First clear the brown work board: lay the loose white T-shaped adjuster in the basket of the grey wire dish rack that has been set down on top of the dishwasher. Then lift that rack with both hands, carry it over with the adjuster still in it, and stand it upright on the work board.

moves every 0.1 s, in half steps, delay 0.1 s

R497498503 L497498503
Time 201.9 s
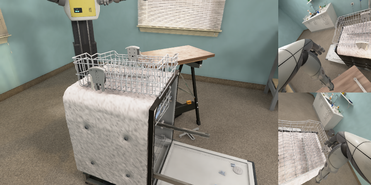C528 R442514590500600500539500408104t509490633i525612635m507613635r489613631e346482600 L531500688500600500461500592104t509510633i525388635m506387635r489387631e510503780

R494502493t501503501i500497501m500496500r500496500 L495508502t501496501i500504501m500504500r500504500
R489508480t501507501i500493501m500493500r500493500 L496526500500502500500t501493501i500507501m500507500r500507500
R484516462501504498500t502510500i500490500m500490500r500490500 L495550498500506500500t502490500i500510500m500510500r500510500
R481524445502506495500t502511500i500490499m500489500r500490500 L493572497500510500500t502490500i500510500m500511500r500511500
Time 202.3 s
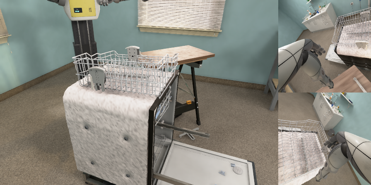C528 R441515587500600500539500408096t509495634i525606636m507607635r489608631e346483599 L531504688500600500461500592095t510504634i525394636m506393635r489392631e510505780

R475532428506512492500t502509500i500491499m500489500r500489500 L493592497500522500500t502491500i500510500m500511500r500511500
R469538416508518486500t501509500i500491500m500489500r500489500 L493610497500536500500t502491500i500510500m500511500r500511500
R468540409510526483500t502510500i500490500m500489500r500489500 L494618495500546500500t500499500i500499500m500501500r500505500
R467542407512528479500t502510500i500490500m500489500r500489500 L492620494498552499500t501485500i500506500m500503500r500504500
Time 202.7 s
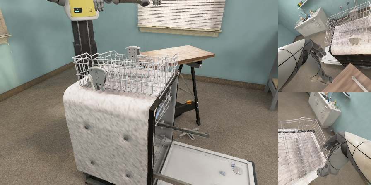C528 R436523572507600505530502405070t511507634i525594635m506593635r489594631e340489597 L530524687500600501479499598070t512493634i525407636m506406635r489406631e508517783

R467542407510530478500t502510500i500489500m500489500r500489500 L491620496498554499500t500499500i500501500m500502500
R464542408508530477500t502510500i500489500m500494500r500494500 L493620497500556500500t501497500m500505500r500503500
R465540410508530477500t501508500i500495500m500495500r500495500 L493618497500556500500i500502500
R466542408506530476500t500502500i500496500m500496500r500496500e483546495 L494618495500556500500t501483498i500508499m500504499
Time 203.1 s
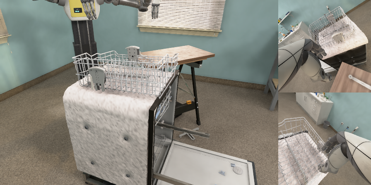C528 R431531553523597509510507401045t514520634i525580635m506582635r489582631e333497594 L529549685500600500518500598064t512489634i525408636m506409635r489409631e505531784

R468542409504530476500t500502500e486548496 L494618495500554500500t503468494i499517498m500507499
R467542411504530476500t500508498i500494499m500497499 L494618495498554499500t500503500i500499500m500500501
R467544411502530475500t500501500i500499500m500499500 L493618497498554499500t498513501i500496500m500500501r500502500
R467542411500530476500t500503500i500498500m500499500 L493616497500556500500t496520502i501491500m500496500r500501500
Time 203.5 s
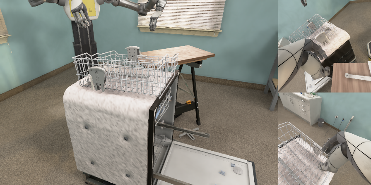C528 R426540534540591507491512401035t515526633i525576635m506578635r489579631e329505593 L528574684500600500554500584044t515474633i524416635m506413635r489410631e504540780

R468548414499528478500t499497501i500502501m500501501 L494618495500554500500i500497500r500499500
R471552417499526478500 L494618495499552497500r500499500
R475562428498520484500 L495614498499544497500
R479566443498512490500 L494606499501534498500
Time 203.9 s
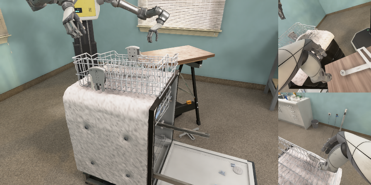C528 R420550516554584499475515405038t514524634i525578636m506578636r489579631e329512594 L527599683500600500582501558061t512488634i525410635m506410635r489410631e505549770

R486564463498506495500 L496592500501520498500
R491556481 L496574500501510498500
R495544496 L497554501
R497532503 L497540501
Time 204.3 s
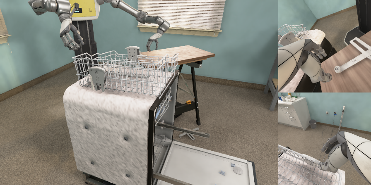C528 R418563508556583497472516405038t514523634i525578636m506578636r489579631e333518595 L527618682499600500589500547061t512488634i525410635m506410635r489410631e503557762

R498518504 L497522501498500499500
hold
R497500503
hold
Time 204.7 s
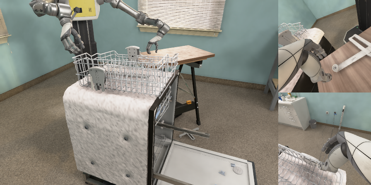C528 R418567508556582497472516405038t514523634i525578636m506578636r489579631e333520596 L527622682500600500589500546061t512488634i525410635m506410635r489410631e501559761

hold
L497498501
hold
R494496504 L495496502
R493494506
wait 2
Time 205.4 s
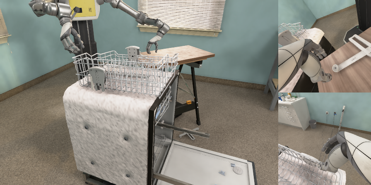C528 R418567508556582496472515405038t514523634i525578636m506578636r489579631e332520595 L527622683500600500589500546061t512488634i525410635m506410635r489410631e501559761

hold
L498512504t500498500i500501500m500501500r500501500
L497528507t501495500i500505500m500504500r500505500
L494542508t501495500m500505500
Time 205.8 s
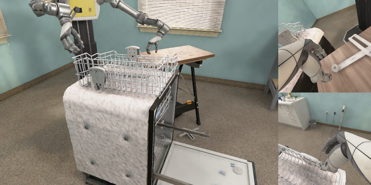C528 R418567508556582497472516405038t514523634i525578636m506578636r489579631e332520595 L527624683500600500588500547060t512487634i525411635m506410635r489410631e501560761

R497498503 L495550506t501495500i500505500m500505500r500505500
L496556505t501496500i500505500m500505500r500505500
L496554505i500505500m500504500r500505500
L497540503t500497500i500505500m500504500r500505500
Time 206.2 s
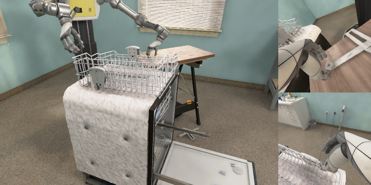C528 R418567508556582497472515405038t514523634i525578636m506578636r489579631e332520595 L526635684499600500589501546047t513481634i525418635m506417635r489417631e499564759

L497526501t500497500i500505500m500504500r500505500
L499510502t501497500i500505500m500504500r500505500
Lt500497500i500505500m500504500r500505500
Lt501497500i500505500m500504500r500505500
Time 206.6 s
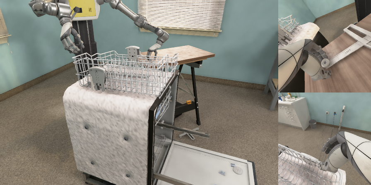C528 R418567508556582497472516405038t514523634i525578636m506578636r489579631e332520595 L526640684500600500589501547038t514478634i525424635m506422635r489423631e498566757

Lt500497500i500505500m500504500r500505500
L497498501t501497500i500505500m500504500r500505500
Lt500497500i500505500m500504500r500505500
Lt501497501i500505500m500504501r500505500
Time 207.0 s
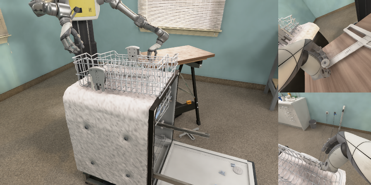C528 R418567508556582497472516405038t514523634i525578636m506578636r489579631e332520595 L526640684500600500589500547030t515474634i525430636m506427635r489430631e498566757

Lt501497501i500505500m500504501r500505500
Lt501496500i500506500m500505500r500505500
Lt501494500i500504500m500506500r500505500
Lt500498500i500500499m500506500r500505500
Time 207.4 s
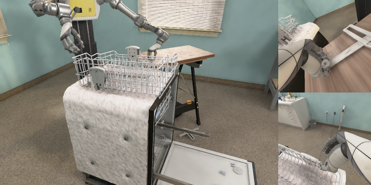C528 R418567508556582497472516405038t514523634i525578636m506578636r489579631e332520595 L526640684500600500589500547022t515472635i525435636m506432636r489436631e498566757

Li500500499m500505500r500505500
Lm500506499r500505500
Lt501489498i499506499m500502499r500502500
Lt503474492i498514496m500504497
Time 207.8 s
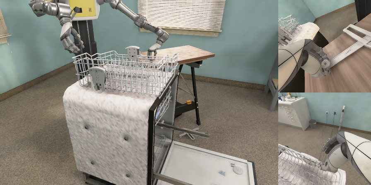C528 R418567508556582497472516405038t514523634i525578636m506578636r489579631e332520595 L526640684500600500589500547020t515472635i525434636m506438636r489442631e498566757

L497496501t505462485i497520492m500507496
L497490501t505462483i497522490m500510495
L497480501t504465485i497523490m499511495
L497468501t503467486i496524490
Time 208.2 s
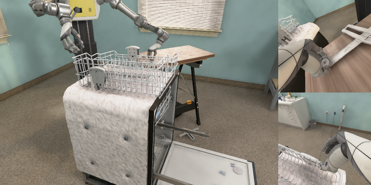C528 R418567508556582497472516405038t514523634i525578636m506578636r489579631e332520595 L526639684500600500589500547013t516465633i526434636m507437635r489442631e498566758

L497458503t503468487
L497448501t503468486i494525489
L497446501t503468487
L497462501t503468486
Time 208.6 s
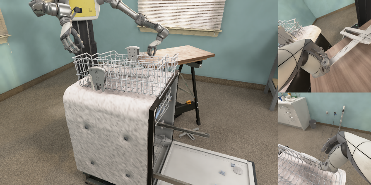C528 R418567508556582497472516405038t514523634i525578636m506578636r489579631e332520595 L526630684500600499589500546012t516465633i532435636m505438635r489442631e499563761

L497484501t503468486
Lt503470487m501503499
Lt503470487i486526488m501499501
Lt503471487m501499502
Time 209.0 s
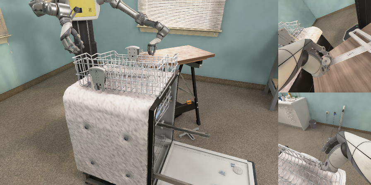C528 R418567508556582497472516405038t514523634i525578636m506578636r489579631e332520595 L526627684500600500589500547006t517462633i535435635m506445631r489442631e500561762

L496486498t503471487i488527488
L494464489t503471487i496528488
L493440477502496501500t503471487i498530487m500498502
L493420466502492501500t503471487m500497502
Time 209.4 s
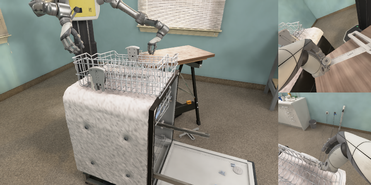C528 R418567508556582497472515405038t514523634i525578636m506578636r489579631e332520595 L526623682500600500588500547006t517461632i518432636m506446631r489442631e501561762

L492408459500488500500t502472488i502528489
L492396455500482500500t502474489i496528488m500503498
L490388454500476500500t503473489i491529488m500507497r500501500
L488388453500472500500t502475489i490525489r500503500
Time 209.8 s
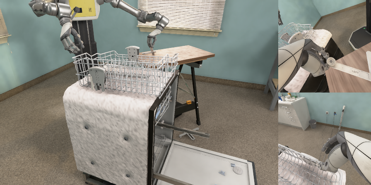C528 R418567508556582497472516405038t514523634i525578636m506578636r489579631e332520595 L525604674500600501583500556000t518456631i529436636m506445632r489442631e504555760

L489388451498470499500t502478490
L490390449500470500500t501479491
L488396442500470500500t502475488i498525490
L484408427500472500500t502476488
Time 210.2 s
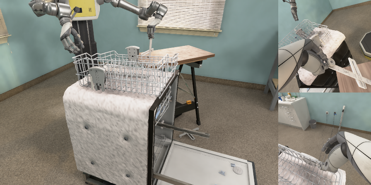C528 R418567508556582497472515405038t514523634i525578636m506578636r489579631e332520595 L523582663501600501570499572000t518454631i523435636m506449631r489445631e508548758

L483426411498472499500t502477488i500526489
L480450397498472499500t502477488
L477468389498470499500t502477488
L477482385498470499500t502477488
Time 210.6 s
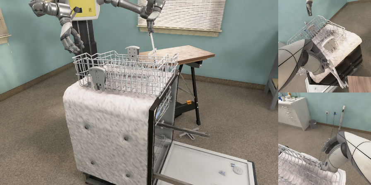C528 R418567508556582496471515405038t514523634i525578636m506578636r489579631e332520595 L520569644501600501554499584000t518453631i518434637m506450630r489445631e512544746

L478490383498472499500t502477488
L478494383498472499500t502477488
L476494382499474497500t502477488
L475494379497478497500t502477488
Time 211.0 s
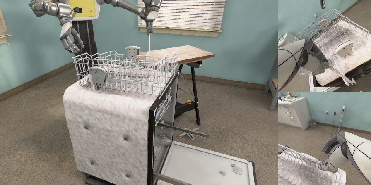C528 R418567508556582496471515405038t514523634i525578636m506578636r489579631e332520595 L516567621500600502535498594000t518453631i518434637m506450630r489445631e511545726

L476494378497484497500t502477488
L476498378497490497500t502479489i502522490m500502500
L478514383t502480489
L480542393497498497500t498510505i505501500m501495505
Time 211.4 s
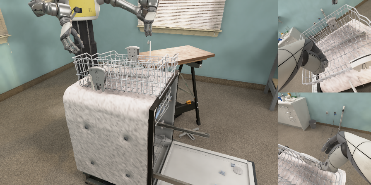C528 R418567508556582496471515405038t514523634i525578636m506578636r489579631e332520595 L512566595500600502526498597000t519448629i523440635m506449631r489445631e506544703

L485566415t498508505i499504500m500496504
L491580450
L498578479t499504503
L501564498t500498499i498507497m500499500
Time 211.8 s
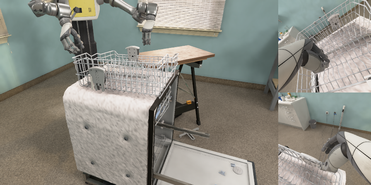C528 R418567508556582497472516405038t514523634i525578636m506578636r489579631e332520595 L510579580501600502525498597000t518451633i526441636m506448634r489445631e497544687

L498536504t499501500i499505498m500498501
hold
L497500501
L497498501500500500500
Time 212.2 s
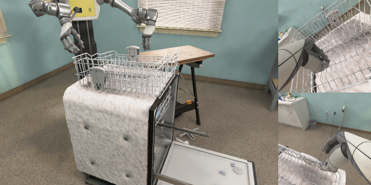C528 R418567508556582497472516405038t514523634i525578636m506578636r489579631e332520595 L510586580501600501525499597000t518451632i526442636m506448634r489445631e495548687

hold
Li499504499
Lt500502501
hold
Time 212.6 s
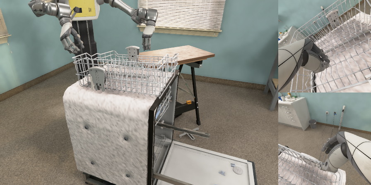C528 R418567508556582497472516405038t514523634i525578636m506578636r489579631e332520595 L510586579501600501525499597000t518451632i526441636m506448634r489445631e495548687

hold
R485488509 L500492520t500502500
R472478514 L504484539
R456462520 L510476566
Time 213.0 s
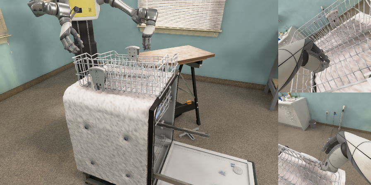C528 R417566509556583496471516405038t514523634i525578636m506578636r489579631e331520595 L511586582501600501525499597000t518451632i526442636m506448634r489445631e496548688

R445452526 L510474585
R430444530 L509476609
R417442535 L504480624
R409444538 L494494631
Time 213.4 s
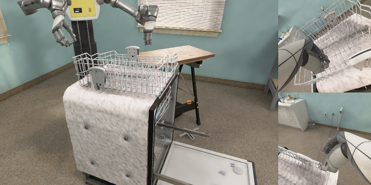C528 R405557514556582496471515405038t514523634i525578636m506578636r489579631e316518594 L513581600502600500525499597000t518452632i526442636m506448634r489445631e503551704

R405450541 L481510632m500497501
R403462542 L466532625
R400468543 L456546618504498502500
R397476544 L448558608504494502500m500498501
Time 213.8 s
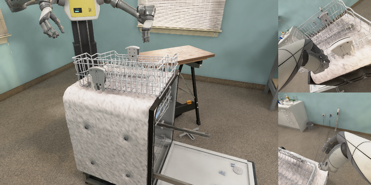C528 R386548522556582495471515405039t514523634i525578636m506578636r489579631e294514596 L509584626502600500525499597000t518452632i526442636m506447634r489445631e507555731

R397478544 L442566601505488502500
R397480544 L438574595508482501500e459548587
R397480544 L439578589509476500500
R396480546 L440584581509474500500m501500500
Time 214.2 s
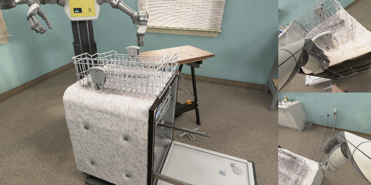C528 R366544531557582495471515405039t514523634i525578636m506578636r489579631e273511603 L497598646502600504515496599000t518453632i525443636m506446635r489445631e501563752

R398480547 L443590573509474500500
R399480545 L447598564511472500500
R402480544 L451606555510472502500
R407482542 L456612544508472501500
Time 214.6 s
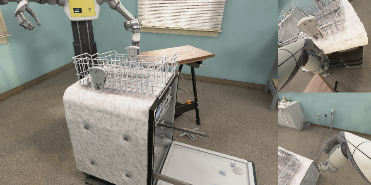C528 R345540540557582496471515405039t514523634i525578636m506578636r489579631e255505615 L486616660500599510495490599000t518453633i525443636m507446635r489445631e488574766

R416484537 L460618535509472500500
R431486533 L465620524509472500500
R445486526 L469624517508472501500
R461490520 L470624513508472501500
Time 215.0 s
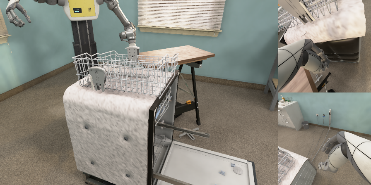C528 R329537547557582496471515405039t514523634i525578636m506578636r489579631e242497628 L478640667496599516476484596000t518453633i525443636m507446635r489445631e471586771

R472492514 L470626513508472501500
R485494509 L471626511507472503500
L471626511505474502500
L473628512505476502500
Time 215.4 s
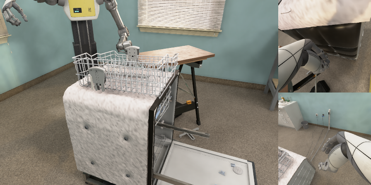C528 R324536549557582496471515405039t514523634i525578636m506578636r489579631e238493634 L472666669490597520458477588000t518453633i525443636m507446635r489445631e455595767

L473626512504480502500
L473618512502486501500
L475606511501492498500t500499500i499504498
L480588511
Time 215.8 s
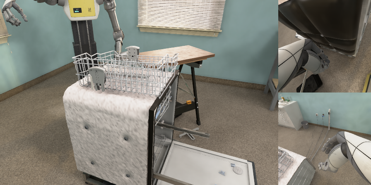C528 R324536549557582496472516405039t514523634i525578636m506578636r489579631e238493634 L466691672486597522448474581000t518453633i525443636m507446635r489445631e441601760

L485570509i499503499
L489552506
L494536504t500499500
L497520503
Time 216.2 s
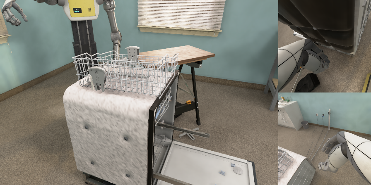C528 R324536549557582497472516405039t514523634i525578636m506578636r489579631e238493634 L463705673486597522447474581000t518453633i525443636m507446635r489445631e436603754

hold
hold
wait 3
R503500503 L504500502
hold
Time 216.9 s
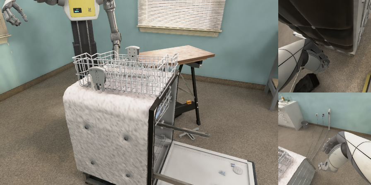C528 R324536549557582497472516405039t514523634i525578636m506578636r489579631e238493634 L462706673486597522447474581000t518453633i525443636m507446635r489445631e435603753

R503498503
hold
hold
hold
R502500505e502510496 L500502500t500499500
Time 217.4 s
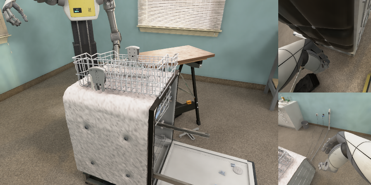C528 R324536549557582497472516405039t514523634i525578636m506578636r489579631e238493634 L463706673486597522447475581000t518453633i525443636m507446635r489445631e435603753

R503506503e502518495 L500508500t500499500
R501516503e502524496 L502516501t500499500e503516497
R501522503e501528498 L501522503t500500499e504524500
R500528504e501532498 L501528503t500500499e503532499
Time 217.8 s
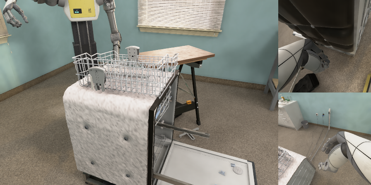C528 R324539549557582497472516405039t514523634i525578636m506578636r489579631e238495633 L463709673486597522447475581000t518453633i525443636m507446635r489445631e435605752

R500532504e501538498 L499536502e501538498
R501538503e502544496 L499542502e502542496
R501546503e502548496 L502548501t500499501e501544494
R501552503e502550496 L502552501e500544489
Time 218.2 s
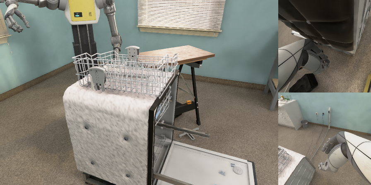C528 R324547549557582497472516405039t514523634i525578636m506578636r489579631e238502634 L463717673486597522447474581000t518454632i525443636m507446635r489445631e436612752

R501548503e501546498 L500548500t500499500e499544493
R501542503e502546496 L499544502e499544497
R500538504e501546498 L501542503e500544500
R502540505e501546498 L501542503e500544500
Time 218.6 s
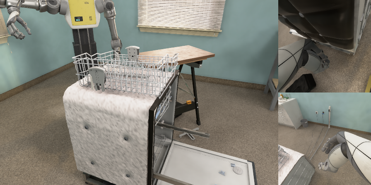C528 R324557549557582497472516405039t514523634i525578636m506578636r489579631e238512633 L463727673486597522447474581000t518454633i525443636m507446635r489445631e435621751

R503542503e502546496 L499544502e499544497
R501540503e502546496 L499542502e501544498
R501542503e501546498 L500542500e502544496
R501540503e501546498 L502542501e501544498
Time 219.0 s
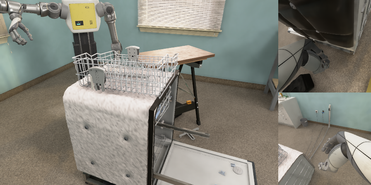C528 R324566549557582497472516405039t514523634i525578636m506578636r489579631e238521633 L463736673486597522447474581000t518454633i525443636m507446635r489445631e435630751

R501542503e502546496 L501544503e499544497
R501540503e501546498 L501542503e501544498
R501540503e501546498 L499540502e501544498
R500538504e501546498 L500540500e501544498
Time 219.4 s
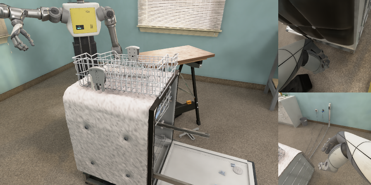C528 R324575549557582497472516405039t514523634i525578636m506578636r489579631e238529633 L463745673486597522447474581000t518454633i525443636m507446635r489445631e435639751

R500538504e501546498 L500540500e501544498
R501542503e501546498 L502544501e502544496
R501542503e502546496 L501544503e501544498
R501542503e502546496 L499544502e501544498
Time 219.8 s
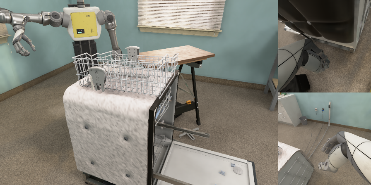C528 R324584549557582497472516405039t514523634i525578636m506578636r489579631e238538633 L463754673486597522447474581000t518454633i525443636m507446635r489445631e436647751

R501540503e501546498 L499542502e501544498
R501540503e502544496 L502540501e501544498
R501538503e502544496 L502540501e501544498
R501538503e501546498 L500542500e500544500
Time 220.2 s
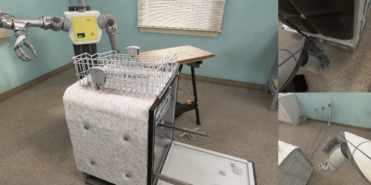C528 R324592549557582497472516405039t514523634i525578636m506578636r489579631e238547633 L463762673486597522447474581000t518454633i525443636m507446635r489445631e436656751

R501542503e501548498 L499544502e499546497
R501542503e501546498 L500542500e501544498
R501544503e501546498 L500544500e500544496
R501540503e501546498 L500542500e501544498
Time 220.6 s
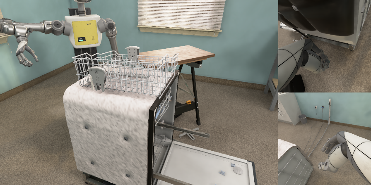C528 R324601549557582497472516405039t514523634i525578636m506578636r489579631e238556633 L463771673486597522447474581000t518454633i525443636m507446635r489445631e435665751

R501542503e501546498 L501544503e501544498
R501542503e501546498 L501544503e501544498
R501542503e501546498 L500544500e499544497
R501540503e501546498 L500542500e499544497
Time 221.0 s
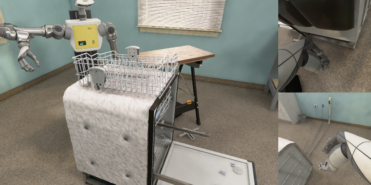C528 R324611549557582497472516405039t514523634i525578636m506578636r489579631e238565633 L463780673486597522447474581000t518454633i525443636m507446635r489445631e436674751

R501538503e501544498 L500540500e500544500
R501540503e501546498 L499542502e500544500
R501542503e501546498 L499544502e501544498
R501542503e501546498 L502542501e501544498
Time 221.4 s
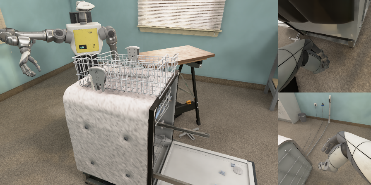C528 R324619549557582497472516405039t514523634i525578636m506578636r489579631e238574633 L463789673486597522447474581000t518454633i525443636m507446635r489445631e435683751

R501540503e501546498 L502542501e501544498
R501540503e501546498 L500542500e501544498
R501540503e501546498 L500542500e500544500
R501538503e501546498 L500538500e501544503
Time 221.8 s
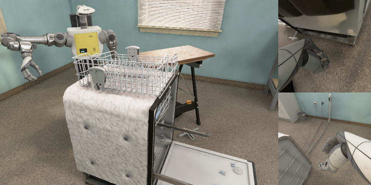C528 R324628549557582497472516405039t514523634i525578636m506578636r489579631e238583633 L463798673486597522447474581000t518454633i525443636m507446635r489445631e435692751

R501532503e501544498 L499534502e502544505
R501526503e501538498 L500528500e502538505
R501518503e501528498 L502522501e501528503
R501512503e501518498 L502516501e501518498
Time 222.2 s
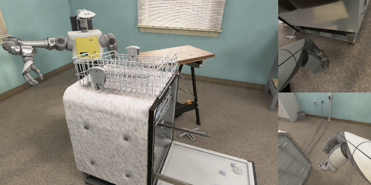C528 R324635549557582497472516405039t514523634i525578636m506578636r489579631e238591633 L463805673486597522447475581000t518454633i525443636m507446635r489445631e436701752

R501506503 L500508500e501508498
Le500502496
hold
hold
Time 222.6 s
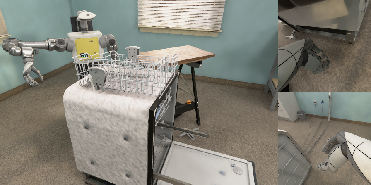C528 R324636549557582496472516405039t514523634i525578636m506578636r489579631e238593633 L463806673486597522447474581000t518454633i525443636m507446635r489445631e436703752

hold
L503498499
L514492493
L532482486
L552470477498496499500
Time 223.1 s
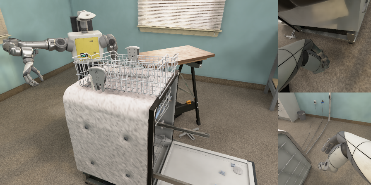C528 R324636549557582497472516405039t514523634i525578636m506578636r489579631e238593633 L464806673486597522447474581000t518454633i525443636m507446635r489445631e436703752

L568460469498494499500
L588448460496490498500
L600440452495486498500
L607438451494484495500
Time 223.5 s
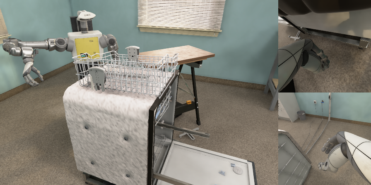C528 R325636549557582497472516405039t514523634i525578636m506578636r489579631e238593633 L477798666486597520443476579000t518454633i525443636m507446635r489445631e445702749

L606436453494484495500
L604436452494484495500
L605436450494482495500
L605438450494482493500
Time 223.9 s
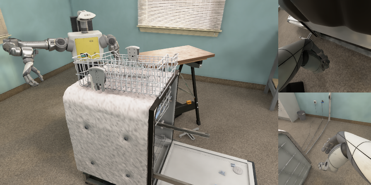C528 R325636549557582497472516405039t514523634i525578636m506578636r489579631e238593633 L499785656487598514434481573000t518454633i525443636m507446635r489445631e455699742

L605438450494484493500
L596442455494486493500
L588446460496488494500
L574456467497492497500
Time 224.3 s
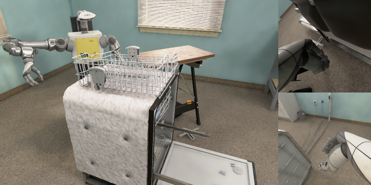C528 R325636549557582497472516405039t514523634i525578636m506578636r489579631e238593634 L520773646490599508426487565000t518454633i525443636m507446635r489445631e464695731

L559464471497496497500
L543474482499498497500
L532480488
L516488494
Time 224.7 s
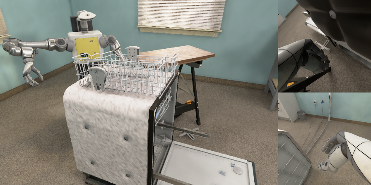C528 R325636549557582497472516405039t514523634i525578636m506578636r489579631e238593634 L533766640491599507423489563000t518454633i525443636m507446635r489445631e471690724

hold
hold
hold
hold
hold
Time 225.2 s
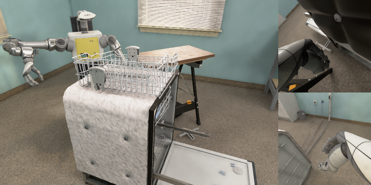C528 R325636549557582497472516405039t514523634i525578636m506578636r489579631e238593634 L535764639491599507423489562000t518454633i525443636m507446635r489445631e472689722

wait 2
R499500502 L500502500
R499506502e502514496 L500508500e504508500
R499518502e502526496 L500518500e506518501
R501528503e502536496 L499530502e504532502
R501536503e502544496 L499538502e501540498
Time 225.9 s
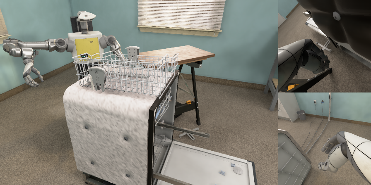C528 R324638549557582497472516405039t514523634i525578636m506578636r489579631e238595634 L535767639492599507423489562000t518454633i525443636m507446635r489445631e473691722

R501546503e502550496 L499546502e498544495
R499554502e502552496 L500554500e498544490
R499554502e502550496 L500554500e498544490
R499546502e502548496 L499548502e500544496
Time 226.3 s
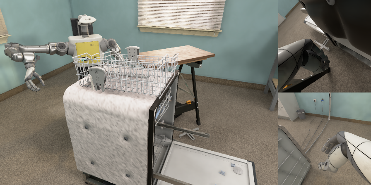C528 R325648549557582497472516405039t514523634i525578636m506578636r489579631e238604634 L535776639491599507423489562000t518454633i525443636m507446635r489445631e473699722

R501540503e502548496 L500542500e501544498
R501540503e502548496 L500542500e501544498
R502540501e502548496 L502540501e501544498
R499542502e502548496 L502540501e499544497
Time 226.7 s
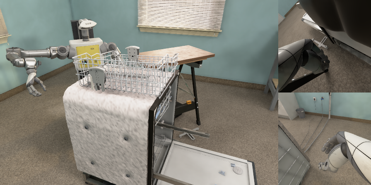C528 R325658549557582497472516405039t514523634i525578636m506578636r489579631e238613634 L535786639491599507423489562000t518454633i525443636m507446635r489445631e473708722

R499544502e502548496 L500544500e499544497
R499546502e502548496 L498546499e500544496
R502540501e502548496 L499542502e501544498
R501540503e502548496 L501542503e499544497
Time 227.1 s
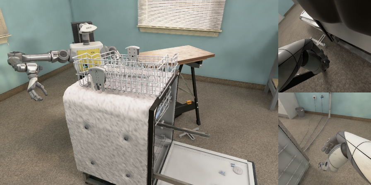C528 R325667549557582497472516405039t514523634i525578636m506578636r489579631e238623634 L535795639491599507423489562000t518454633i525443636m507446635r489445631e473718722

R499538502e502546496 L502540501e501544498
R499544502e502548496 L500544500e502544496
R499544502e502548496 L498544499e501544498
R501542503e502548496 L499542502e499544497
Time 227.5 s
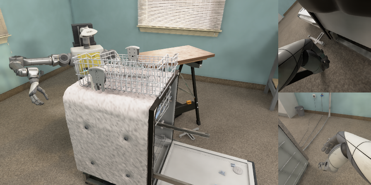C528 R324676549557582497472516405039t514523634i525578636m506578636r489579631e238632634 L535804639491599507423489562000t518454633i525443636m507446635r489445631e473727722

R501540503e502546496 L500540500e499544497
R501542503e502546496 L500542500e499544497
R499540502e502546496 L500544500e501544498
R499540502e502548496 L500542500e501544498
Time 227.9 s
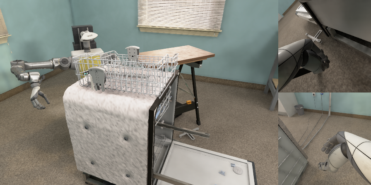C528 R325685549557582497472516405039t514523634i525578636m506578636r489579631e238641633 L535813639491599507423489562000t518454633i525443636m507446635r489445631e473736722

R500536500e502548496 L500538500e502544501
R500530500e502544496 L500528500e503542503
R499518502e502530496 L501518503e501530503
L501508503e500512500
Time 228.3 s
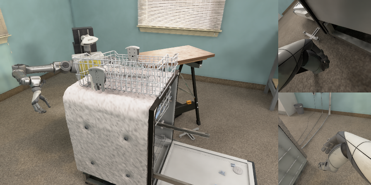C528 R325693549557582497472516405039t514523634i525578636m506578636r489579631e238650633 L535821639492599507423489562000t518454633i525443636m507446635r489445631e473745722

hold
hold
hold
hold
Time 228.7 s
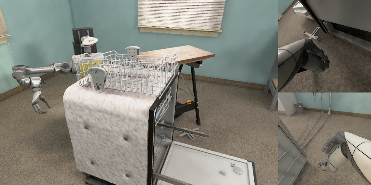C528 R324694549557582497472516405039t514523634i525578636m506578636r489579631e238651634 L535822639491599507423489562000t518454633i525443636m507446635r489445631e473746722

hold
R502500501
R502504501 L500498500
R499508502e502512496 Le501510503
R499512502e501518498 Le504518506
R499516502e501524498 Le503522508
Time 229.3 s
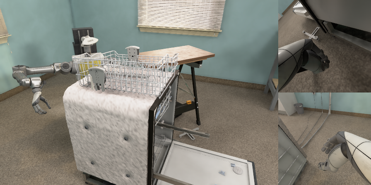C528 R325695549557582497472516405039t514523634i525578636m506578636r489579631e238652633 L535822639492599507423489562000t518454633i525443636m507446635r489445631e473747723

R502518501e502526496 Le504520506
R501524503e502528496 Le506524507
R499528502e502532496 Le507528510
R499530502e501536498 Le507530510
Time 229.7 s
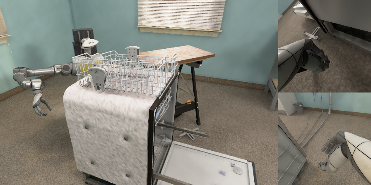C528 R325699549557582497472516405039t514523634i525578636m506578636r489579631e238656633 L535822639492599507423489562000t518454633i525443636m507446635r489445631e474752725

R500534500e502538496 L500496500e508532508
R502538501e502542496 Le508534508
R499538502e502544496 Le509536509
R499540502e501546498 Le510538507
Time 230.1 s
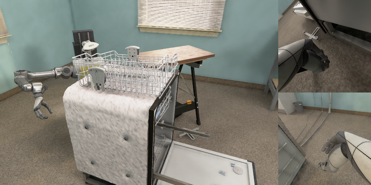C528 R325707549557582497472516405039t514523634i525578636m506578636r489579631e238664633 L535822639492599507423489562000t518454633i525443636m507446635r489445631e475758727

R499542502e501548498 Le510538507
R501544503e502548496 Le511538505
R501546503e502548496 Le511538505
R500548500e502548496 Le512538503
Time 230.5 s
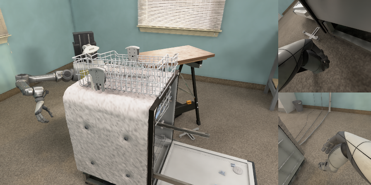C528 R325716549557582497472516405039t514523634i525578636m506578636r489579631e238673633 L535822639492599507423489562000t518454633i525443636m507446635r489445631e477766729

R500546500e502548496 Le510538502
R499546502e501548498 Le511536500
R499546502e501548498 Le511536500
R499546502e501548498 Le511536500
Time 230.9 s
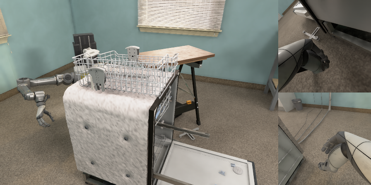C528 R325726549557582497472516405039t514523634i525578636m506578636r489579631e238682633 L535822639492599507423489562000t518454633i525443636m507446635r489445631e479774730

R500544500e502548496 L500500500e512536499
R500542500e502546496 Le512534499
R499538502e501544498 Le512534499
R501536503e501544498 Le512534497
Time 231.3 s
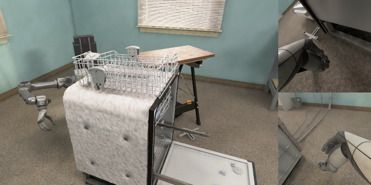C528 R325735549557582497472516405039t514523634i525578636m506578636r489579631e238691633 L535822639492599507423489562000t518454633i525443636m507446635r489445631e482781730

R501534503e501544498 Le512534497
R500532500e502544496 L500500500e512534497
R500528500e501538498 Le511528496
R500524500e501530498 Le509522495
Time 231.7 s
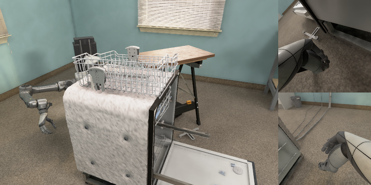C528 R325743549557582497472516405039t514523634i525578636m506578636r489579631e238700633 L535822639492599506423489562000t518454633i525443636m507446635r489445631e484788730

R499518502e501524498 Le506516496
R499518502e501520498
R501514503e501518498 Le503510497
R502510501
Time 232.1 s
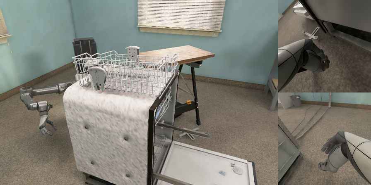C528 R324747549557582497472516405039t514523634i525578636m506578636r489579631e238705633 L535822639492599507423489562000t518454633i525443636m507446635r489445631e485792729

hold
L500500500
hold
hold
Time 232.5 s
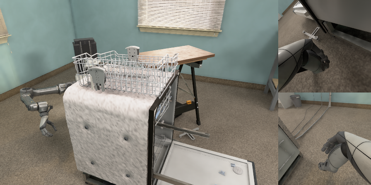C528 R325749549557582497472516405039t514523634i525578636m506578636r489579631e238706633 L535822639491599507423489562000t518454633i525443636m507446635r489445631e486793729

hold
Li499492501m499493500r500493500
Lt500499500i498493501
Li498490502m499492500r501490502
Li499484503m500488504r501485504
Li500484502m500487504r500485504
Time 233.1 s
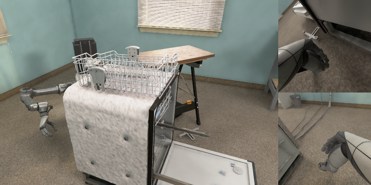C528 R325749549557582497472516405039t514523634i525578636m506578636r489579631e238706633 L535822639491599507423489562000t518453633i523435637m506439635r489437632e486793729

Li500484501m500487503r500485503
Li500484500m500489501r500485502
Li501484499m500489501r500486501
Li501484498m500488500r500488499
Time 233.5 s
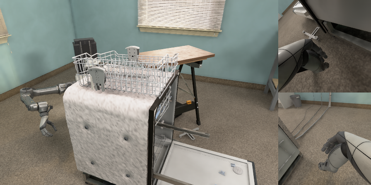C528 R325749549557582497472516405039t514523634i525578636m506578636r489579631e238706633 L535822639491599507423489562018t518453633i523414640m506424639r490418637e486793729

Li501485497m500488500r500489498
Li501485497m500488500r500489498
Lm501488499r499488498
L503500499i500494498m501488498r499488497
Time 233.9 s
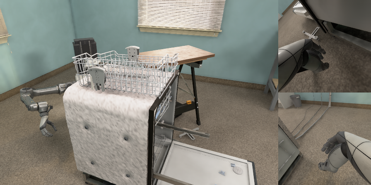C528 R325749549557582497472516405039t514523634i525578636m506578636r489579631e238706633 L535822639491599507423489562035t518453633i524394637m506409639r490402635e486793729

L517502492498498499500i500497499m500489498r499489497
L534506482497498497500m500488498r500492497
L556510468494498493500m500490498
L569512458490496487500
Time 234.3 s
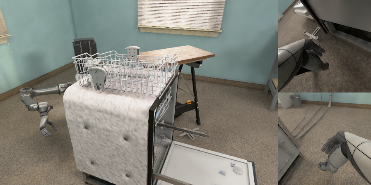C528 R325749549557582497472516405039t514523634i525578636m506578636r489579631e238706633 L538823637492600506422490562045t518453633i525390635m506394637r489389632e486792727

L577512455488496484500
L577514455484496482500
L575514455485494480500
L574516452485494480500
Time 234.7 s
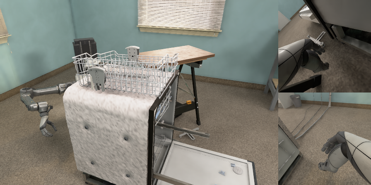C528 R325749549557582497472516405039t514523634i525578636m506578636r489579631e238706633 L553826628501600499420501560049t518453633i525388635m507387635r489387631e488788719

L573516449485496480500
L573516449487496481500
L563516451491496485500
L553514456
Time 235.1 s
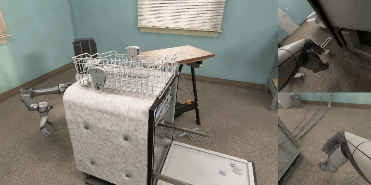C528 R325749549556582497472516405039t514523634i525578636m506578636r489579631e238706633 L569829618513599490419516557049t518453633i525388635m507387635r489387631e489783707

L541508466
L531504474497500497500
L516502488
L504500495
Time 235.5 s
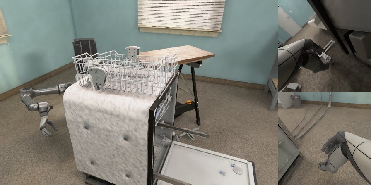C528 R325749549557582497472516405039t514523634i525578636m506578636r489579631e238706633 L578832610516598489419520556049t518453633i525388635m507387635r489387631e489773692

hold
hold
hold
hold
L496506498
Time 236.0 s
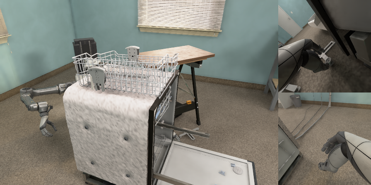C528 R325749549557582497472516405039t514523634i525578636m506578636r489579631e238706633 L579832610517598488420521556049t518453633i525388635m507387635r489387631e489773691

L493516497500498500500
L493526497e491498481
L495528498499498502500e489494475
L496526498e491488472
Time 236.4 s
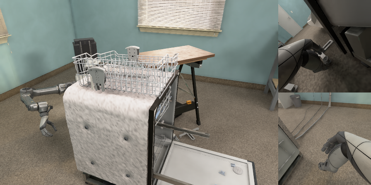C528 R325749549557582497472516405039t514523634i525578636m506578636r489579631e238706633 L578836609517598489419520555049t518453633i525388635m507387635r489387631e488772689

L498518499500498500500
hold
L497502501
hold
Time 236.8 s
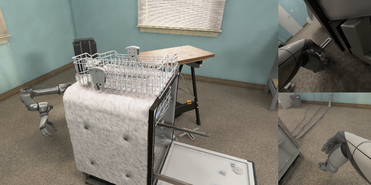C528 R325749549557582497472516405039t514523634i525578636m506578636r489579631e238706633 L578840609517598489418520554049t518453633i525388635m507387635r489387631e486770684

hold
hold
hold
L499496502
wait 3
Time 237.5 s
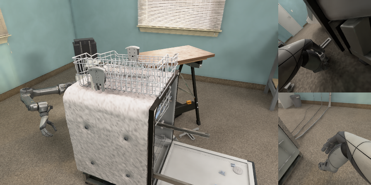C528 R325749549557582497472516405039t514523634i525578636m506578636r489579631e238706633 L577839609517598489418520554049t518453633i525388635m507387635r489387631e486771685

L497498503t496525501i500502500m500504500r500505500
L495496506i500506500m500507500r500508500
L494498508500498500500i500508500m500510500r500511500
L491498509t499508500i500508499m500510500r500511500
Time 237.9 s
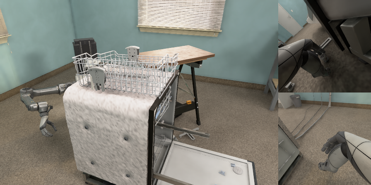C528 R325749549557582497472516405039t514523634i525578636m506578636r489579631e238706633 L577839610517598489418520554064t515474634i525394636m506392635r489393631e487772687

L489498510501496503500t499506500i500508499m500511500r500511500
L490496513501496503500t500501500i500509500m500511500r500510500
L490496513499496502500i500510500m500512500r500510500
L489498515500496500500t500502500i500510500m500511500r500511500
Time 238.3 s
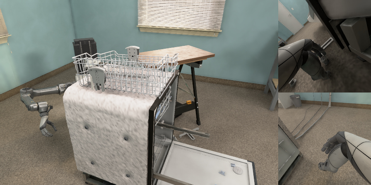C528 R325749549557582497472516405039t514523634i525578636m506578636r489579631e238706633 L575839612516598490417519552058t514479634i524405635m506406635r489407631e487776691

L486498516502496501500t500499500i500511500m500511500r500511500
L486496516502496501500i500510500m500505500r500505500
L486498516499496502500i500505500m500505500r500504500
L489498515499496502500t500502500i501500500m500501500
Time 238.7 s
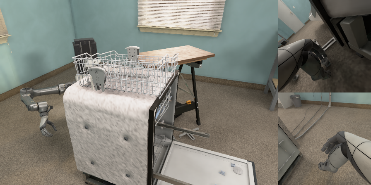C528 R325749549557582497472516405039t514523634i525578636m506578636r489579631e238706633 L572839615516598491415519549045t514478634i524418635m506417635r489418631e486781697

L489498515500496500500t500493498i500504499m500504499
L489496515502496501500t501482496i499510498m500506498
L488498512501496503500t502474493i499515497m500508498
L491496509499496502500t501483496i499510498r500504500
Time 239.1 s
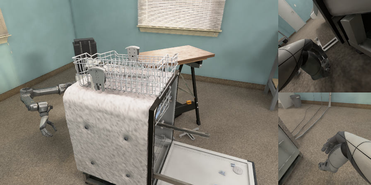C528 R325749549557582497472516405039t514523634i525578636m506578636r489579631e238706633 L570838618516598492414518547028t516467632i524424634m506422634r489419631e485785702

L494500508t497515503i501494501m500498501r500501500
L496498505t497519504i501493502m500497502
Lt496520503i501492502r500498500
Lt499506501i500498501
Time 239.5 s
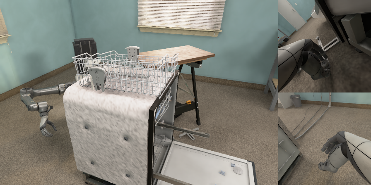C528 R325749549557582497472516405039t514523634i525578636m506578636r489579631e238706633 L569838619515598491413518546042t514478634i525420635m506420635r489421631e485786704

Lt500498500i500501500
Lt501495499m500500499
hold
hold
hold
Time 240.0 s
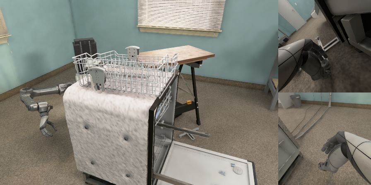C528 R325749549557582497472516405039t514523634i525578636m506578636r489579631e238706633 L569838619515598491413518546042t514478634i525420636m506420635r489420631e485786704

hold
L500500500
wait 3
L503498499t500498500i500505499m500503500r500503500
Lt501496500i500506499m500504500r500504500
L503500499i500506500m500504500r500504500
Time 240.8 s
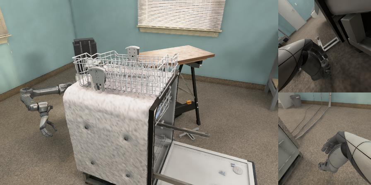C528 R325749549557582497472516405039t514523634i525578636m506578636r489579631e238706633 L569839619515598491413517546039t514477634i525423635m506421635r489421631e485786704

L503500499t501497500m500504500r500504500
Lt500497500i500504500m500504500r500504500
Lt500497500i500505500m500504500r500504500
Lt500497500i500505500m500505500r500504500
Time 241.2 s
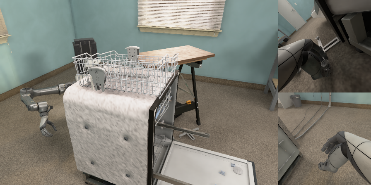C528 R325749549557582497472516405039t514523634i525578636m506578636r489579631e238706633 L570839619515598491413518546030t515473634i525428635m506426635r489427631e485786703

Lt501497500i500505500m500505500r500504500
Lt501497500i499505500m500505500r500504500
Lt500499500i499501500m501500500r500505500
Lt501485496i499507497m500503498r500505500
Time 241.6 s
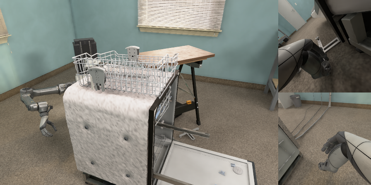C528 R325749549557582497472516405039t514523634i525578636m506578636r489579631e238706633 L570839619515598491413518546024t515472634i525433636m506430636r489431631e485786703

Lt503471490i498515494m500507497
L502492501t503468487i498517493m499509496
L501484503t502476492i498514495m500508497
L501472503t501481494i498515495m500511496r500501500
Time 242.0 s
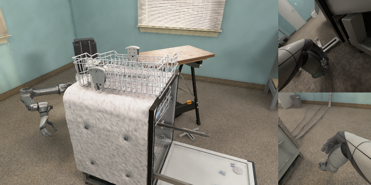C528 R325749549557582497472516405039t514523634i525578636m506578636r489579631e238706633 L570838619515598492413517546015t516463632i525434635m506429635r489436631e485786703

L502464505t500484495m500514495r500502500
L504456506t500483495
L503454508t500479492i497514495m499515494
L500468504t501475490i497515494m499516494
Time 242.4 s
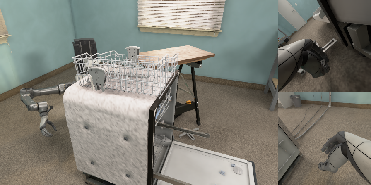C528 R325749549557582497472516405039t514523634i525578636m506578636r489579631e238706633 L570831620515598491413518546013t517463632i525438634m507429636r489437631e487785705

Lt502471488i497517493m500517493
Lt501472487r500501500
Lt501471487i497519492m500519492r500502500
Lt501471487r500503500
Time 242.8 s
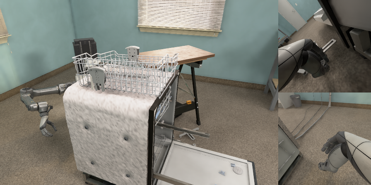C528 R325749549557582497472516405039t514523634i525578636m506578636r489579631e238706633 L570828620515598491413517546011t517462632i524438634m507429636r489438631e487785706

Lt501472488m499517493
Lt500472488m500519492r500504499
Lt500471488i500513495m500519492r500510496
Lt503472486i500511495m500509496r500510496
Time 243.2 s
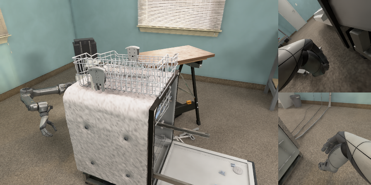C528 R325749549557582497472516405039t514523634i525578636m506578636r489579631e238706633 L570828620515598491413517546000t518455631i522446632m506444631r489438632e487785706

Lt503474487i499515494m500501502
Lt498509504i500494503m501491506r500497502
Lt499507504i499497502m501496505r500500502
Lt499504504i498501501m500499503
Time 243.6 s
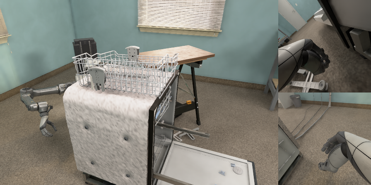C528 R325749549557582497472516405039t514523634i525578636m506578636r489579631e238706633 L570828620515598491413518546000t518454632i526443634m506442633r488443630e487785706

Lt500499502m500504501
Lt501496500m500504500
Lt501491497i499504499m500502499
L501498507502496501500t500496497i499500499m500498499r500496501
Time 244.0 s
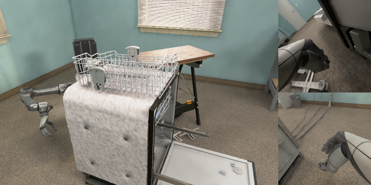C528 R325749549557582497472516405039t514523634i525578636m506578636r489579631e238706633 L570828620515598491413518546000t517456635i525444635m507445635r488445631e487785706

L501498518503490503500t498509500i501489501m500489501r500489501
L498498525503482508500t496521501i501480501m500484500r500478501
L499498528504476511500t496522501i500479500m500481500r500483500
L499496526504472511500m500485500r500489499
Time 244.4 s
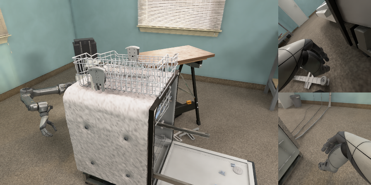C528 R325749549557582497472516405039t514523634i525578636m506578636r489579631e238706633 L570828624512599494409514538020t516468635i526430636m507432635r488429632e487786707

L499496526504470511500r500494499
L499498528505470513500i500498500
L499498528504470515500t500501500
L500506530502476510500
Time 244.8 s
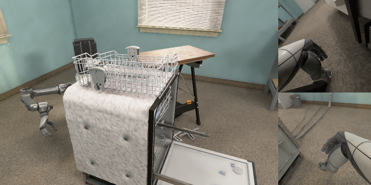C528 R325749549557582497472516405039t514523634i525578636m506578636r489579631e238706633 L570828630504600499402505519041t514478634i525421635m507420635r488420631e486785704

L498518534501484507500
L497530527503490503500
L499532513
L500530504500500500500
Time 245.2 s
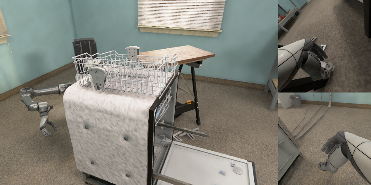C528 R325749549557582497472516405039t514523634i525578636m506578636r489579631e238706633 L569832635500600500400500508041t514478634i525420635m507420635r488420631e485786704

L499524502
L500514500
hold
hold
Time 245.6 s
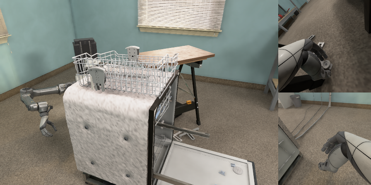C528 R325749549557582497472516405039t514523634i525578636m506578636r489579631e238706633 L569837636500600500400500508041t514478634i525420635m507420635r488420631e485786704

L500498500t500499500m500501500
Lt501495500i500504500m500505500r500504500
L498500499i500507500r500505500
Lt501495500i500505500m500505500r500505500
Lt501496500i500505500m500505500r500505500
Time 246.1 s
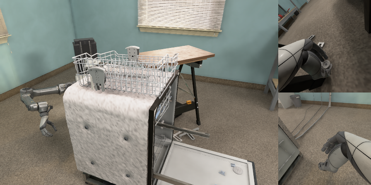C528 R325749549557582497472516405039t514523634i525578636m506578636r489579631e238706633 L569837635500600500400500508032t515474634i525425635m507425635r488424631e485786704

Lt501496500i500504500m500505500r500505500
Lt500499500i500501500m500501500
Lt500495499i500502499m500501499r500505500
Lt501489497i499505498m500503498
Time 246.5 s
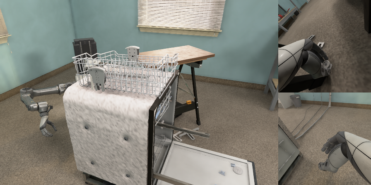C528 R325749549557582497472516405039t514523634i525578636m506578636r489579631e238706633 L569837635500600500400500508027t515471634i525428635m507428636r488429631e484787704

Lt501487496i499507498m500504498
Lt501488497
Lt500489497i499507499m500505499r500501500
Lt500489497
L498498499t500488497
Lt500488497
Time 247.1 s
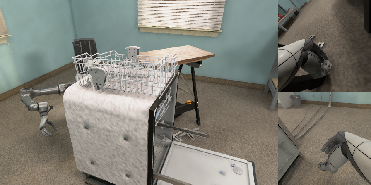C528 R325749549557582497472516405039t514523634i525578636m506578636r489579631e238706633 L569837635500600500400500508023t515469634i525429635m507429635r488433631e484787704

Lt500488497
Lt500488497
L501498498500502500500t500488497
L499498493500506500500t500488497
L499498488500512500500t500488497
L497498483500518500500t500488497
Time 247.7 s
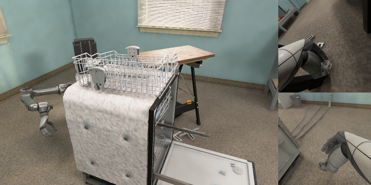C528 R325749549557582497472516405039t514523634i525578636m506578636r489579631e238706633 L569837635500600500400500510023t515469634i525429635m507429635r488433631e484786703

L498498479500522500500t500488497
L498498475499524502500t500488497
L496498474499526502500t500488497
L495498472498528499500t500488497
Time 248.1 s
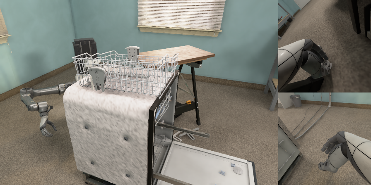C528 R325749549557582497472516405039t514523634i525578636m506578636r489579631e238706633 L568837631500600500403500524023t515469634i525429635m507429635r488433631e485785703

L491498472498528499500t500489497
L487498475500528500500t500489497
L486496476500528500500t499489497
L483498479499526502500t499489497
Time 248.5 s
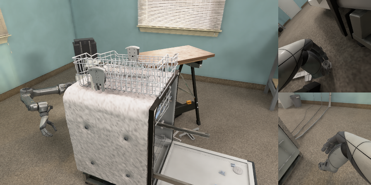C528 R325749549557582497472516405039t514523634i525578636m506578636r489579631e238706633 L566837625500600500410500543023t515469634i525429635m507429635r488433631e486784703

L479498482497526501500t499489497
L480500487500524500500t499489497
L483498490500522500500t499489497e507500514
L484496491499518502500t499489497e508498512
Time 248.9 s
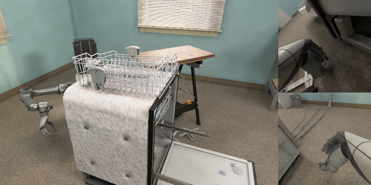C528 R325749549557582497472516405039t514523634i525578636m506578636r489579631e238706633 L563837621500600500419500559023t515469634i525430635m507429635r488433631e487785704

L487498494499512502500t499489497
L491498496499508502500t499489497
Lt499489497
L500498500500502500500t499489497
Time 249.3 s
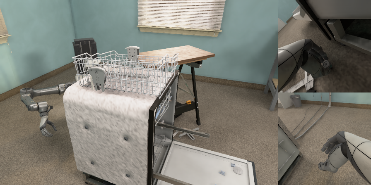C528 R325749549557582497472516405039t514523634i525578636m506578636r489579631e238706633 L560837620500600500425500566023t515469634i525430635m507429635r488433631e488784706

L500498500t499489497
Lt499489497
Lt499490498m500504499
Lt499496499i500503499m500502499
Lt500500499i500499500m500499500
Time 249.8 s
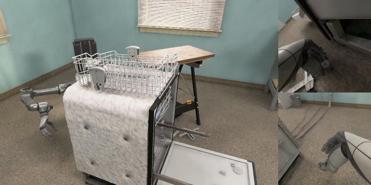C528 R325749549557582497472516405039t514523634i525578636m506578636r489579631e238706633 L560837620500600500426500567024t515469634i525430635m507429635r488433631e488784706

Lt500500499r500499500
Lt500501500i500499500m500499500
Li500499500m500499500r500498500
Lt500501500i500498500m500498500r500497500
Lt500503500i500496500m500496500r500495500
hold
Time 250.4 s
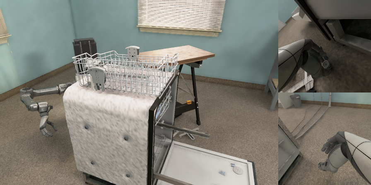C528 R325749549557582497472516405039t514523634i525578636m506578636r489579631e238706633 L560837620500600500426500567028t515472634i525427635m507427635r488431631e488784706

Lr500495500
Lt500502500i500499500r500495500
hold
hold
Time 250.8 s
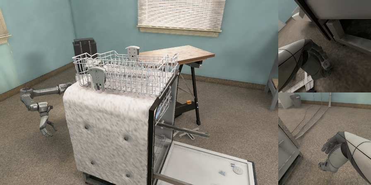C528 R325749549557582497472516405039t514523634i525578636m506578636r489579631e238706633 L560837620500600500426500567034t515474634i525424635m507423635r488425631e488784706

L501504503
L503508503500498500500
L503510503
L504508502498498499500
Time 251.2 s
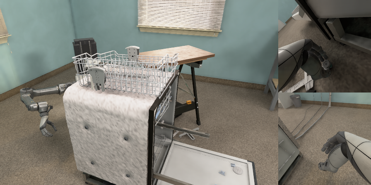C528 R325749549557582497472516405039t514523634i525578636m506578636r489579631e238706633 L560838620500600500425500567035t514475634i525424635m507423635r488423631e488785706

L502506501498498499500
hold
hold
L499498502m500501500
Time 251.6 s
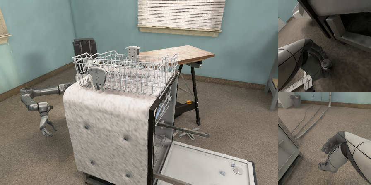C528 R325749549557582497472516405039t514523634i525578636m506578636r489579631e238706633 L561839620500600500425500566035t514475634i525424635m507423635r488423631e488785706

Lt500497501i500504500m500504500r500504500
Lt501493501i500507500m500508500r500508500
L500496500t502490500i500510500m500510500r500510500
Lt501495500i500505500m500505500r500505500
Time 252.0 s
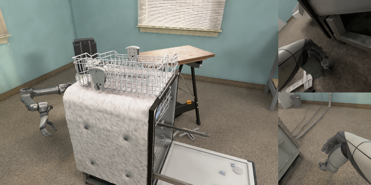C528 R325749549557582497472516405039t514523634i525578636m506578636r489579631e238706633 L561839620500600500425500566026t515471635i525429635m507429636r488429631e488785706

Lt500501500m500504500r500504500
Lt501491497i499504498m500502498r500504500
Lt502476492i498512496m500505497
Lt504465485i498518493m499508496
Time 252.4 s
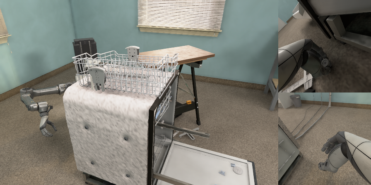C528 R325749549557582497472516405039t514523634i525578636m506578636r489579631e238706633 L561839620500600500425500566018t516467634i525432635m507434635r488435631e488785706

Lt503467486i498518493
Lt503469487i498519493m499509497r500506498
Lt503470487r500505498
Lt503470487i497520493
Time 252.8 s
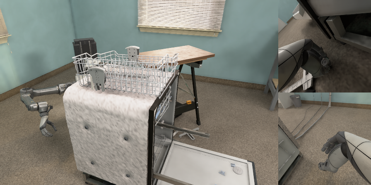C528 R325749549557582497472516405039t514523634i525578636m506578636r489579631e238706633 L561839620501600500425501566014t516464633i526433635m506434634r488437631e488785706

Lt503470487
Lt502470487
Lt502470487i496519492m500508498
Lt502471488
Lt502472488i497518493m500507498
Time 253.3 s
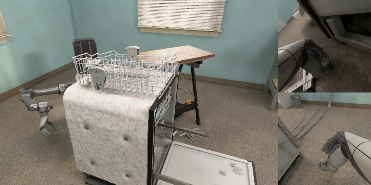C528 R325749549557582497472516405039t514523634i525578636m506578636r489579631e238707633 L561839620501600499425501566014t516464633i526433635m506434634r488437631e488785706

Lt502472488
L500496500t502472488
L501488498t502472488
L503478499t501472488
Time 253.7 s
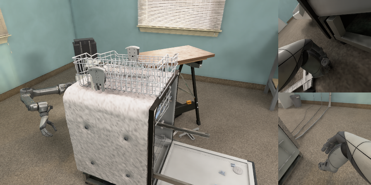C528 R325749549557582497472516405039t514523634i525578636m506578636r489579631e238707633 L561839620501600500425501566014t516464633i525433635m506434634r488441630e488785706

L503468497t501473489
L503458497t501474489i497519493
L504448495t501474490
L504444495t500475490
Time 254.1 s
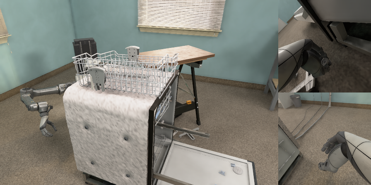C528 R325749549557582497472516405039t514523634i525578636m506578636r489579631e238706633 L561833620501600500425501566013t516463633i525432635m506434635r488441629e489784707

L504444495t500476490
L503460497t500477491i497518493m500507497
L503480499t500477491
Lt500477491
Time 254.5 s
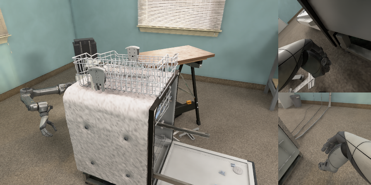C528 R325749549557582497472516405039t514523634i525578636m506578636r489579631e238706633 L562823619500600500425501566013t516463633i525432635m506434635r488441629e491781706

Lt500477491
Lt500476490i498519493
L500492500502502501500t500476490
L500484500503506499500t499476490
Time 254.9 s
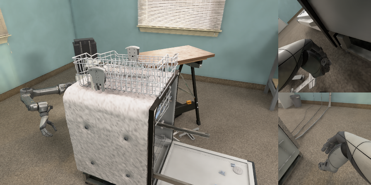C528 R325749549557582497472516405039t514523634i525578636m506578636r489579631e238706633 L562823619500600500425500566013t516463633i524432635m507434635r488441629e491781706

L498474499503512497500t499476490m500508497
L497470501504518495500t499476491
L493462501505522494500t499476491
L488456503506524492500t499477491
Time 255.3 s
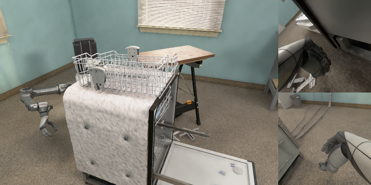C528 R325749549557582497472516405039t514523634i525578636m506578636r489579631e238706633 L562819619502600502430500571013t517463633i525432635m507434635r488441629e493779707

L475458506505526494500t499477491i498518493m499507496
L466464511503526497500t498478492i498517494
L457476514503526499500t498479492
L450486515500528500500t498478492
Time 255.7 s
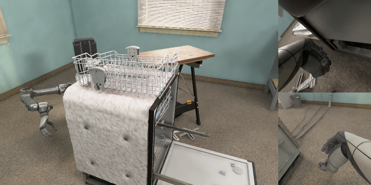C528 R325749549557582497472516405039t514523634i525578636m506578636r489579631e238706633 L558811620507600504444500583013t516463633i526433635m506434635r488441629e496779712

L446494518499528502500t498477492
L446498518498526504500t498477491i497518493m500508496
L446498518501526503500t498477491
L446498518501526503500t498477491i497517494
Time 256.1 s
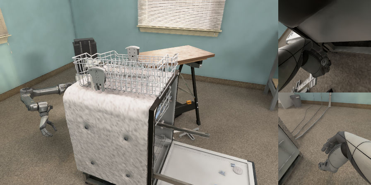C528 R325749549557582497472516405039t514523634i525578636m506578636r489579631e238707633 L547809624508600503460501592013t516463633i526433635m506434635r488441629e496782720

L444498519499524502500t498476490i497518493
L440500522500520500500t498476490
L437498524501518498500t498476490
L435496524502516496500t498475490i497519493
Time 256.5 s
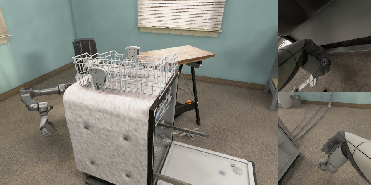C528 R325749549557582497472516405039t514523634i525578636m506578636r489579631e238707633 L535809627508600502476500597013t516463633i525433635m507434635r488441629e495784728

L440496522502512496500t498475490m500509496r500501500
L448498518501510498500t498475490
L458498516501508498500t498475490
L468500512501508498500t498476490
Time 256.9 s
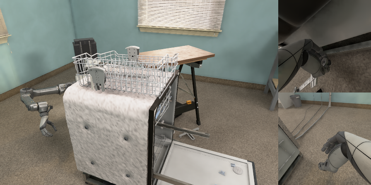C528 R325749549557582497472516405039t514523634i525578636m506578636r489579631e238707633 L524809632511599501485500599013t516463633i525433635m507434635r488441629e493787735

L482498507t497476491r500499501
L492498503t497476491i498518493
L497498501t497477491r500499501
Lt497477491m499508496r500498501
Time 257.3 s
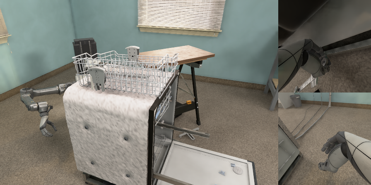C528 R325749549557582497472516405039t514523634i525578636m506578636r489579631e238707633 L519809633512599501489500599013t516463633i525433635m507434635r488441630e492788737

Lt497478491i497517494
Lt497478492r500498500
R499496502 Lt497477492
R499492502e501494498 Lt497477491m500509496r500500499e501492503
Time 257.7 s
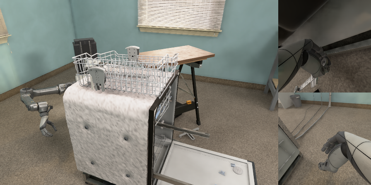C528 R325749549557582497472516405039t514523634i525578636m506578636r489579631e238707633 L519809633512599501489500599013t516463633i525433635m507434635r488439631e492788737

R500488500e501490498 Lt497477491r500503499
R500486500e501488498 Lt497477491
R500486500e501488498 Lt497477491e493492501
R499480502e501484498 L500500500t496477491r501500500e493490501
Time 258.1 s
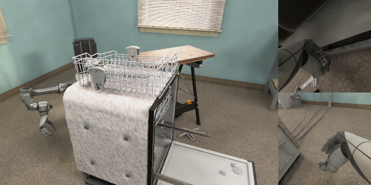C528 R325747549557582497472516405039t514523634i525578636m506578636r489579631e238705633 L519809633512599501489500599013t516463633i525433635m507434635r488441630e492786738

R499478502e501482498 Lt496477491m499509495r500498501e492488503
R499476502e501480498 Lt496477491e492486503
R500474500e501478498 Lt496477491r500499500e490484502
R500470500e502474496 Lt496477491i498518493e490482502
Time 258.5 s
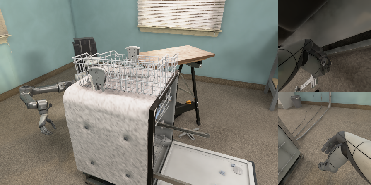C528 R325743549557582497472516405039t514523634i525578636m506578636r489579631e238701633 L519809633512599501489500599013t516463633i525433635m507434635r489440631e491784738

R500468500e501472498 Lt496476490e488480503
R499466502e501470498 Lt496476490r500502500e488478503
R499464502e501468498 Lt496476491e488478503
R501462503e501466498 Lt496476490m500510495e488476501
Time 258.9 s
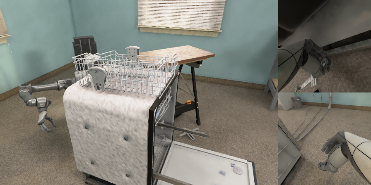C528 R325737549557582497472516405039t514523634i525578636m506578636r489579631e238694633 L519809633512599501489500599013t516463633i526433634m507434635r489440630e488780739

R502458501e502464496 Lt496476490r500497501e486474502
R500458500e502462496 Lt496476491r500496501e486472502
R500456500e501460498 Lt496477491m499508496e486470502
R499454502e501458498 Lt496477491r500501500e485470500
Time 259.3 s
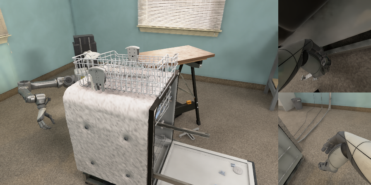C528 R325729549557582497472516405039t514523634i525578636m506578636r489579631e238687633 L519809633512599501489500599012t517463632i527434634m507435635r489439631e486774739

R499454502e501458498 Lt496477491i496517494r500503499e485468500
R499454502e501458498 Lt495478492e485468500
R499452502e502458496 Lt495478492r500499500e486468498
R501450503e502458496 Lt495478492e486468498
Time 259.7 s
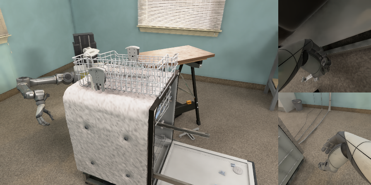C528 R324720549557582497472516405039t514523634i525578636m506578636r489579631e238678633 L519809633512599502489500599012t516463633i526433634m506435635r489440630e483768739

R502448501e502458496 Lt495478492r500499500e486466496
R500448500e502456496 Lt495478492r500501500e486466496
R500448500e501456498 Lt495478492r500502499e486466496
R499452502e501458498 Lt495478492e487466494
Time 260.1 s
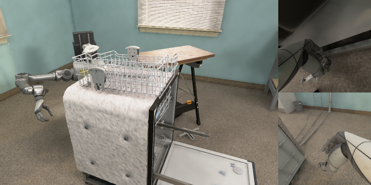C528 R325710549557582497472516405039t514523634i525578636m506578636r489579631e238668633 L519809633512599502489500599013t516463633i525433634m506435635r489439631e481761739

R499454502e501460498 Lt495477492r500499500e487466494
R499456502e502460496 Lt495477491r500500501e488466492
R502454501e502460496 Lt495477491r500501500e488466492
R501454503e502460496 Lt495478492r500501500e487466490
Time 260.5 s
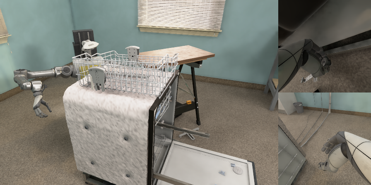C528 R324701549557582497472516405039t514523634i525578636m506578636r489579631e238659634 L519809633512599502489500599013t516463633i525433634m506435635r489440630e478753737

R499456502e502460496 Lt494478492r500498500e487464490
R499452502e501458498 Lt494478492e488462488
R500452500e502458496 Lt494478492e489462486
R501454503e502458496 Lt494478492r500502499e489462486
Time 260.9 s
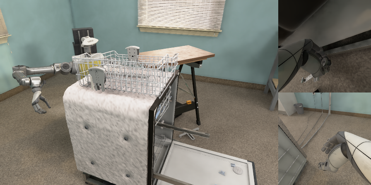C528 R324692549557582497472516405039t514523634i525578636m506578636r489579631e238650634 L519809633512599502489500599013t516463633i525433634m506435635r489439631e476746736

R499454502e502458496 Lt494478492e489462486
R499452502e502458496 Lt494479492e489462484
R500452500e502458496 Lt494479492e490460483
R501456503e502458496 Lt494479492e491460481
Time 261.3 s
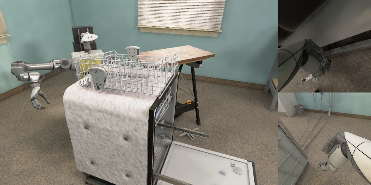C528 R324683549557582497472516405039t514523634i525578636m506578636r489579631e238641634 L519809633512599502489500599013t516463633i525433634m506435635r489441630e474738733

R501458503e502460496 Lt494478492e491460481
R499458502e502460496 Lt494478491e492460479
R500460500e502460496 Lt494478491e493458477
R499462502e502460496 Lt493478491e492458474
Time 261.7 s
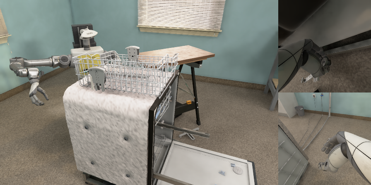C528 R325674549557582497472516405039t514523634i525578636m506578636r489579631e238632634 L519809633512599501489500599013t516463633i525433634m506435635r489441630e472730729

R501464503e502466496 Lt493478491e494460475
R501466503e502470496 L500496500t493477491i497518493m500509495e495466478
R501468503e502474496 Lt494476491i497519493r500501500e496470481
R499470502e502476496 Lt494475490e496474481
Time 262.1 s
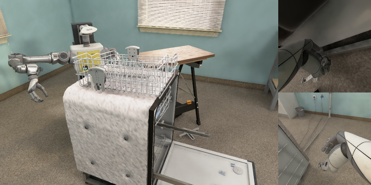C528 R325667549557582497472516405039t514523634i525578636m506578636r489579631e238624633 L519809633512599501489500599012t516463632i525433634m506435635r489441630e471721724

R499474502e502480496 Lt493476490e496474481
R499476502e502482496 Lt493476491r500498501e497478481
R499478502e502484496 Lt493477491i497518493e498480484
R501480503e502488496 Lt493477491e498482486
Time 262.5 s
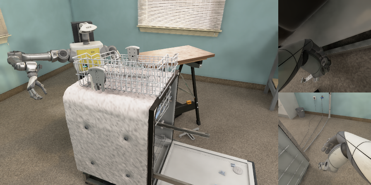C528 R325663549557582497472516405039t514523634i525578636m506578636r489579631e238619634 L519809633512599501489500599012t516463633i525434634m507435634r489441630e470716721

R501484503e502490496 Lt493477491
R501488503e502494496 L500496500t493478491
R499490502e501496498 Lt492478491
Re501498498 Lt492478491
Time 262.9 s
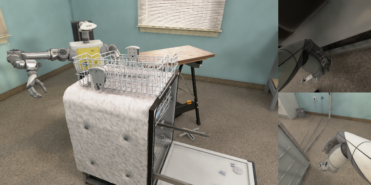C528 R325660549557582497472516405039t514523634i525578636m506578636r489579631e238617634 L519809633512599501489500599012t516463633i525434634m507435634r489440631e470713718

Lt493475490
Lt493474490i497519493
Lt493474490
Lt493474490
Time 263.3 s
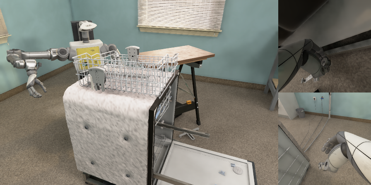C528 R324659549557582497472516405039t514523634i525578636m506578636r489579631e238616634 L519809633512599501489500599012t516463632i525434634m507436634r489440631e470712718

Lt493475490
L497496503t493475490
L485496509t493475490
L469496517t493475490
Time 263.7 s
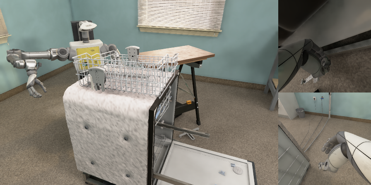C528 R324659549557582497472516405039t514523634i525578636m506578636r489579631e238616634 L519809633512599501489500599012t516463632i524433634m507435634r489440631e470712718

L452498525500502500500t493475490
L440498530t493475490
L434498536498502499500t493475490
L429498541498504499500t493475490
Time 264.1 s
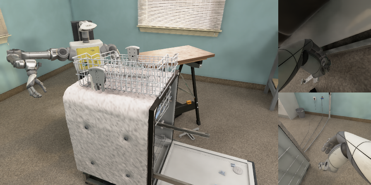C528 R324659549557582497472516405039t514523634i525578636m506578636r489579631e238616634 L510809638512599502490500599012t516463632i524433634m507435634r489440631e465717728

L430502545500510500500t493475490
L432504549499514502500t493475490
L442508553499520502500t493475490
L446512557500522504500t493475490
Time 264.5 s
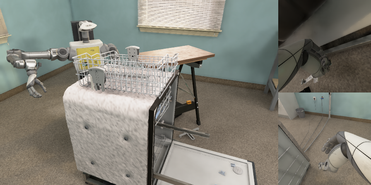C528 R324659549557582497472516405039t514523634i525578636m506578636r489579631e238616634 L496809647512599500495500600012t516463632i524433634m507435634r489440631e457721742

L452518559500524504500t493475490
L456520559500524504500t493475490
L465520554501522503500t493475490
L473516545499518502500t493475490
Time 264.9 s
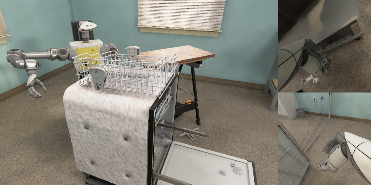C528 R324659549557582497472516405039t514523634i525578636m506578636r489579631e238616634 L485812658510599499511500599012t516463632i524433634m507435634r489440631e460719754

L479516537499514502500t493475490
L486510527499510502500t493475490
L492504514t493475490
L498500505t493475490
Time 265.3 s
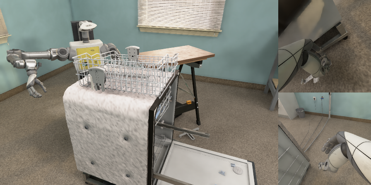C528 R324659549557582497472516405039t514523634i525578636m506578636r489579631e238616633 L481815666509600498522500598012t516463632i524433634m507435634r489440631e464716760

L499500502501500503500t493475490
Lt493475490
Lt493475490m500509495
L500502500t492479492i499516494m500508495
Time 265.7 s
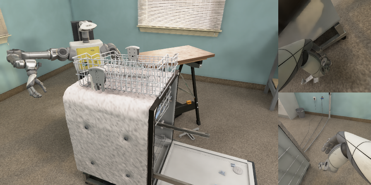C528 R324659549557582497472516405039t514523634i525578636m506578636r489579631e238616633 L480816667508600498522500597012t516463632i524433634m507435634r489440631e465715760

L498516499499500497500t492483494i499514495m500507496
L496532500t493485495i499512496m499506496r500499500
L495546502498500495500t493487496i499510497m499505497
L494556504497502492500t494488496i499509497
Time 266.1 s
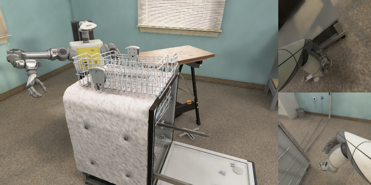C528 R324659549557582497472516405039t514523634i525578636m506578636r489579631e238616633 L480819667509600498522500597013t516464633i525434634m507435634r489439631e464716758

L491560505498502490500t494488496m500504498r500501500
L492558503497502492500t494487496
L492552503499502493500t494486496i498511497m500504498
L496544505t494484495i498512496r500499500
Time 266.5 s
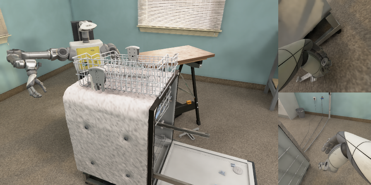C528 R324659549557582497472516405039t514523634i525578636m506578636r489579631e238616633 L479831667514599496523500597013t516464633i526434634m506436634r489439631e460719750

L495532502499500497500t494483494
L497522501t494482494m500504499r500501500
Lt494483494i498510497m500503500
Lt494483495m500502501
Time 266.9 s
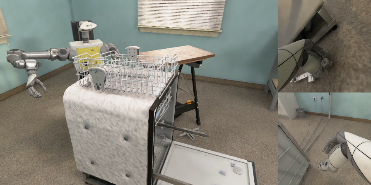C528 R324659549557582497472516405039t514523634i525578636m506578636r489579631e238616633 L478838668517598495524501597013t516466633i526435634m506437632r489439631e459720744

Lt494482494
Lt495488497i498506498m500499502r500499500
Lt497492498i499504499m500499501
Lt499498500i500501500m501500500r500499500
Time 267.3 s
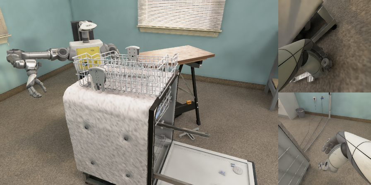C528 R324659549557582497472516405039t514523634i525578636m506578636r489579631e238616634 L478839668517598495524501597014t516467634i525435635m506438633r489440631e459720744

Lt500500499i501500500m500499500
L500500500i500499500
Lt500500499m500499500r500499500
Li500499500m500498500r500498500
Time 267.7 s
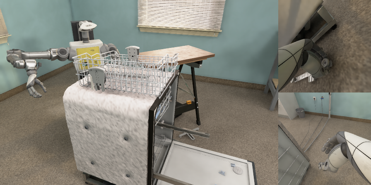C528 R324659549557582497472516405039t514523634i525578636m506578636r489579631e238616634 L478839668517599496524500597018t515469634i526433635m506437633r489439631e459720743

Lt500503500i500496500m500496500r500496500
Lt499507500i500491500m500489501r500490500
Lt499508500i499490500m500488502r500488500
Lt499505500i499494500r500487501
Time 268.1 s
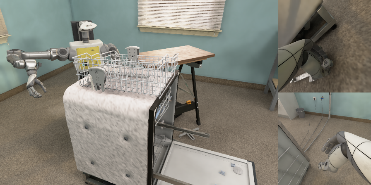C528 R324659549557582497472516405039t514523634i525578636m506578636r489579631e238616633 L478839668517599496524500597029t515473634i526427635m506429633r489432631e459720743

hold
Lm500499501
L500498500502500501500
L500498500507502503500
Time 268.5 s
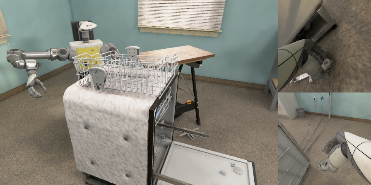C528 R324659549557582497472516405039t514523634i525578636m506578636r489579631e238616633 L478839668517599496524500597038t514477634i525423635m506423635r489422632e459720743

L499496497513502506500
L499494497516504507500e509498484
L499494497518504508500
L499496497518504508500
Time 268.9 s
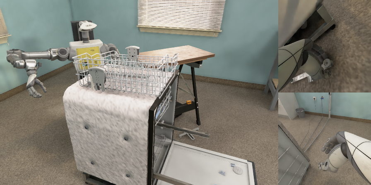C528 R324659549557582497472516405039t514523634i525578636m506578636r489579631e238616634 L478838668513599505526492596038t514477634i525423635m506423635r489422632e460720742

L501496498515504507500
L499498502503510508500
L498498504493514510500
L502500505489516510500
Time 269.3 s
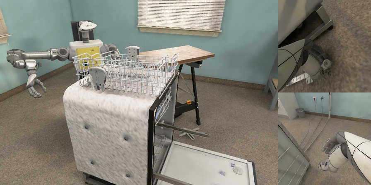C528 R324659549557582497472516405039t514523634i525578636m506578636r489579631e238616634 L477838668508599510532488594038t514477634i525423635m506423635r489422632e464718738

L500500504489518510500
L501498503489518510500
L500496500490516513500
L498496499
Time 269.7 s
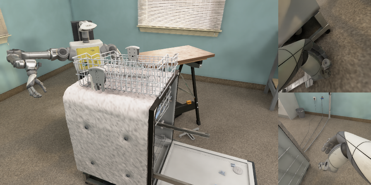C528 R324659549557582497472516405039t514523634i525578636m506578636r489579631e238616634 L477838668503600502543497590038t514477634i525423635m506423635r489422632e471714733

hold
L500498500500500500500
hold
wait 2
Le486508502
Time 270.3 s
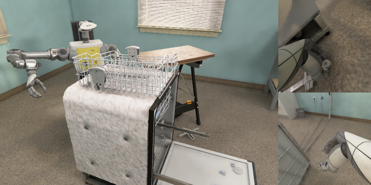C528 R324659549557582497472516405039t514523634i525578636m506578636r489579631e238616634 L477838668500600500546500589038t514477634i525423635m506423635r489422632e469715731

Le475514506
Le469516506
Le468516503
hold
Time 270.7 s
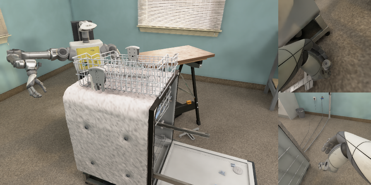C528 R324659549557582497472516405039t514523634i525578636m506578636r489579631e238616634 L477838668500600500546500589038t514477634i525423635m506423635r489422632e466717732

Le485508500
L499500502
hold
hold
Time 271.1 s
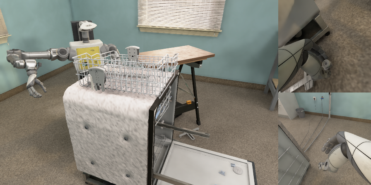C528 R324659549557582497472516405039t514523634i525578636m506578636r489579631e238616634 L477838668500600500546500589038t514477634i525423635m506423635r489422632e462719733

hold
L499500502t500498501i500502501m500503500r500504500
L498502504t501494501i500505501m500507500r500507500
Lt501491500i500509500m500510500r500510500
L499500502t502489500i500507500m500505500r500506500
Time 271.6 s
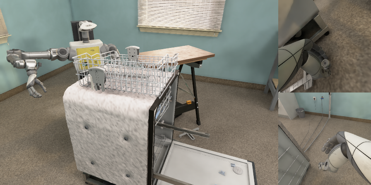C528 R324659549557582497472516405039t514523634i525578636m506578636r489579631e238616634 L477839669500600500546500589031t515473634i525426636m506427635r489427632e462719733

Lt501495500i500507500m500505500r500506500
Lt500495499i500504499m500503499r500505500
Lt502482494i498512496m500507497
Lt503468487i498517493m500510495
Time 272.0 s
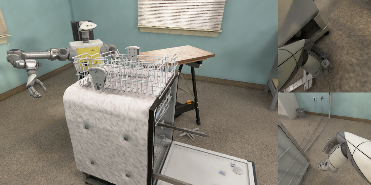C528 R324659549557582497472516405039t514523634i525578636m506578636r489579631e238616634 L477839669500600500546500589023t515470635i525431636m506431636r489435632e462719733

Lt503467486i498518493m500510496
Lt502475491i498515495m500508498r500501500
Lt501478492i498514495r500502500
Lt501480493i498513496
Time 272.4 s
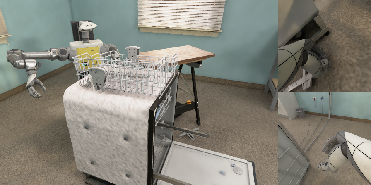C528 R324659549557582497472516405039t514523634i525578636m506578636r489579631e238616634 L477839669500600500546500589015t516465633i525434635m507433634r489437631e462719733

Lt501479492m499507498r500501500
Lt501479492
L500494500t501479492
L500484500t501477492i497514495
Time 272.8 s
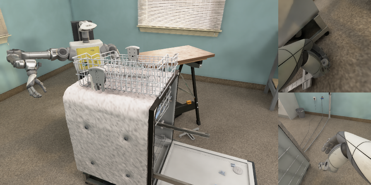C528 R324659549557582497472516405039t514523634i525578636m506578636r489579631e238616634 L476839669500600500546500589015t516465633i526434635m506433634r489438631e462719733

L502474501t501477492
L499466502t501479492i498513495
L500458500t500480493
L499450502t500481493
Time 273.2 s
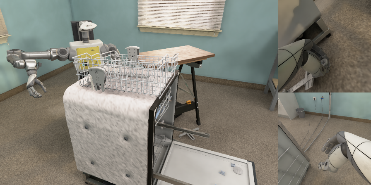C528 R324659549557582497472516405039t514523634i525578636m506578636r489579631e238616634 L477833669500600500546499589014t516464633i525434635m506433635r489438631e463718740

L500446500t500481493
L497450501t500477491i497515495m500509496
L500468500t501474489i497516494m500511495
Lt501471488i497518493
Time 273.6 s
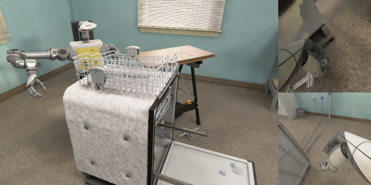C528 R324659549557582497472516405039t514523634i525578636m506578636r489579631e238616634 L476823669500600501546499589014t516463633i525434635m506433635r489438631e466716750

Lt501472488i497519493m500512495
Lt501472488
L500498500t501472488
Lt500473489
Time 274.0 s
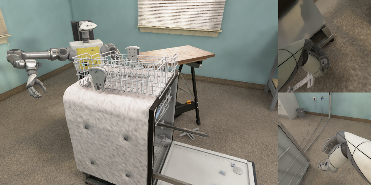C528 R324659549557582497472516405039t514523634i525578636m506578636r489579631e238616633 L477823669500600500546500589013t516463633i524434635m506433636r489438631e466716752

L498492504498500499500t500474489i498518493
L493484506496500498500t500475490m500511495
L486472511495500496500t499476490i498517494
L482462516496500494500t499476491i498516494
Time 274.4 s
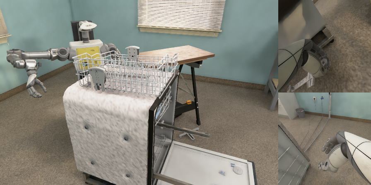C528 R325659549557582497472516405039t514523634i525578636m506578636r489579631e238616633 L476820670501600499546500589013t516463633i525434635m507433636r489438631e466716754

L475452522496498494500t499476491
L468446527494496493500t499477491
L464442532495496491500t499477491
L463442534496494489500t499477491i498515495
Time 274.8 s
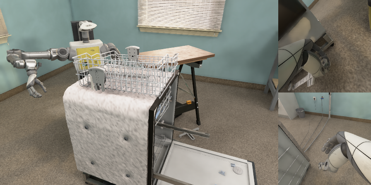C528 R324659549557582497472516405039t514523634i525578636m506578636r489579631e238616634 L471810674506600497544501590014t516464633i525434635m507433636r489438631e462715766

L463444534494492489500t499477491
L462446536493492490500t499476491
L460444537493492490500t499477491
L460444537496492489500t498477491
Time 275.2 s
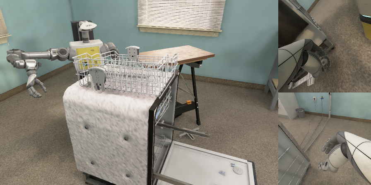C528 R324659549557582497472516405039t514523634i525578636m506578636r489579631e238616633 L463799681513599494540501592013t516463633i526434635m507433636r489438631e450714781

L460446537496492489500t498478492e414492551
L462446536496492489500t498478492i497514495
L463450534496492489500t498478492
L468456532498492490500t498478492
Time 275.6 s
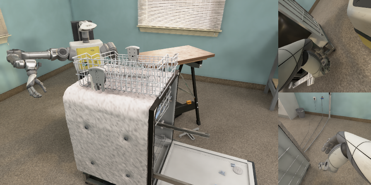C528 R324659549557582497472516405039t514523634i525578636m506578636r489579631e238616633 L455787688520598492534501594014t516464633i526435635m507433636r489438631e434712792

L476464524497494492500t498478492
L481472518498496495500t498478492
L489482510t498478492
Lt498478491
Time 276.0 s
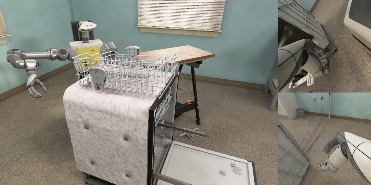C528 R324659549557582497472516405039t514523634i525578636m506578636r489579631e238616633 L451781693525596492531500595014t516464633i526434635m507433636r489438631e422709799

L499498502498500499500t498477491m499511494
Lt498477491
Lt498476490i497515494m499512494
Lt499475490i497516494
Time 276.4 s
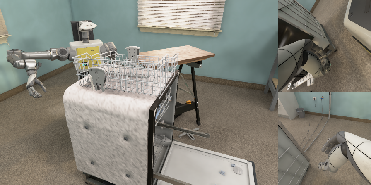C528 R324659549557582497472516405039t514523634i525578636m506578636r489579631e238616633 L451780693525596491531501595014t516464633i526434635m507433635r489438631e421708799

Lt499474489i497517494
Lt499473489m499513494
L500500500t499473489
Lt498473489i497517493
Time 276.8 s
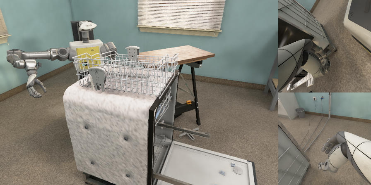C528 R324659549557582497472516405039t514523634i525578636m506578636r489579631e238616633 L451780693525596491531501595013t516463633i525434635m506433635r489438631e421708799

Lt498474489
L499500502t498475490
Lt498475490i498516494
Lt498474490
R502494501 L500496500t497474490
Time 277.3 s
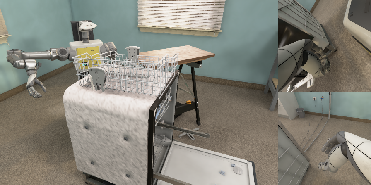C528 R324659549557582497472516405039t514523634i525578636m506578636r489579631e238616633 L450780693525596491531501595013t516464633i525435634m506434635r489438631e421708799

R502488501e501492498 L500490500t497474490e496492498
R501480503e500484500 L500482500t497475490e496484498
R501472503e500476500 L502476501t497475490e499476497
R501468503e500470500 L502470501t497475490e501470498
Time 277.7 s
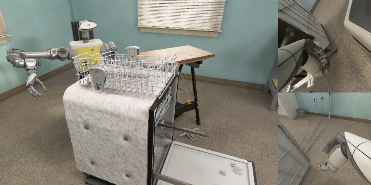C528 R325657549557582497472516405039t514523634i525578636m506578636r489579631e238615633 L450779693525596491531501595013t516464633i525435634m506434635r489438631e421706799

R501460503e501462498 L502462501t496475490e500462500
R499454502e500458500 L499456502t496475490e498458499
R499448502e500456500 L499450502t496475490e497456501
R501444503e501456498 L500444500t496475490m500512493e499456502
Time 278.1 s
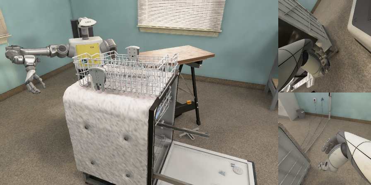C528 R324650549557582497472516405039t514523634i525578636m506578636r489579631e238607633 L451771693525596491531501595013t516464633i525435634m506434635r489438631e421699799

R501446503e501456498 L502448501t496475490e502456501
R502452501e501458498 L501456503t496475490e500456500
R502454501e501456498 L499456502t496475490e498456499
R501454503e501456498 L500454500t496474489m500513493e498456499
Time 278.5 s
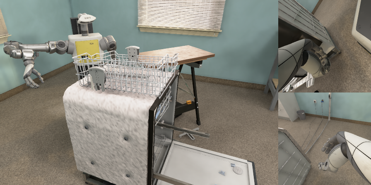C528 R324640549557582497472516405039t514523634i525578636m506578636r489579631e238598633 L451761693525596491531501595013t516464633i525435634m506434635r489438631e421690800

R501454503e500456500 L500454500t496474489e501456498
R501454503e500456500 L500456500t495474489e501456498
R501452503e500456500 L500454500t495474489i498517494e498456499
R501454503e500458500 L501456503t495473489e498456499
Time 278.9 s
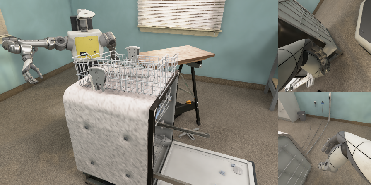C528 R325630549557582497472516405039t514523634i525578636m506578636r489579631e238589633 L450752693525596491531501595013t516464633i525435634m506434635r489438631e421681800

R501454503e500458500 L501454503t495473489e498456499
R501454503e501456498 L501456503t495473489e500456500
R499454502e500456500 L500456500t495474489e499458497
R501456503e500458500 L500458500t495474490e499458497
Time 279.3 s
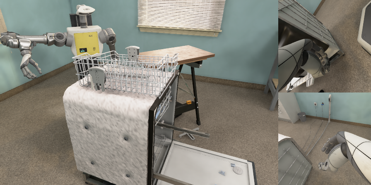C528 R325621549557582497472516405039t514523634i525578636m506578636r489579631e238580633 L451743693525596491531501595013t516464633i526435635m506433635r489438631e421672800

R501452503e501458498 L500454500t495474490i496516494e498456499
R501452503e501456498 L501454503t494474490e500456500
R501454503e500456500 L501456503t494475490i497516494e500456500
R501456503e501458498 L499458502t494475490m500513493e499458497
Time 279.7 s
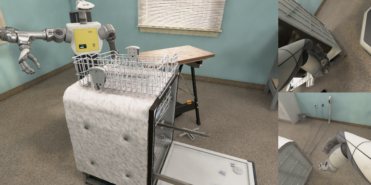C528 R324612549557582497472516405039t514523634i525578636m506578636r489579631e238571633 L450734693525596491531501595013t516464633i524435635m506434635r489438631e421663800

R501456503e501458498 L500456500t494474489e499458497
R501456503e501458498 L500456500t494474489e499458497
R501452503e500456500 L502454501t494474489e500456500
R501452503e501456498 L501454503t494474489e500456500
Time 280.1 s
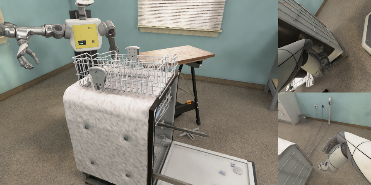C528 R324604549557582497472516405039t514523634i525578636m506578636r489579631e238562633 L450725693525596491531501595013t516464633i525435635m506434635r489438631e421654800

R501454503e501458498 L501456503t494474489e500458500
R501456503e501460498 L499458502t494474489i497517493e498460499
R501458503e501460498 L500460500t494474489e499460497
R501454503e500458500 L500456500t494474489e499458497
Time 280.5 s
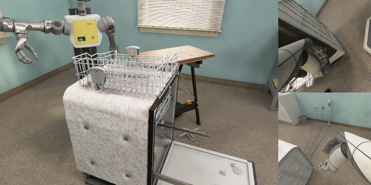C528 R325595549557582497472516405039t514523634i525578636m506578636r489579631e238553633 L450716693525596491531501595013t516464632i525435635m506434635r489438631e421645800

R501452503e500458500 L502454501t493473489e500456500
R501454503e500458500 L501456503t493473489i498516494e498456499
R501456503e501458498 L501458503t493473489e498456499
R501452503e501456498 L499454502t493473489e498456499
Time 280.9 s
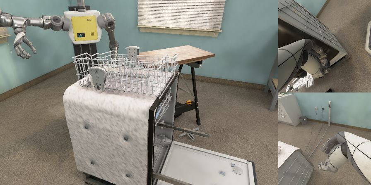C528 R324586549557582497472516405039t514523634i525578636m506578636r489579631e238545633 L451707693525596491531501595013t516464632i525435634m506434635r489438631e421637800

R501452503e500456500 L499454502t493473489e500456500
R501454503e500456500 L501454503t493473489e500458500
R501456503e500460500 L502458501t493473489e499460497
R501458503e500460500 L502458501t493473489e499460497
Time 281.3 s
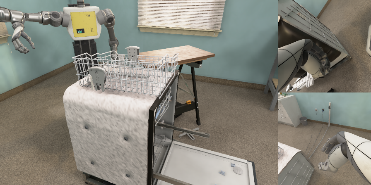C528 R324577549557582497472516405039t514523634i525578636m506578636r489579631e238536633 L450698693525596491531501595013t516464632i525435634m506434635r489438631e421628800

R501458503e500460500 L499458502t493473489e499458497
R501454503e500458500 L501456503t493473489e500456500
R500452504e500458500 L501456503t493473489m500513493e500456500
R500454504e500458500 L502458501t493473489e499458497
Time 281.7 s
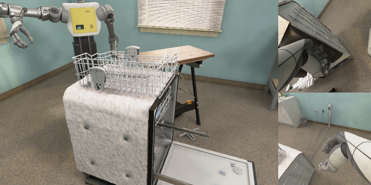C528 R324569549557582497472516405039t514523634i525578636m506578636r489579631e238527633 L450690693525596491531501595013t516464632i525435634m506434635r489438631e421619800

R501462503e501458498 L499462502t493473489e497458497
R501468503e501462498 L499470502t493473489e498462495
R501476503e501474498 L501478503t493473489e499472497
R501482503e501486498 L502484501t493473489e499484497
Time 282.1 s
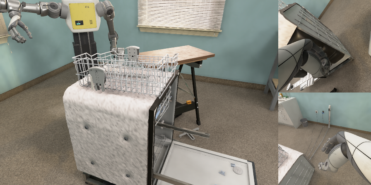C528 R324561549557582497472516405039t514523634i525578636m506578636r489579631e238518633 L450682693525596491531501595013t516464632i525435634m507434635r489438631e421610799

Re501494498 Lt493473489e500494500
Lt493473489
Lt493473489
Lt493473489
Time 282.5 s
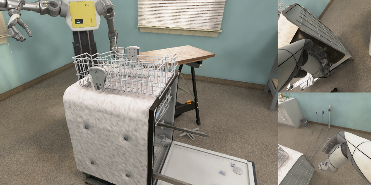C528 R324559549557582497472516405039t514523634i525578636m506578636r489579631e238516633 L450681693525596491531501595013t516464632i525435634m508434635r489438631e421608799

Lt493473489
Lt493473489
L504494502500502500500t493473489
L505492502502504501500t493473489
L510488502501508503500t493473489
L515484500501512503500t493473489
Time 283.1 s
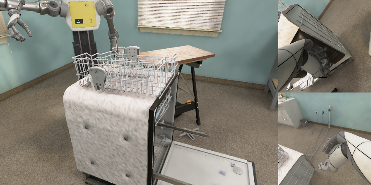C528 R324559549557582497472516405039t514523634i525578636m506578636r489579631e238516633 L451680693525596491532500595013t516464632i525435634m508434635r489438631e423608799

L520476500502516505500t493473489
L522470501504520506500t493473489
L526464501503524508500t493473489
L529458498503526508500t493473489
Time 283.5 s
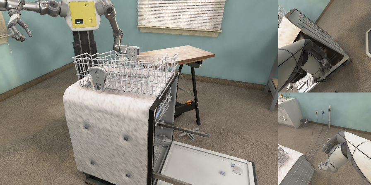C528 R324559549557582497472516405039t514523634i525578636m506578636r489579631e238516633 L454676693521597491542499591013t516464632i525435634m508434635r489438631e437605801

L534452498505528509500t493473489
L534444498505528509500t493473489
L537436497507528510500t493473489e623438480
L537430497507526510500t493473489
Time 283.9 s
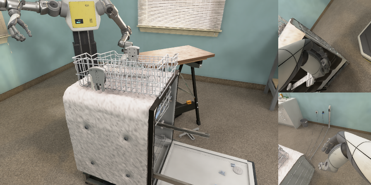C528 R324559549557582497472516405039t514523634i525578636m506578636r489579631e238516633 L460666692514599491558499581013t516464632i525435634m508434635r489438631e462596800

L537424495507524510500t493473489
L537422495507524510500t493473489
L542418495507522510500t493473489m499514492
L544414494508520508500t493473489e582420464
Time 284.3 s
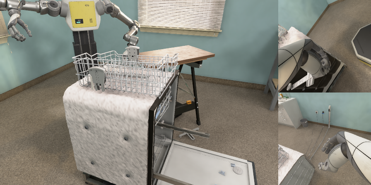C528 R325559549557582497472516405039t514523634i525578636m506578636r489579631e238516633 L467652691507600494572499570013t516464632i525435634m508434635r489438631e484582795

L549412489506514505500t493473489
L552412486503510503500t493473489
L556416483499502502500t493473489
L558420482498496499500t493473489
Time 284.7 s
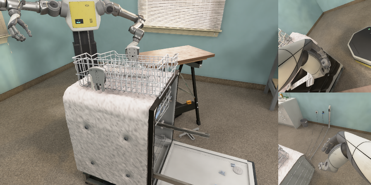C528 R325559549557582497472516405039t514523634i525578636m506578636r489579631e238516633 L477635689503600497579499561013t516464632i525435634m508434634r489438631e498566789

R504496502 L561422481496490498500t493473490
R512496499 L564424478495488496500t493473490
R520494494 L567428477495488496500t493473489i498515494
R529494489 L568430475495488496500t493473489m498513493
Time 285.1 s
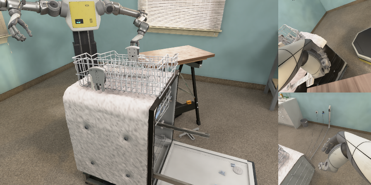C528 R326559549557582497472516405039t514523634i525578636m506578636r489579631e239517633 L489619685504600495576500565014t516465633i525435634m508434634r489438631e503554787

R537492486 L565430476495486496500t493473489
R542490484 L565430476495486496500t493473489i497514495
R545488483 L567428477496488494500t493473489m499514492
R545490483 L565428476496488494500t493473489
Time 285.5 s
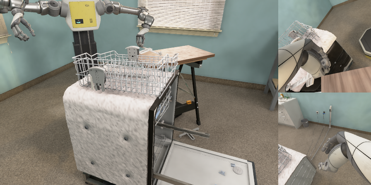C528 R333557546557582497472516405039t514523634i525578636m506578636r489579631e243521626 L503605679507599493569500572013t516464633i526436634m507434634r489438631e506548785

R548490482 L565428476495488496500t493473489i498515494
R548490482 L563430476495486496500t493473489
R546488481 L561428470496488494500t493473489
R545488483 L557426466496488494500t493473489i497514495
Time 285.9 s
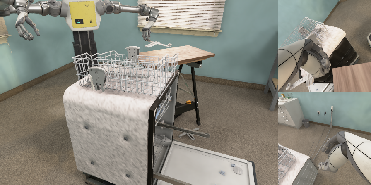C528 R343556541557582497472516405039t514523634i525578636m506578636r489579631e251525618 L517591674511599491563500578013t516464633i526436634m508434634r489438631e509542781

R545490483 L539424456495488496500t493473489
R547490484 L518426445497490497500t493473489
R546490481 L491432432499490497500t493473489
R544490480 L466444428498490499500t493473489
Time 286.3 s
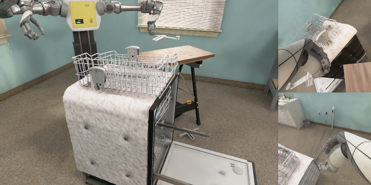C528 R352554537556582497472516405039t514523634i525578636m506578636r489579631e259527611 L526576665514599490557500583013t516464633i526435634m508434634r489438631e513534773

R544492480 L447458428498492499500t493473489
R545490483 L435466430496492498500t493473489
R547490484 L428472431496492498500t493473489
R548492482 L425474432497492501500t493473489
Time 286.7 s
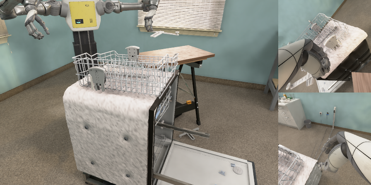C528 R362552533556582497472516405039t514523634i525578636m506578636r489579631e269528605 L517567650515599492551499586013t516464633i526435634m508434634r489438631e517531760

R546496481 L426474430497492501500t493473489
R546496481 L426474430497492501500t493473489
R546496481 L426474430497492501500t493473489
R545496483 L427472433498492499500t493473489
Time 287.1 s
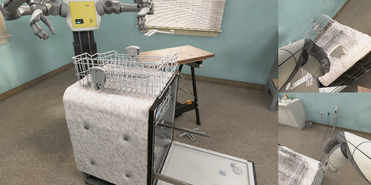C528 R372552529556583497472516405039t514523634i525578636m506578636r489579631e279528600 L503562635515599493545500589013t516464633i526435634m508434634r489438631e519536744

R545498483 L427472433498492499500t493473489
R545498483 L427472433496492500500t493473489
R548498482 L428472431496492500500t493473489
R548500482 L430474432497492501500t493473489
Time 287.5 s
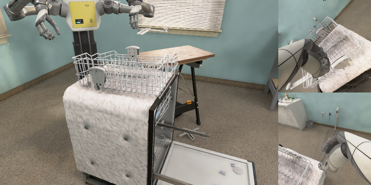C528 R382552524556583497472516405039t514523634i525578636m506578636r489579631e289528597 L489557621515599493540500592013t516464633i526435634m508434634r489438631e518539724

R545502483 L430474432498492499500t493473489
R545502483 L429474433498492499500t493473489
R547500484 L427472433498494499500t493473489
R547500484 L429472433497494501500t493473489
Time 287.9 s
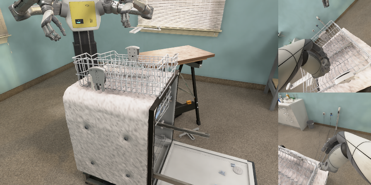C528 R392552520556583497472516405039t514523634i525578636m506578636r489579631e299528594 L475552606516599494534500594013t516464633i526435634m508434634r489438631e513540703

R546502481 L426480434497492501500t493473489
R546502481 L425492436498492499500t493473489
R547504484 L432520452t493473489
R547506484 L442552474498498499500t493473489
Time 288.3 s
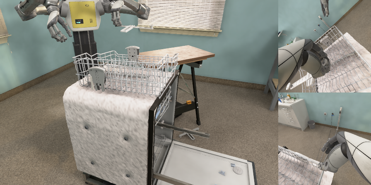C528 R401553516556582497472516405039t514523634i525578636m506578636r489579631e311527593 L460548592515599495529501596013t516464633i526435634m508434634r489438631e504538684

R547508484 L463578503t493473489
R546510485 L484588526t493473489
R545516487 L497592540t494473489
R541524487 L502592545t494473489
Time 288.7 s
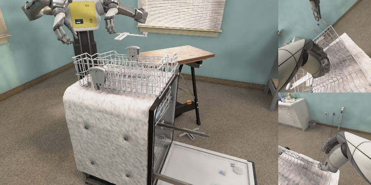C528 R411555511556582497472516405039t514523634i525578636m506578636r489579631e323526593 L451562590516599495528501596013t516464633i526435634m508434634r489438631e501547682

R531530490 L502586540t494473489
R521532492 L502576536t494473490
R511532496 L500562530t494473490
R502530501 L499552526t494473490
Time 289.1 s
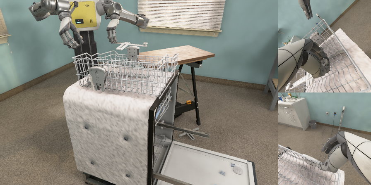C528 R418561509556583497472516405039t514523634i525578636m506578636r489579631e332527594 L452580598515599494528501596013t516464633i526435634m508434634r489438631e504558691

R497522503 L500540520t494473489
R497514503 L500528515t494473489
R498508504 L500516509t494473489
Lt494473489
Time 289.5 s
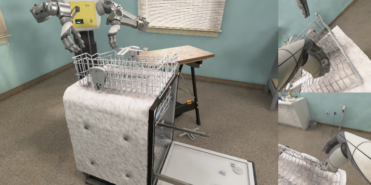C528 R419566508556582497472516405039t514523634i525578636m506578636r489579631e333530594 L452589602515599494528501596013t516464633i526435634m508434634r489438631e504564697

Lt494473489
Lt494473489
L497496503t494473489
Lt494473489
R496496505 Lt494473490m498515492
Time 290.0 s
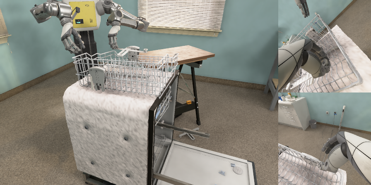C528 R419567508556582497472516405039t514523634i525578636m506578636r489579631e333530594 L452590603515599494528501596013t516464633i526435634m508434634r489438631e504565697

R494496504 Lt494473490
Lt494473489
Lt494473489
Lt494473489
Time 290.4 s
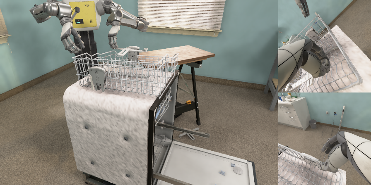C528 R419567508556582497472516405039t514523634i525578636m506578636r489579631e332530594 L452590603515599494528501596013t516464633i526435634m507434634r489438631e504564697

Lt494473489
L499502502t494473489
L497512503t494473489
L497524503t494473489
L497538503t494473489
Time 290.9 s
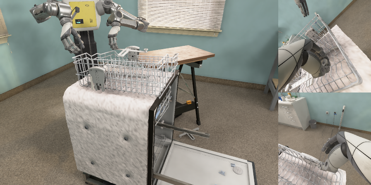C528 R419567508556582497472516405039t514523634i525578636m506578636r489579631e332530594 L452592603515599494528501596013t516464633i526435634m507434634r489438631e504565697

L497546503t494473489
L499548502t494473489
L499548502t493473489
L501548503t493473489
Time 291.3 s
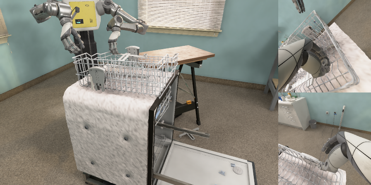C528 R419567508556582497472516405039t514523634i525578636m506578636r489579631e332530594 L452601603515599494528501596013t516464633i526435634m507434634r489438631e502570699

L501546503t493473489
L499540502t493473489
L499534502t493473489
L499524502t493473489
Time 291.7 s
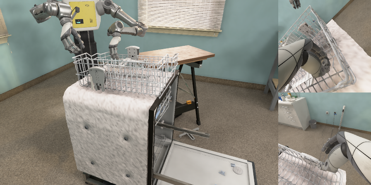C528 R419567508556582497472516405039t514523634i525578636m506578636r489579631e332530594 L452611603515599494529501596013t516464633i526435634m507434634r489438631e501576702

L499516502t493473489
L499508502t493473489
Lt493473489
Lt493473489
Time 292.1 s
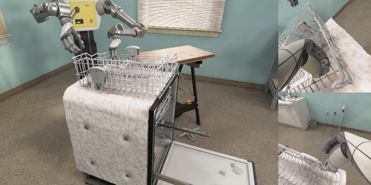C528 R418567508557582497472516405039t514523634i525578636m506578636r489579631e332530594 L453614603516599494529501596013t516464633i526435634m507434634r489438631e500578703

Lt493473489
Lt493473489
Lt493473489
L499496502t493473489
Lt493473489i497515494
L499496502t493473489
Lt493473489
Lt493473489
Lt496476491i498514495m499513493
Lt497489497i499506498m500506497
Lt500501500i500499500m501500500
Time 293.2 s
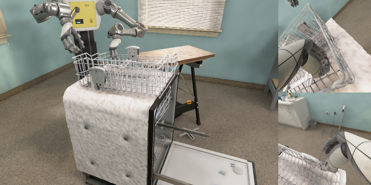C528 R419567508557582497472516405039t514523634i525578636m506578636r489579631e332530594 L453614603516599494529501596013t516464633i525435634m506434634r489438631e500578703

Lm500499500r500499500
Lm500499500
Lt500500499i500499500m500499500r500498500
Lt500501500i500499500m500498500r500497500
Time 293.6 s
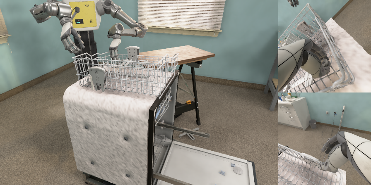C528 R419567508557582497472516405039t514523634i525578636m506578636r489579631e332530594 L453614603516599494528501596018t516467633i525433635m507432635r489437631e500578703

Lt499505500i500494500m500494500r500493500
Lt498511501i499489500m500489500r500489500
Lt498509501m500491500r500488500
Lt499505501i500495501m500496501r500491500
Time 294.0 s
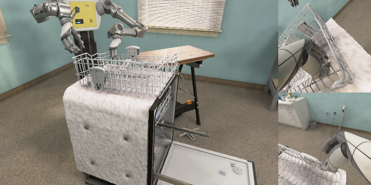C528 R419567508556582497472516405039t514523634i525578636m506578636r489579631e332530594 L453614603516599494528501596029t515471633i525427635m507426635r489430631e500578703

hold
hold
L497486503
L497472503
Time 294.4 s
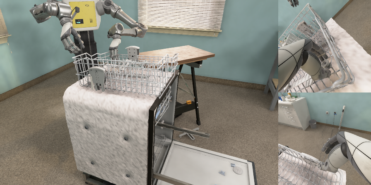C528 R419567508557582497472516405039t514523634i525578636m506578636r489579631e332530594 L453614603516599494528501596038t514477634i525422636m507422636r489421631e500578703

L497452503
L497436503
L500416500
L508402497
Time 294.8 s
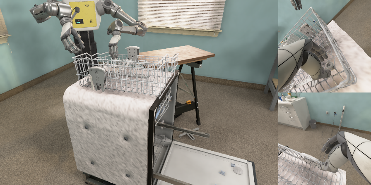C528 R419567508557582497472516405039t514523634i525578636m506578636r489579631e332530594 L452605603516599494528501596038t514477634i525422636m507422636r489421631e501574701

L534410487
L565430476499500497500
L588458469496502494500
L596478466494504489500
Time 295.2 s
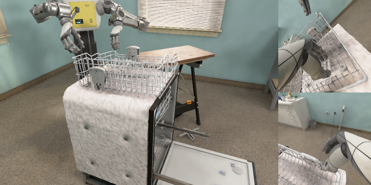C528 R418567508557582497472516405039t514523634i525578636m506578636r489579631e332530594 L459588600516598494529501596038t514477634i525422636m507422636r489421631e506563698

L598488467493506486500
L598490467491506485500
L600492468489506484500e511476509
L599492470490508483500
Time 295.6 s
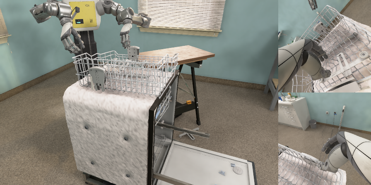C528 R419567508556582497472516405039t514523634i525578636m506578636r489579631e332530594 L480585593524596489532503595038t514477634i525422636m507422636r489421631e509557701

R496502505 L601496475490508483500
R495508506 L601500484489506484500
R495518506 L605506494489506484500
R494524508 L607508501489506484500
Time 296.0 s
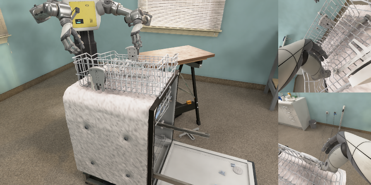C528 R418568508556582497471516405039t514523634i525578636m506578636r489579631e332531594 L501584587534592482538505593038t514477634i525422636m507422636r489421631e511553704

R494534508 L607514506491504490500
R494542508 L604518507494502493500
R497544507 L593538507
R496540505 L576562505
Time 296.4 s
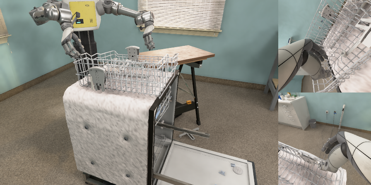C528 R418575510556582496471515405039t514523634i525578636m506578636r489579631e330535594 L523587587540589475541507591038t514477634i525422636m507422636r489421631e513551709

R497534503 L549574504
R497526503 L523570503
R497518503 L504554502
R497512503 L499540502
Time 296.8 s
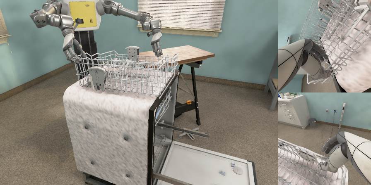C528 R418582510556582497472516405039t514523634i525578636m506578636r489579631e330538594 L535601587540588475541507591038t514477634i525422636m507422636r489421631e512556708

R497506503 L496522500
hold
hold
hold
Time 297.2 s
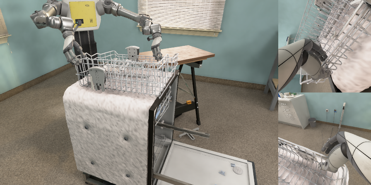C528 R418584510556582497472516405039t514523634i525578636m506578636r489579631e330540594 L536607587540588475541507591038t514477634i525422636m507422636r489421631e511559708

hold
hold
hold
L495496502
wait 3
Rt500503500i500496500m500497500r500497500 Lt500497500i500504500m500503500r500503500
Rt501505500i500494500m500494500r500495500 Lt501495500i500507500m500506500r500505500
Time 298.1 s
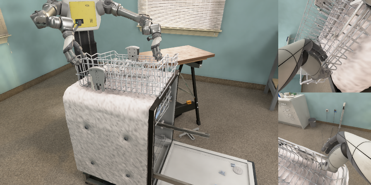C528 R418584510556582497472516405039t514523634i525578636m506578636r489579631e330539594 L535607587540588475541507591038t514477634i525422636m507422636r489421631e511559708

Rt501505500i500494500r500495500 Lt501495500m500506499r500505500
Rt501504500i500493499m500494499r500495500 Lt501495500i500507499m500506499r500505500
Rt501504500i500494499m500494499r500495500 Lt501496500i500507500m500506500r500505500
Rt501504500i500494500m500494500r500495500 Lt501496500r500505500
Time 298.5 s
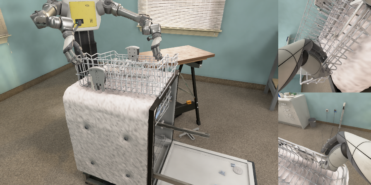C528 R418584510556582497472516405027t515528634i525571636m506572636r489573631e330539594 L535607587540588475541507591026t515471634i525429636m507429635r489427631e511559708

Rt501504500m500495500r500495500 Lt501496500i500505500m500505500r500505500
Rt501504500i500496500m500495500r500495500 Lt501496500i500506500m500506500r500505500
Rt501504500i500494500m500495500r500495500 Lt501496500i500506500m500506500r500505500
Rt501504500m500495500r500495500 Lt501496500i499506500m500505500r500505500
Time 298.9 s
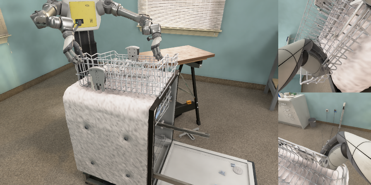C528 R418584510556582497472516405016t516533634i525565636m506565635r489567631e330539594 L535607587540588475541507591014t516466634i525437636m507435635r489433632e511559708

Rt501504500i500495500m500495500r500495500 Lt501496500i499507499m500506499r500506500
Rt501504500i500494500m500495500r500495500 Lt501496500m500506499r500506500
Rt501504500i500499499m500495500r500495500 Lt500499500i500502500m500503500r500506500
Rt501504500m500496500r500495500 Lt501484494i498508496m499503498r500507500
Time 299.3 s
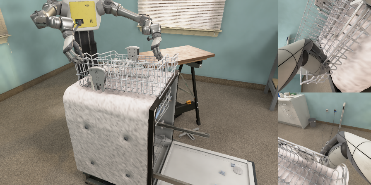C528 R418584510556582497472516405005t516538634i525559636m506559635r489560632e330539594 L535607587540588475541507591003t516462634i525444636m507443635r489440632e511559708

Rt501504500i499500499r500498500 Lt504467485i496518491m499506496
Rt501504500m500499500r500500499 Lt506455473i495526485m499511493r500508496
Rt500503499i500498499m500498499r500497499 Lt506458475r500511495
Rt502521491i498487494m500493496r500494498 Lt504463478i493526485m499511494r500512494
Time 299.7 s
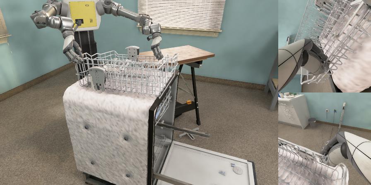C528 R418584510556582496472515405000t517542634i525560636m506556636r489559632e330539594 L535606587540588475541507591000t518455632i525446635m506446633r489444633e511559708

Rt505536480i496478489m499488493r500493497 Lt504464479i494527485m499511494r500511495
Rt506542473i495474486m499487492r500490496 Lt504463478
Rt505541474m499490494 Lt504463478i494525486m502511493
R497496503t505540475r500490496 Lt504463478
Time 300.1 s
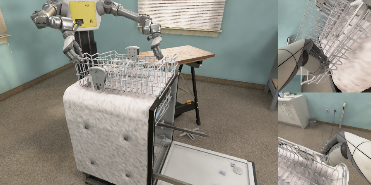C528 R418585510556583496472515405000t518546633i525558635m506549632r489558632e330540594 L535606587540588474542507591000t518455632i524447635m504447634r487445632e511559708

R495494502t505539475i495474486 L497500501t504463478r502510495
R495488502t505539475 L497492501t503463478
R495476502t505539475 L497482501t503463478
R495460502t505539475m501496498r501489495e511488500 L497466501t503463478m502512492
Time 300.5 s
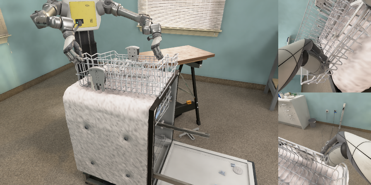C528 R418584510556583496472514405000t518546633i525558635m505546630r488559632e330539594 L535606587540588474542507591000t518455632i525447635m504447634r489445632e511558709

R494442504t505539476e513484499 L497446503t503463478
R490422509t504539476 L495428506t503463478m502512492
R489424510t504539476m501498498 L494424508t503463478
R490448507t504539476r501491496 L495448506t502463478m502514491
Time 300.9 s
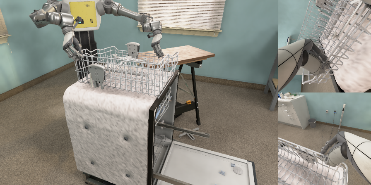C528 R418577509556583496471515405000t518546633i525559635m505544630r488558632e329537594 L535600586539588475542507591000t518456632i525447635m503446634r489446631e512555709

Rt504539476 Lt502463478r500506497
R495492502t504539476m500496498r500494497 L499492502t502462478i493525486m500516490
Rt504539476 Lt502462478m498515491
R491484505t504539476i494473485 L496484505t502462478
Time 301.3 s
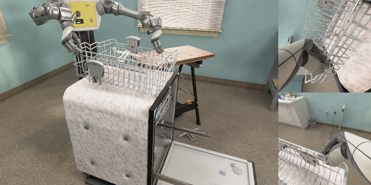C528 R418572510556583496472515405000t518546633i525559635m506545630r489556631e329534594 L535595587540588475542507591000t518456632i525447635m507445634r489448631e513553709

R490474507t504539476 L495472506t502461478
R490460507t504539476m500498498 L495460506t502461478
R492446508t504539476 L498446505t502461478
R493436506t504539476 L498438505501500498500t502461478m497515490
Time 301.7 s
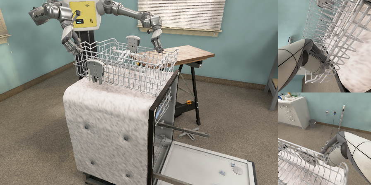C528 R418570509556583496472515405000t518546633i526559635m505544630r489557631e329533594 L535593587540588475541507591000t518456633i525448635m508446634r489448631e513552709

R493432506t504539476 L498430504t502461478
R491434505t503539476m499497498r500494498 L496434505t502461478
R491444505t503538476 L496444505t502461478m498516489
R491460505t503538476 L496460505t502461478
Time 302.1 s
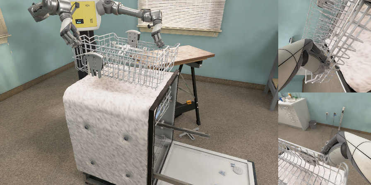C528 R418560510556583496472515405000t518546633i526559635m506545630r489557631e330527594 L535582587539588475542507590000t518456633i525448635m507445634r489448631e514547709

R491474505t503538476 L497474503t502461478
Rt503538477 Lt502461478m499517489
Rt503538477 L496488505t502461477m499517488
Rt503538477 Lt502461478
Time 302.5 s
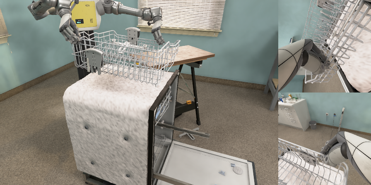C528 R418556510556583496472515405000t518546632i526559635m506545630r488557631e330525594 L535578587539588475542507590000t518456633i525448635m506445635r489448631e514545709

Rt503538477 Lt501461478i493524486
Rt503538477 Lt501461478r500505498e489524480
Rt503538477i494472485 Lt501461478m499518488e480552471
Rt503538477 L496490505t501462478e473564466
Rt503538477 Lt501462478e469562462
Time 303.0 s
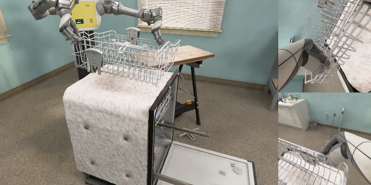C528 R418556510556583496472515405000t518546632i525559635m506545630r488557631e330525594 L535578587539588474542507590000t518456633i525448635m506446634r489448631e513550708

Rt502538477i494472484 Lt501462478e467558461
Rt502538477 Lt501462478m498518487e465552460
Rt502538477 Lt501462478
Rt502538477i494472484 Lt501462478
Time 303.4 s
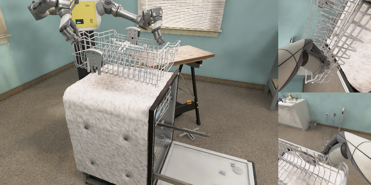C528 R418556510556583496472515405000t518546633i526559635m506545630r488557631e330525594 L535578587539588474542508590000t518456633i525448635m507446634r489448631e508562703

Rt502538477 Lt501462478
Rt502538477r501493497 Lt500462478
Rt502538477 Lt500462478
R492488508t502538477 L497488507t500462479
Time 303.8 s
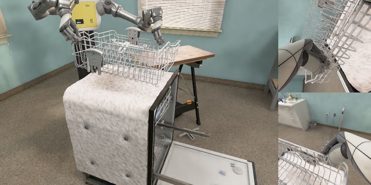C528 R418556510556583496472515405000t518546633i525559635m506545630r489557631e330525594 L535578587539588475542507590000t518456633i525448635m507446634r489448631e507563702

R497488516t502538477r500495498 L502488516t500462479
R505488528t502538477 L509490530t500462479
R514488543t502538477 L516490547t500462479
R522490554t502538477 L523490561t500462478m498519486
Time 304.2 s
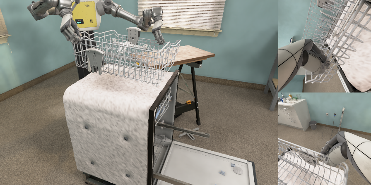C528 R420556512556583496471515405000t518546633i525559635m506545630r489557631e330525594 L537578589540588475542507590000t518456633i525448635m507446634r489448631e508564704

R532490565500498500500t501538477 L530490575501496498500t500462478
R542490573501494498500t501537477 L535492590501494498500t500462479i493524487
R549492581503492499500t501537477 L538492607501492498500t500462479
R556494586503492499500t501537477 L537492619500490500500t500463479
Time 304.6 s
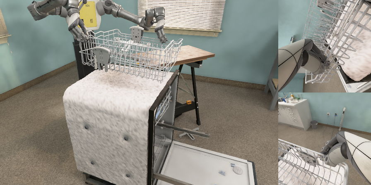C528 R427556523556583496473514405000t518546633i525559635m506545630r489557631e329526594 L543579602540588475541507591000t518456633i525448635m506446634r489448631e511564717

R559492583503490499500t501537477i494471483 L533494627500488500500t500462478m499520485e509504598
R560490581501488498500t501537477 L528494629503486499500t500462478e504500600
R559492579500486500500t501538477 L524494629503486499500t499462479
R557492578500486500500t501538478i494472484e548506510 L522492628503486499500t499462479
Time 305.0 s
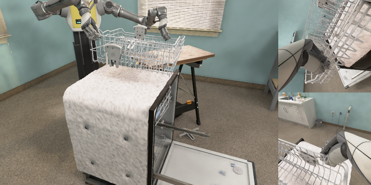C528 R441557539556583500479515403000t518546633i525558635m506545630r489557631e335526594 L551579626542588477534508594000t518456633i525448635m506446634r489448631e513565739

R556490580503486499500t501537478e551512514 L519492629503486499500t499462479e499490556
R556490582503488499500t501537478e551510514 L517492628503486499500t499462479e482492599
R554492581503488499500t501537477e548504515 L515494629501486498500t499462479r500504498
R555492583501486498500t501537478e548498515 L512494630503486499500t499462479
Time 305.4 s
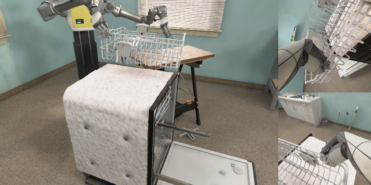C528 R454558555556583506488515402000t518546633i525558635m506545630r489557631e343528596 L556579651543588481526508596000t517457633i525448635m506446634r489448631e510565761

R552488584501486498500t501537478 L510492629503486499500t499462479
R551492586501486498500t501537478i494471483 L508494630503486499500t499462479i494523487m499520484
R551490586501488498500t501537478 L506492630503484499500t499462479
R549492587502488501500t500537478 L504494629503484499500t499462479
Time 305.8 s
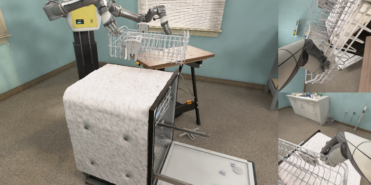C528 R467558572555583511497515401000t518546633i525558635m506545630r489557631e352527599 L559580677545588485517508598000t517456633i525448635m506446634r489449631e502565782

R547492587502486501500t500537478 L502496628503486499500t498462479
R548492589501486498500t500537478 L500496629504486500500t498462479
R546498588501486498500t500537478e554512531 L498498628504486502500t498462479e471498535
R545502590501486498500t500537478e555514533 L496504627502486501500t498462479e441514555
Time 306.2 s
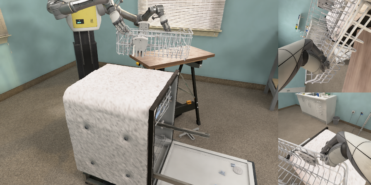C528 R478559590554583516506515401000t518546633i525558635m506545630r489557631e362526604 L561581703547588489508508599000t517457633i524449635m506446634r489449631e491568798

R543508589503488499500t500537478 L494510627501486498500t498462479e434514556
R543510591503488499500t500537478 L491514628503484499500t498462479e430510554
R540514592500488500500t500537478 L488516626502484501500t498462479e435510548
R539514594500486500500t500537478 L488518626502486501500t498462479i495522487r500503499e435508543
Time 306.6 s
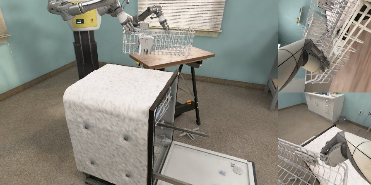C528 R489562609552583521515515402000t518546633i525558635m506545630r489557631e372529610 L561584729547588494499508600000t517457633i524449635m506446634r489449631e477572809

R535516599501488498500t500537478 L490518627503488499500t498462479e438504540
R529516603503490499500t500537478 L492518626503490499500t498462479e443498536
R522518608503494499500t500537478 L494520627502492501500t498462479r500504498
R517518610501494498500t500537478e546484544 L498520624502492501500t498462479
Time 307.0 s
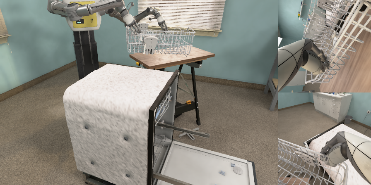C528 R498567629550583525523515404000t518546633i525558635m506545630r489557631e381531618 L560589754548588497491508599000t517456633i524448635m506446634r489449631e462574818

R510522605t500537478e541454540 L500524614t498462479
R504526594t506541474i495475486e540442542 L501528597t498462479
R498542569502500501500t506541474e535458540 L501542572t498462479
R495550546t506540474e528474535 L500550548t498462479i495522488
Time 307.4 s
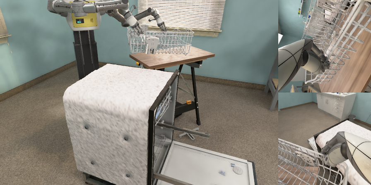C528 R502574650550582526526514404000t518546632i525559635m506545630r489557631e389525626 L560596777547588499488508599000t517457633i524448634m506446634r489449631e454574822

R492554523t506540474i495474486e523494528 L498552525t498462479e500514496
R491546509t506540474e515512520 L496546514503498499500t498462479e499524488
R492540503t506540474e511524514 L492538508t498462479e498524486
R490536498t506540474e509528510 L492536503t498462479e499522487
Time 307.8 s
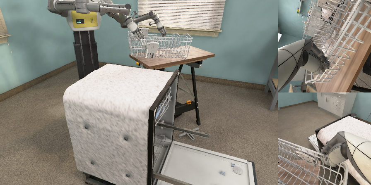C528 R503586657550583526526515404000t518546632i525559635m506545630r489556631e393522631 L562608784547588499488507599000t517457633i524449635m506446634r489449631e452578821

R492530499t506540474r500493497 L495530502t498462479r500503499
R492526499t506540474e504534506 L495526502t498462479e505508494
R493522497t506540474e504534506 L495520502t498462479e504510491
R491520496t506540474e503526508 L495516502t498462478e504510491
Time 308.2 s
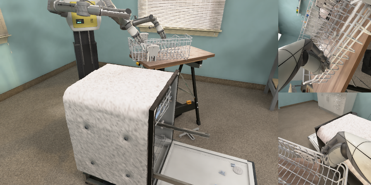C528 R502594657550583526526515405000t518546632i526559635m506545630r489558632e394528632 L561616784547588499488507599000t517457633i524448635m506446633r488449630e451582819

R491514496t506540475e504510506 L495512502t498461478
R492508499t506540475r500491496e504508506 L497508503t498461478
R493500497t506540475r500490495 Lt498461478
Rt506540475 Lt498461478
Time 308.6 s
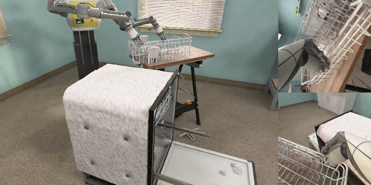C528 R502598657550582526526515405000t518546632i526559635m506545630r489559632e394531632 L561619784548588499488507599000t517457633i524448635m506447633r488449630e450583817

Rt506540475 Lt498461478
Rt506540475 L497502503t498461478
R496504498t504530484i496482491m499498498r499493497 L498508504t498472487i497516492m499514491r501502500
Rt501509497i499495498m500499500r500498499 Lt499491497i499505498m500504498r500501500
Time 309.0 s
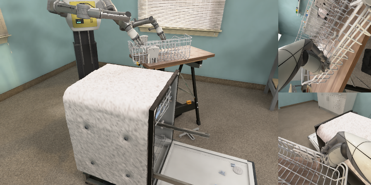C528 R502598657550582526526515405000t518546632i526558635m506545630r490559632e394531632 L561619784548587499488507599000t517457633i524448635m506447633r488449630e450584817

Rt500499500i499501500m500501500r501500500 Lt500501500i501500500m500499500r500499500
Rr501501500 Li501500500
Rt500499500i499501500m501502500r500501500 L499508502t500501500i500499500r500498500
Ri499501500m501503501 Lm500499499
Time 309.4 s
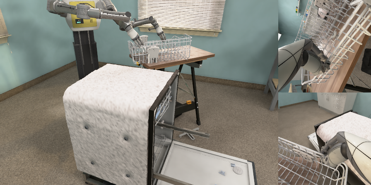C528 R502599657550582527526515405000t518545633i527560635m506545629r490560632e394532632 L561620784548587500488507599000t517459633i525446636m506445633r488448630e451584817

R496500500t500497500i499504500m501505501r500503500 Lt500502500i499498499m500497500r500497500
Rt499492501i499508500m502512503r500507499 Lt499507500i501487501m500491501r500493500
Rt498487501i499511500m501521505r499511499 Lt498511500i501480500m500488502r500487500
Rt497482502i499511500m501523506r499511500 Lt498515500i500482499m500486502r500483500
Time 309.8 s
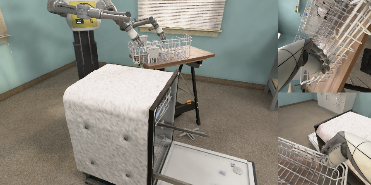C528 R502599657550583527526515405000t518544632i526566635m507548629r490565631e394532632 L561621785548588500487507599009t516464634i524438636m506439634r488442630e451584817

Rt497483501i499511500m500523504r499510500 Lt498513500i500489499m500487501r500484501
Rt498486501i500510500m499516502r500509500 Lt498509500i500493500m500488501r500486501
Rt499492500i500506500r500506500 Lt499504500
Rt500497500i500502500 Lt500500501
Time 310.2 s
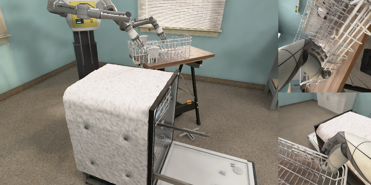C528 R502599657550582527526515405039t514523634i525580635m507577635r489578631e394532632 L561621784547588500487507599040t514479634i525422635m506423635r488422631e451584817

Ri500499500 Lt500499500
Lt500499500
R497494501 L497494501
R497482501 L497480501
R496464500 L497464501
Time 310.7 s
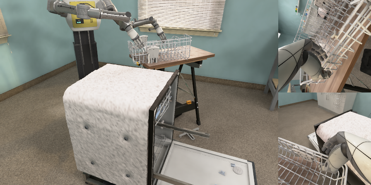C528 R502598657550583527526515405042t514522634i525579635m507579635r489580631e394532632 L561620784547588500487507599041t514478634i525421635m506421636r488420631e451584817

R495446502e501462498 L496446500
R491430505e503438503 L491430500
R485418509e499424502 L484418497
R475414513e493412501 L474414495
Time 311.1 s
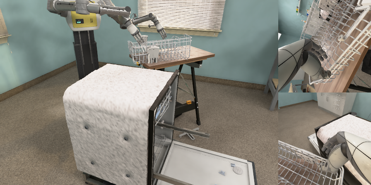C528 R501587657550582526525515404042t514522634i525579635m507579635r489580631e393524631 L560609784547588500487507599041t514478634i525421635m506421636r488420631e451580820

R467412516e489402504 L466412493
R463418519e488408508 L460420491
R467434516 L464436493
R475454513 L474454495
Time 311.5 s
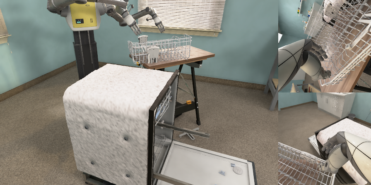C528 R495571661550582526525515404042t514522634i525579635m507580635r489580631e391504631 L554592782548588500487506599041t514478634i525421635m506421636r488420631e448573825

R488476508 L486476496
hold
hold
hold
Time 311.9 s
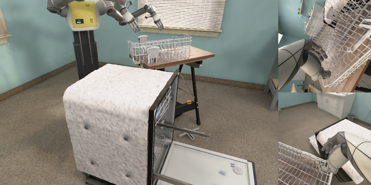C528 R493566662550582527526515405042t514522634i525579635m507580635r489580631e389500631 L551588782547588500487507599041t514478634i525421635m506421636r488420631e447571826

R495496502 L497496503
hold
hold
hold
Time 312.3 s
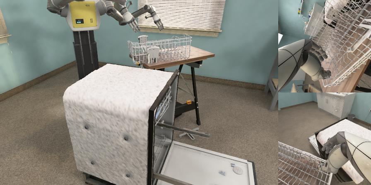C528 R493566662550582527526515405042t514522634i525579635m507580635r489580631e389499631 L551588782547588500487507599041t514478634i525421635m506421636r488420631e447571826

L497498501
hold
hold
hold
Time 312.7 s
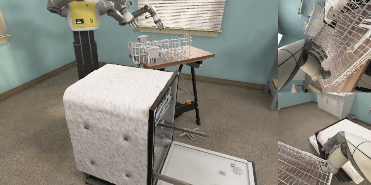C528 R493566662550583527526515405042t514522634i525579635m507580635r489580631e389499631 L551588782547588500487507599041t514478634i525421635m506421636r488420631e447571826

hold
hold
hold
hold
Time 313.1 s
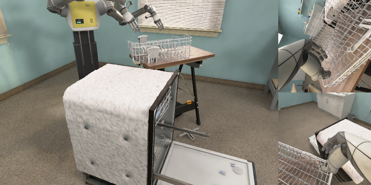C528 R493566662550583527526515405042t514522634i525579635m507580635r489580631e389499631 L551588782547588500487507599041t514478634i525421635m506421636r488420631e447571826

done
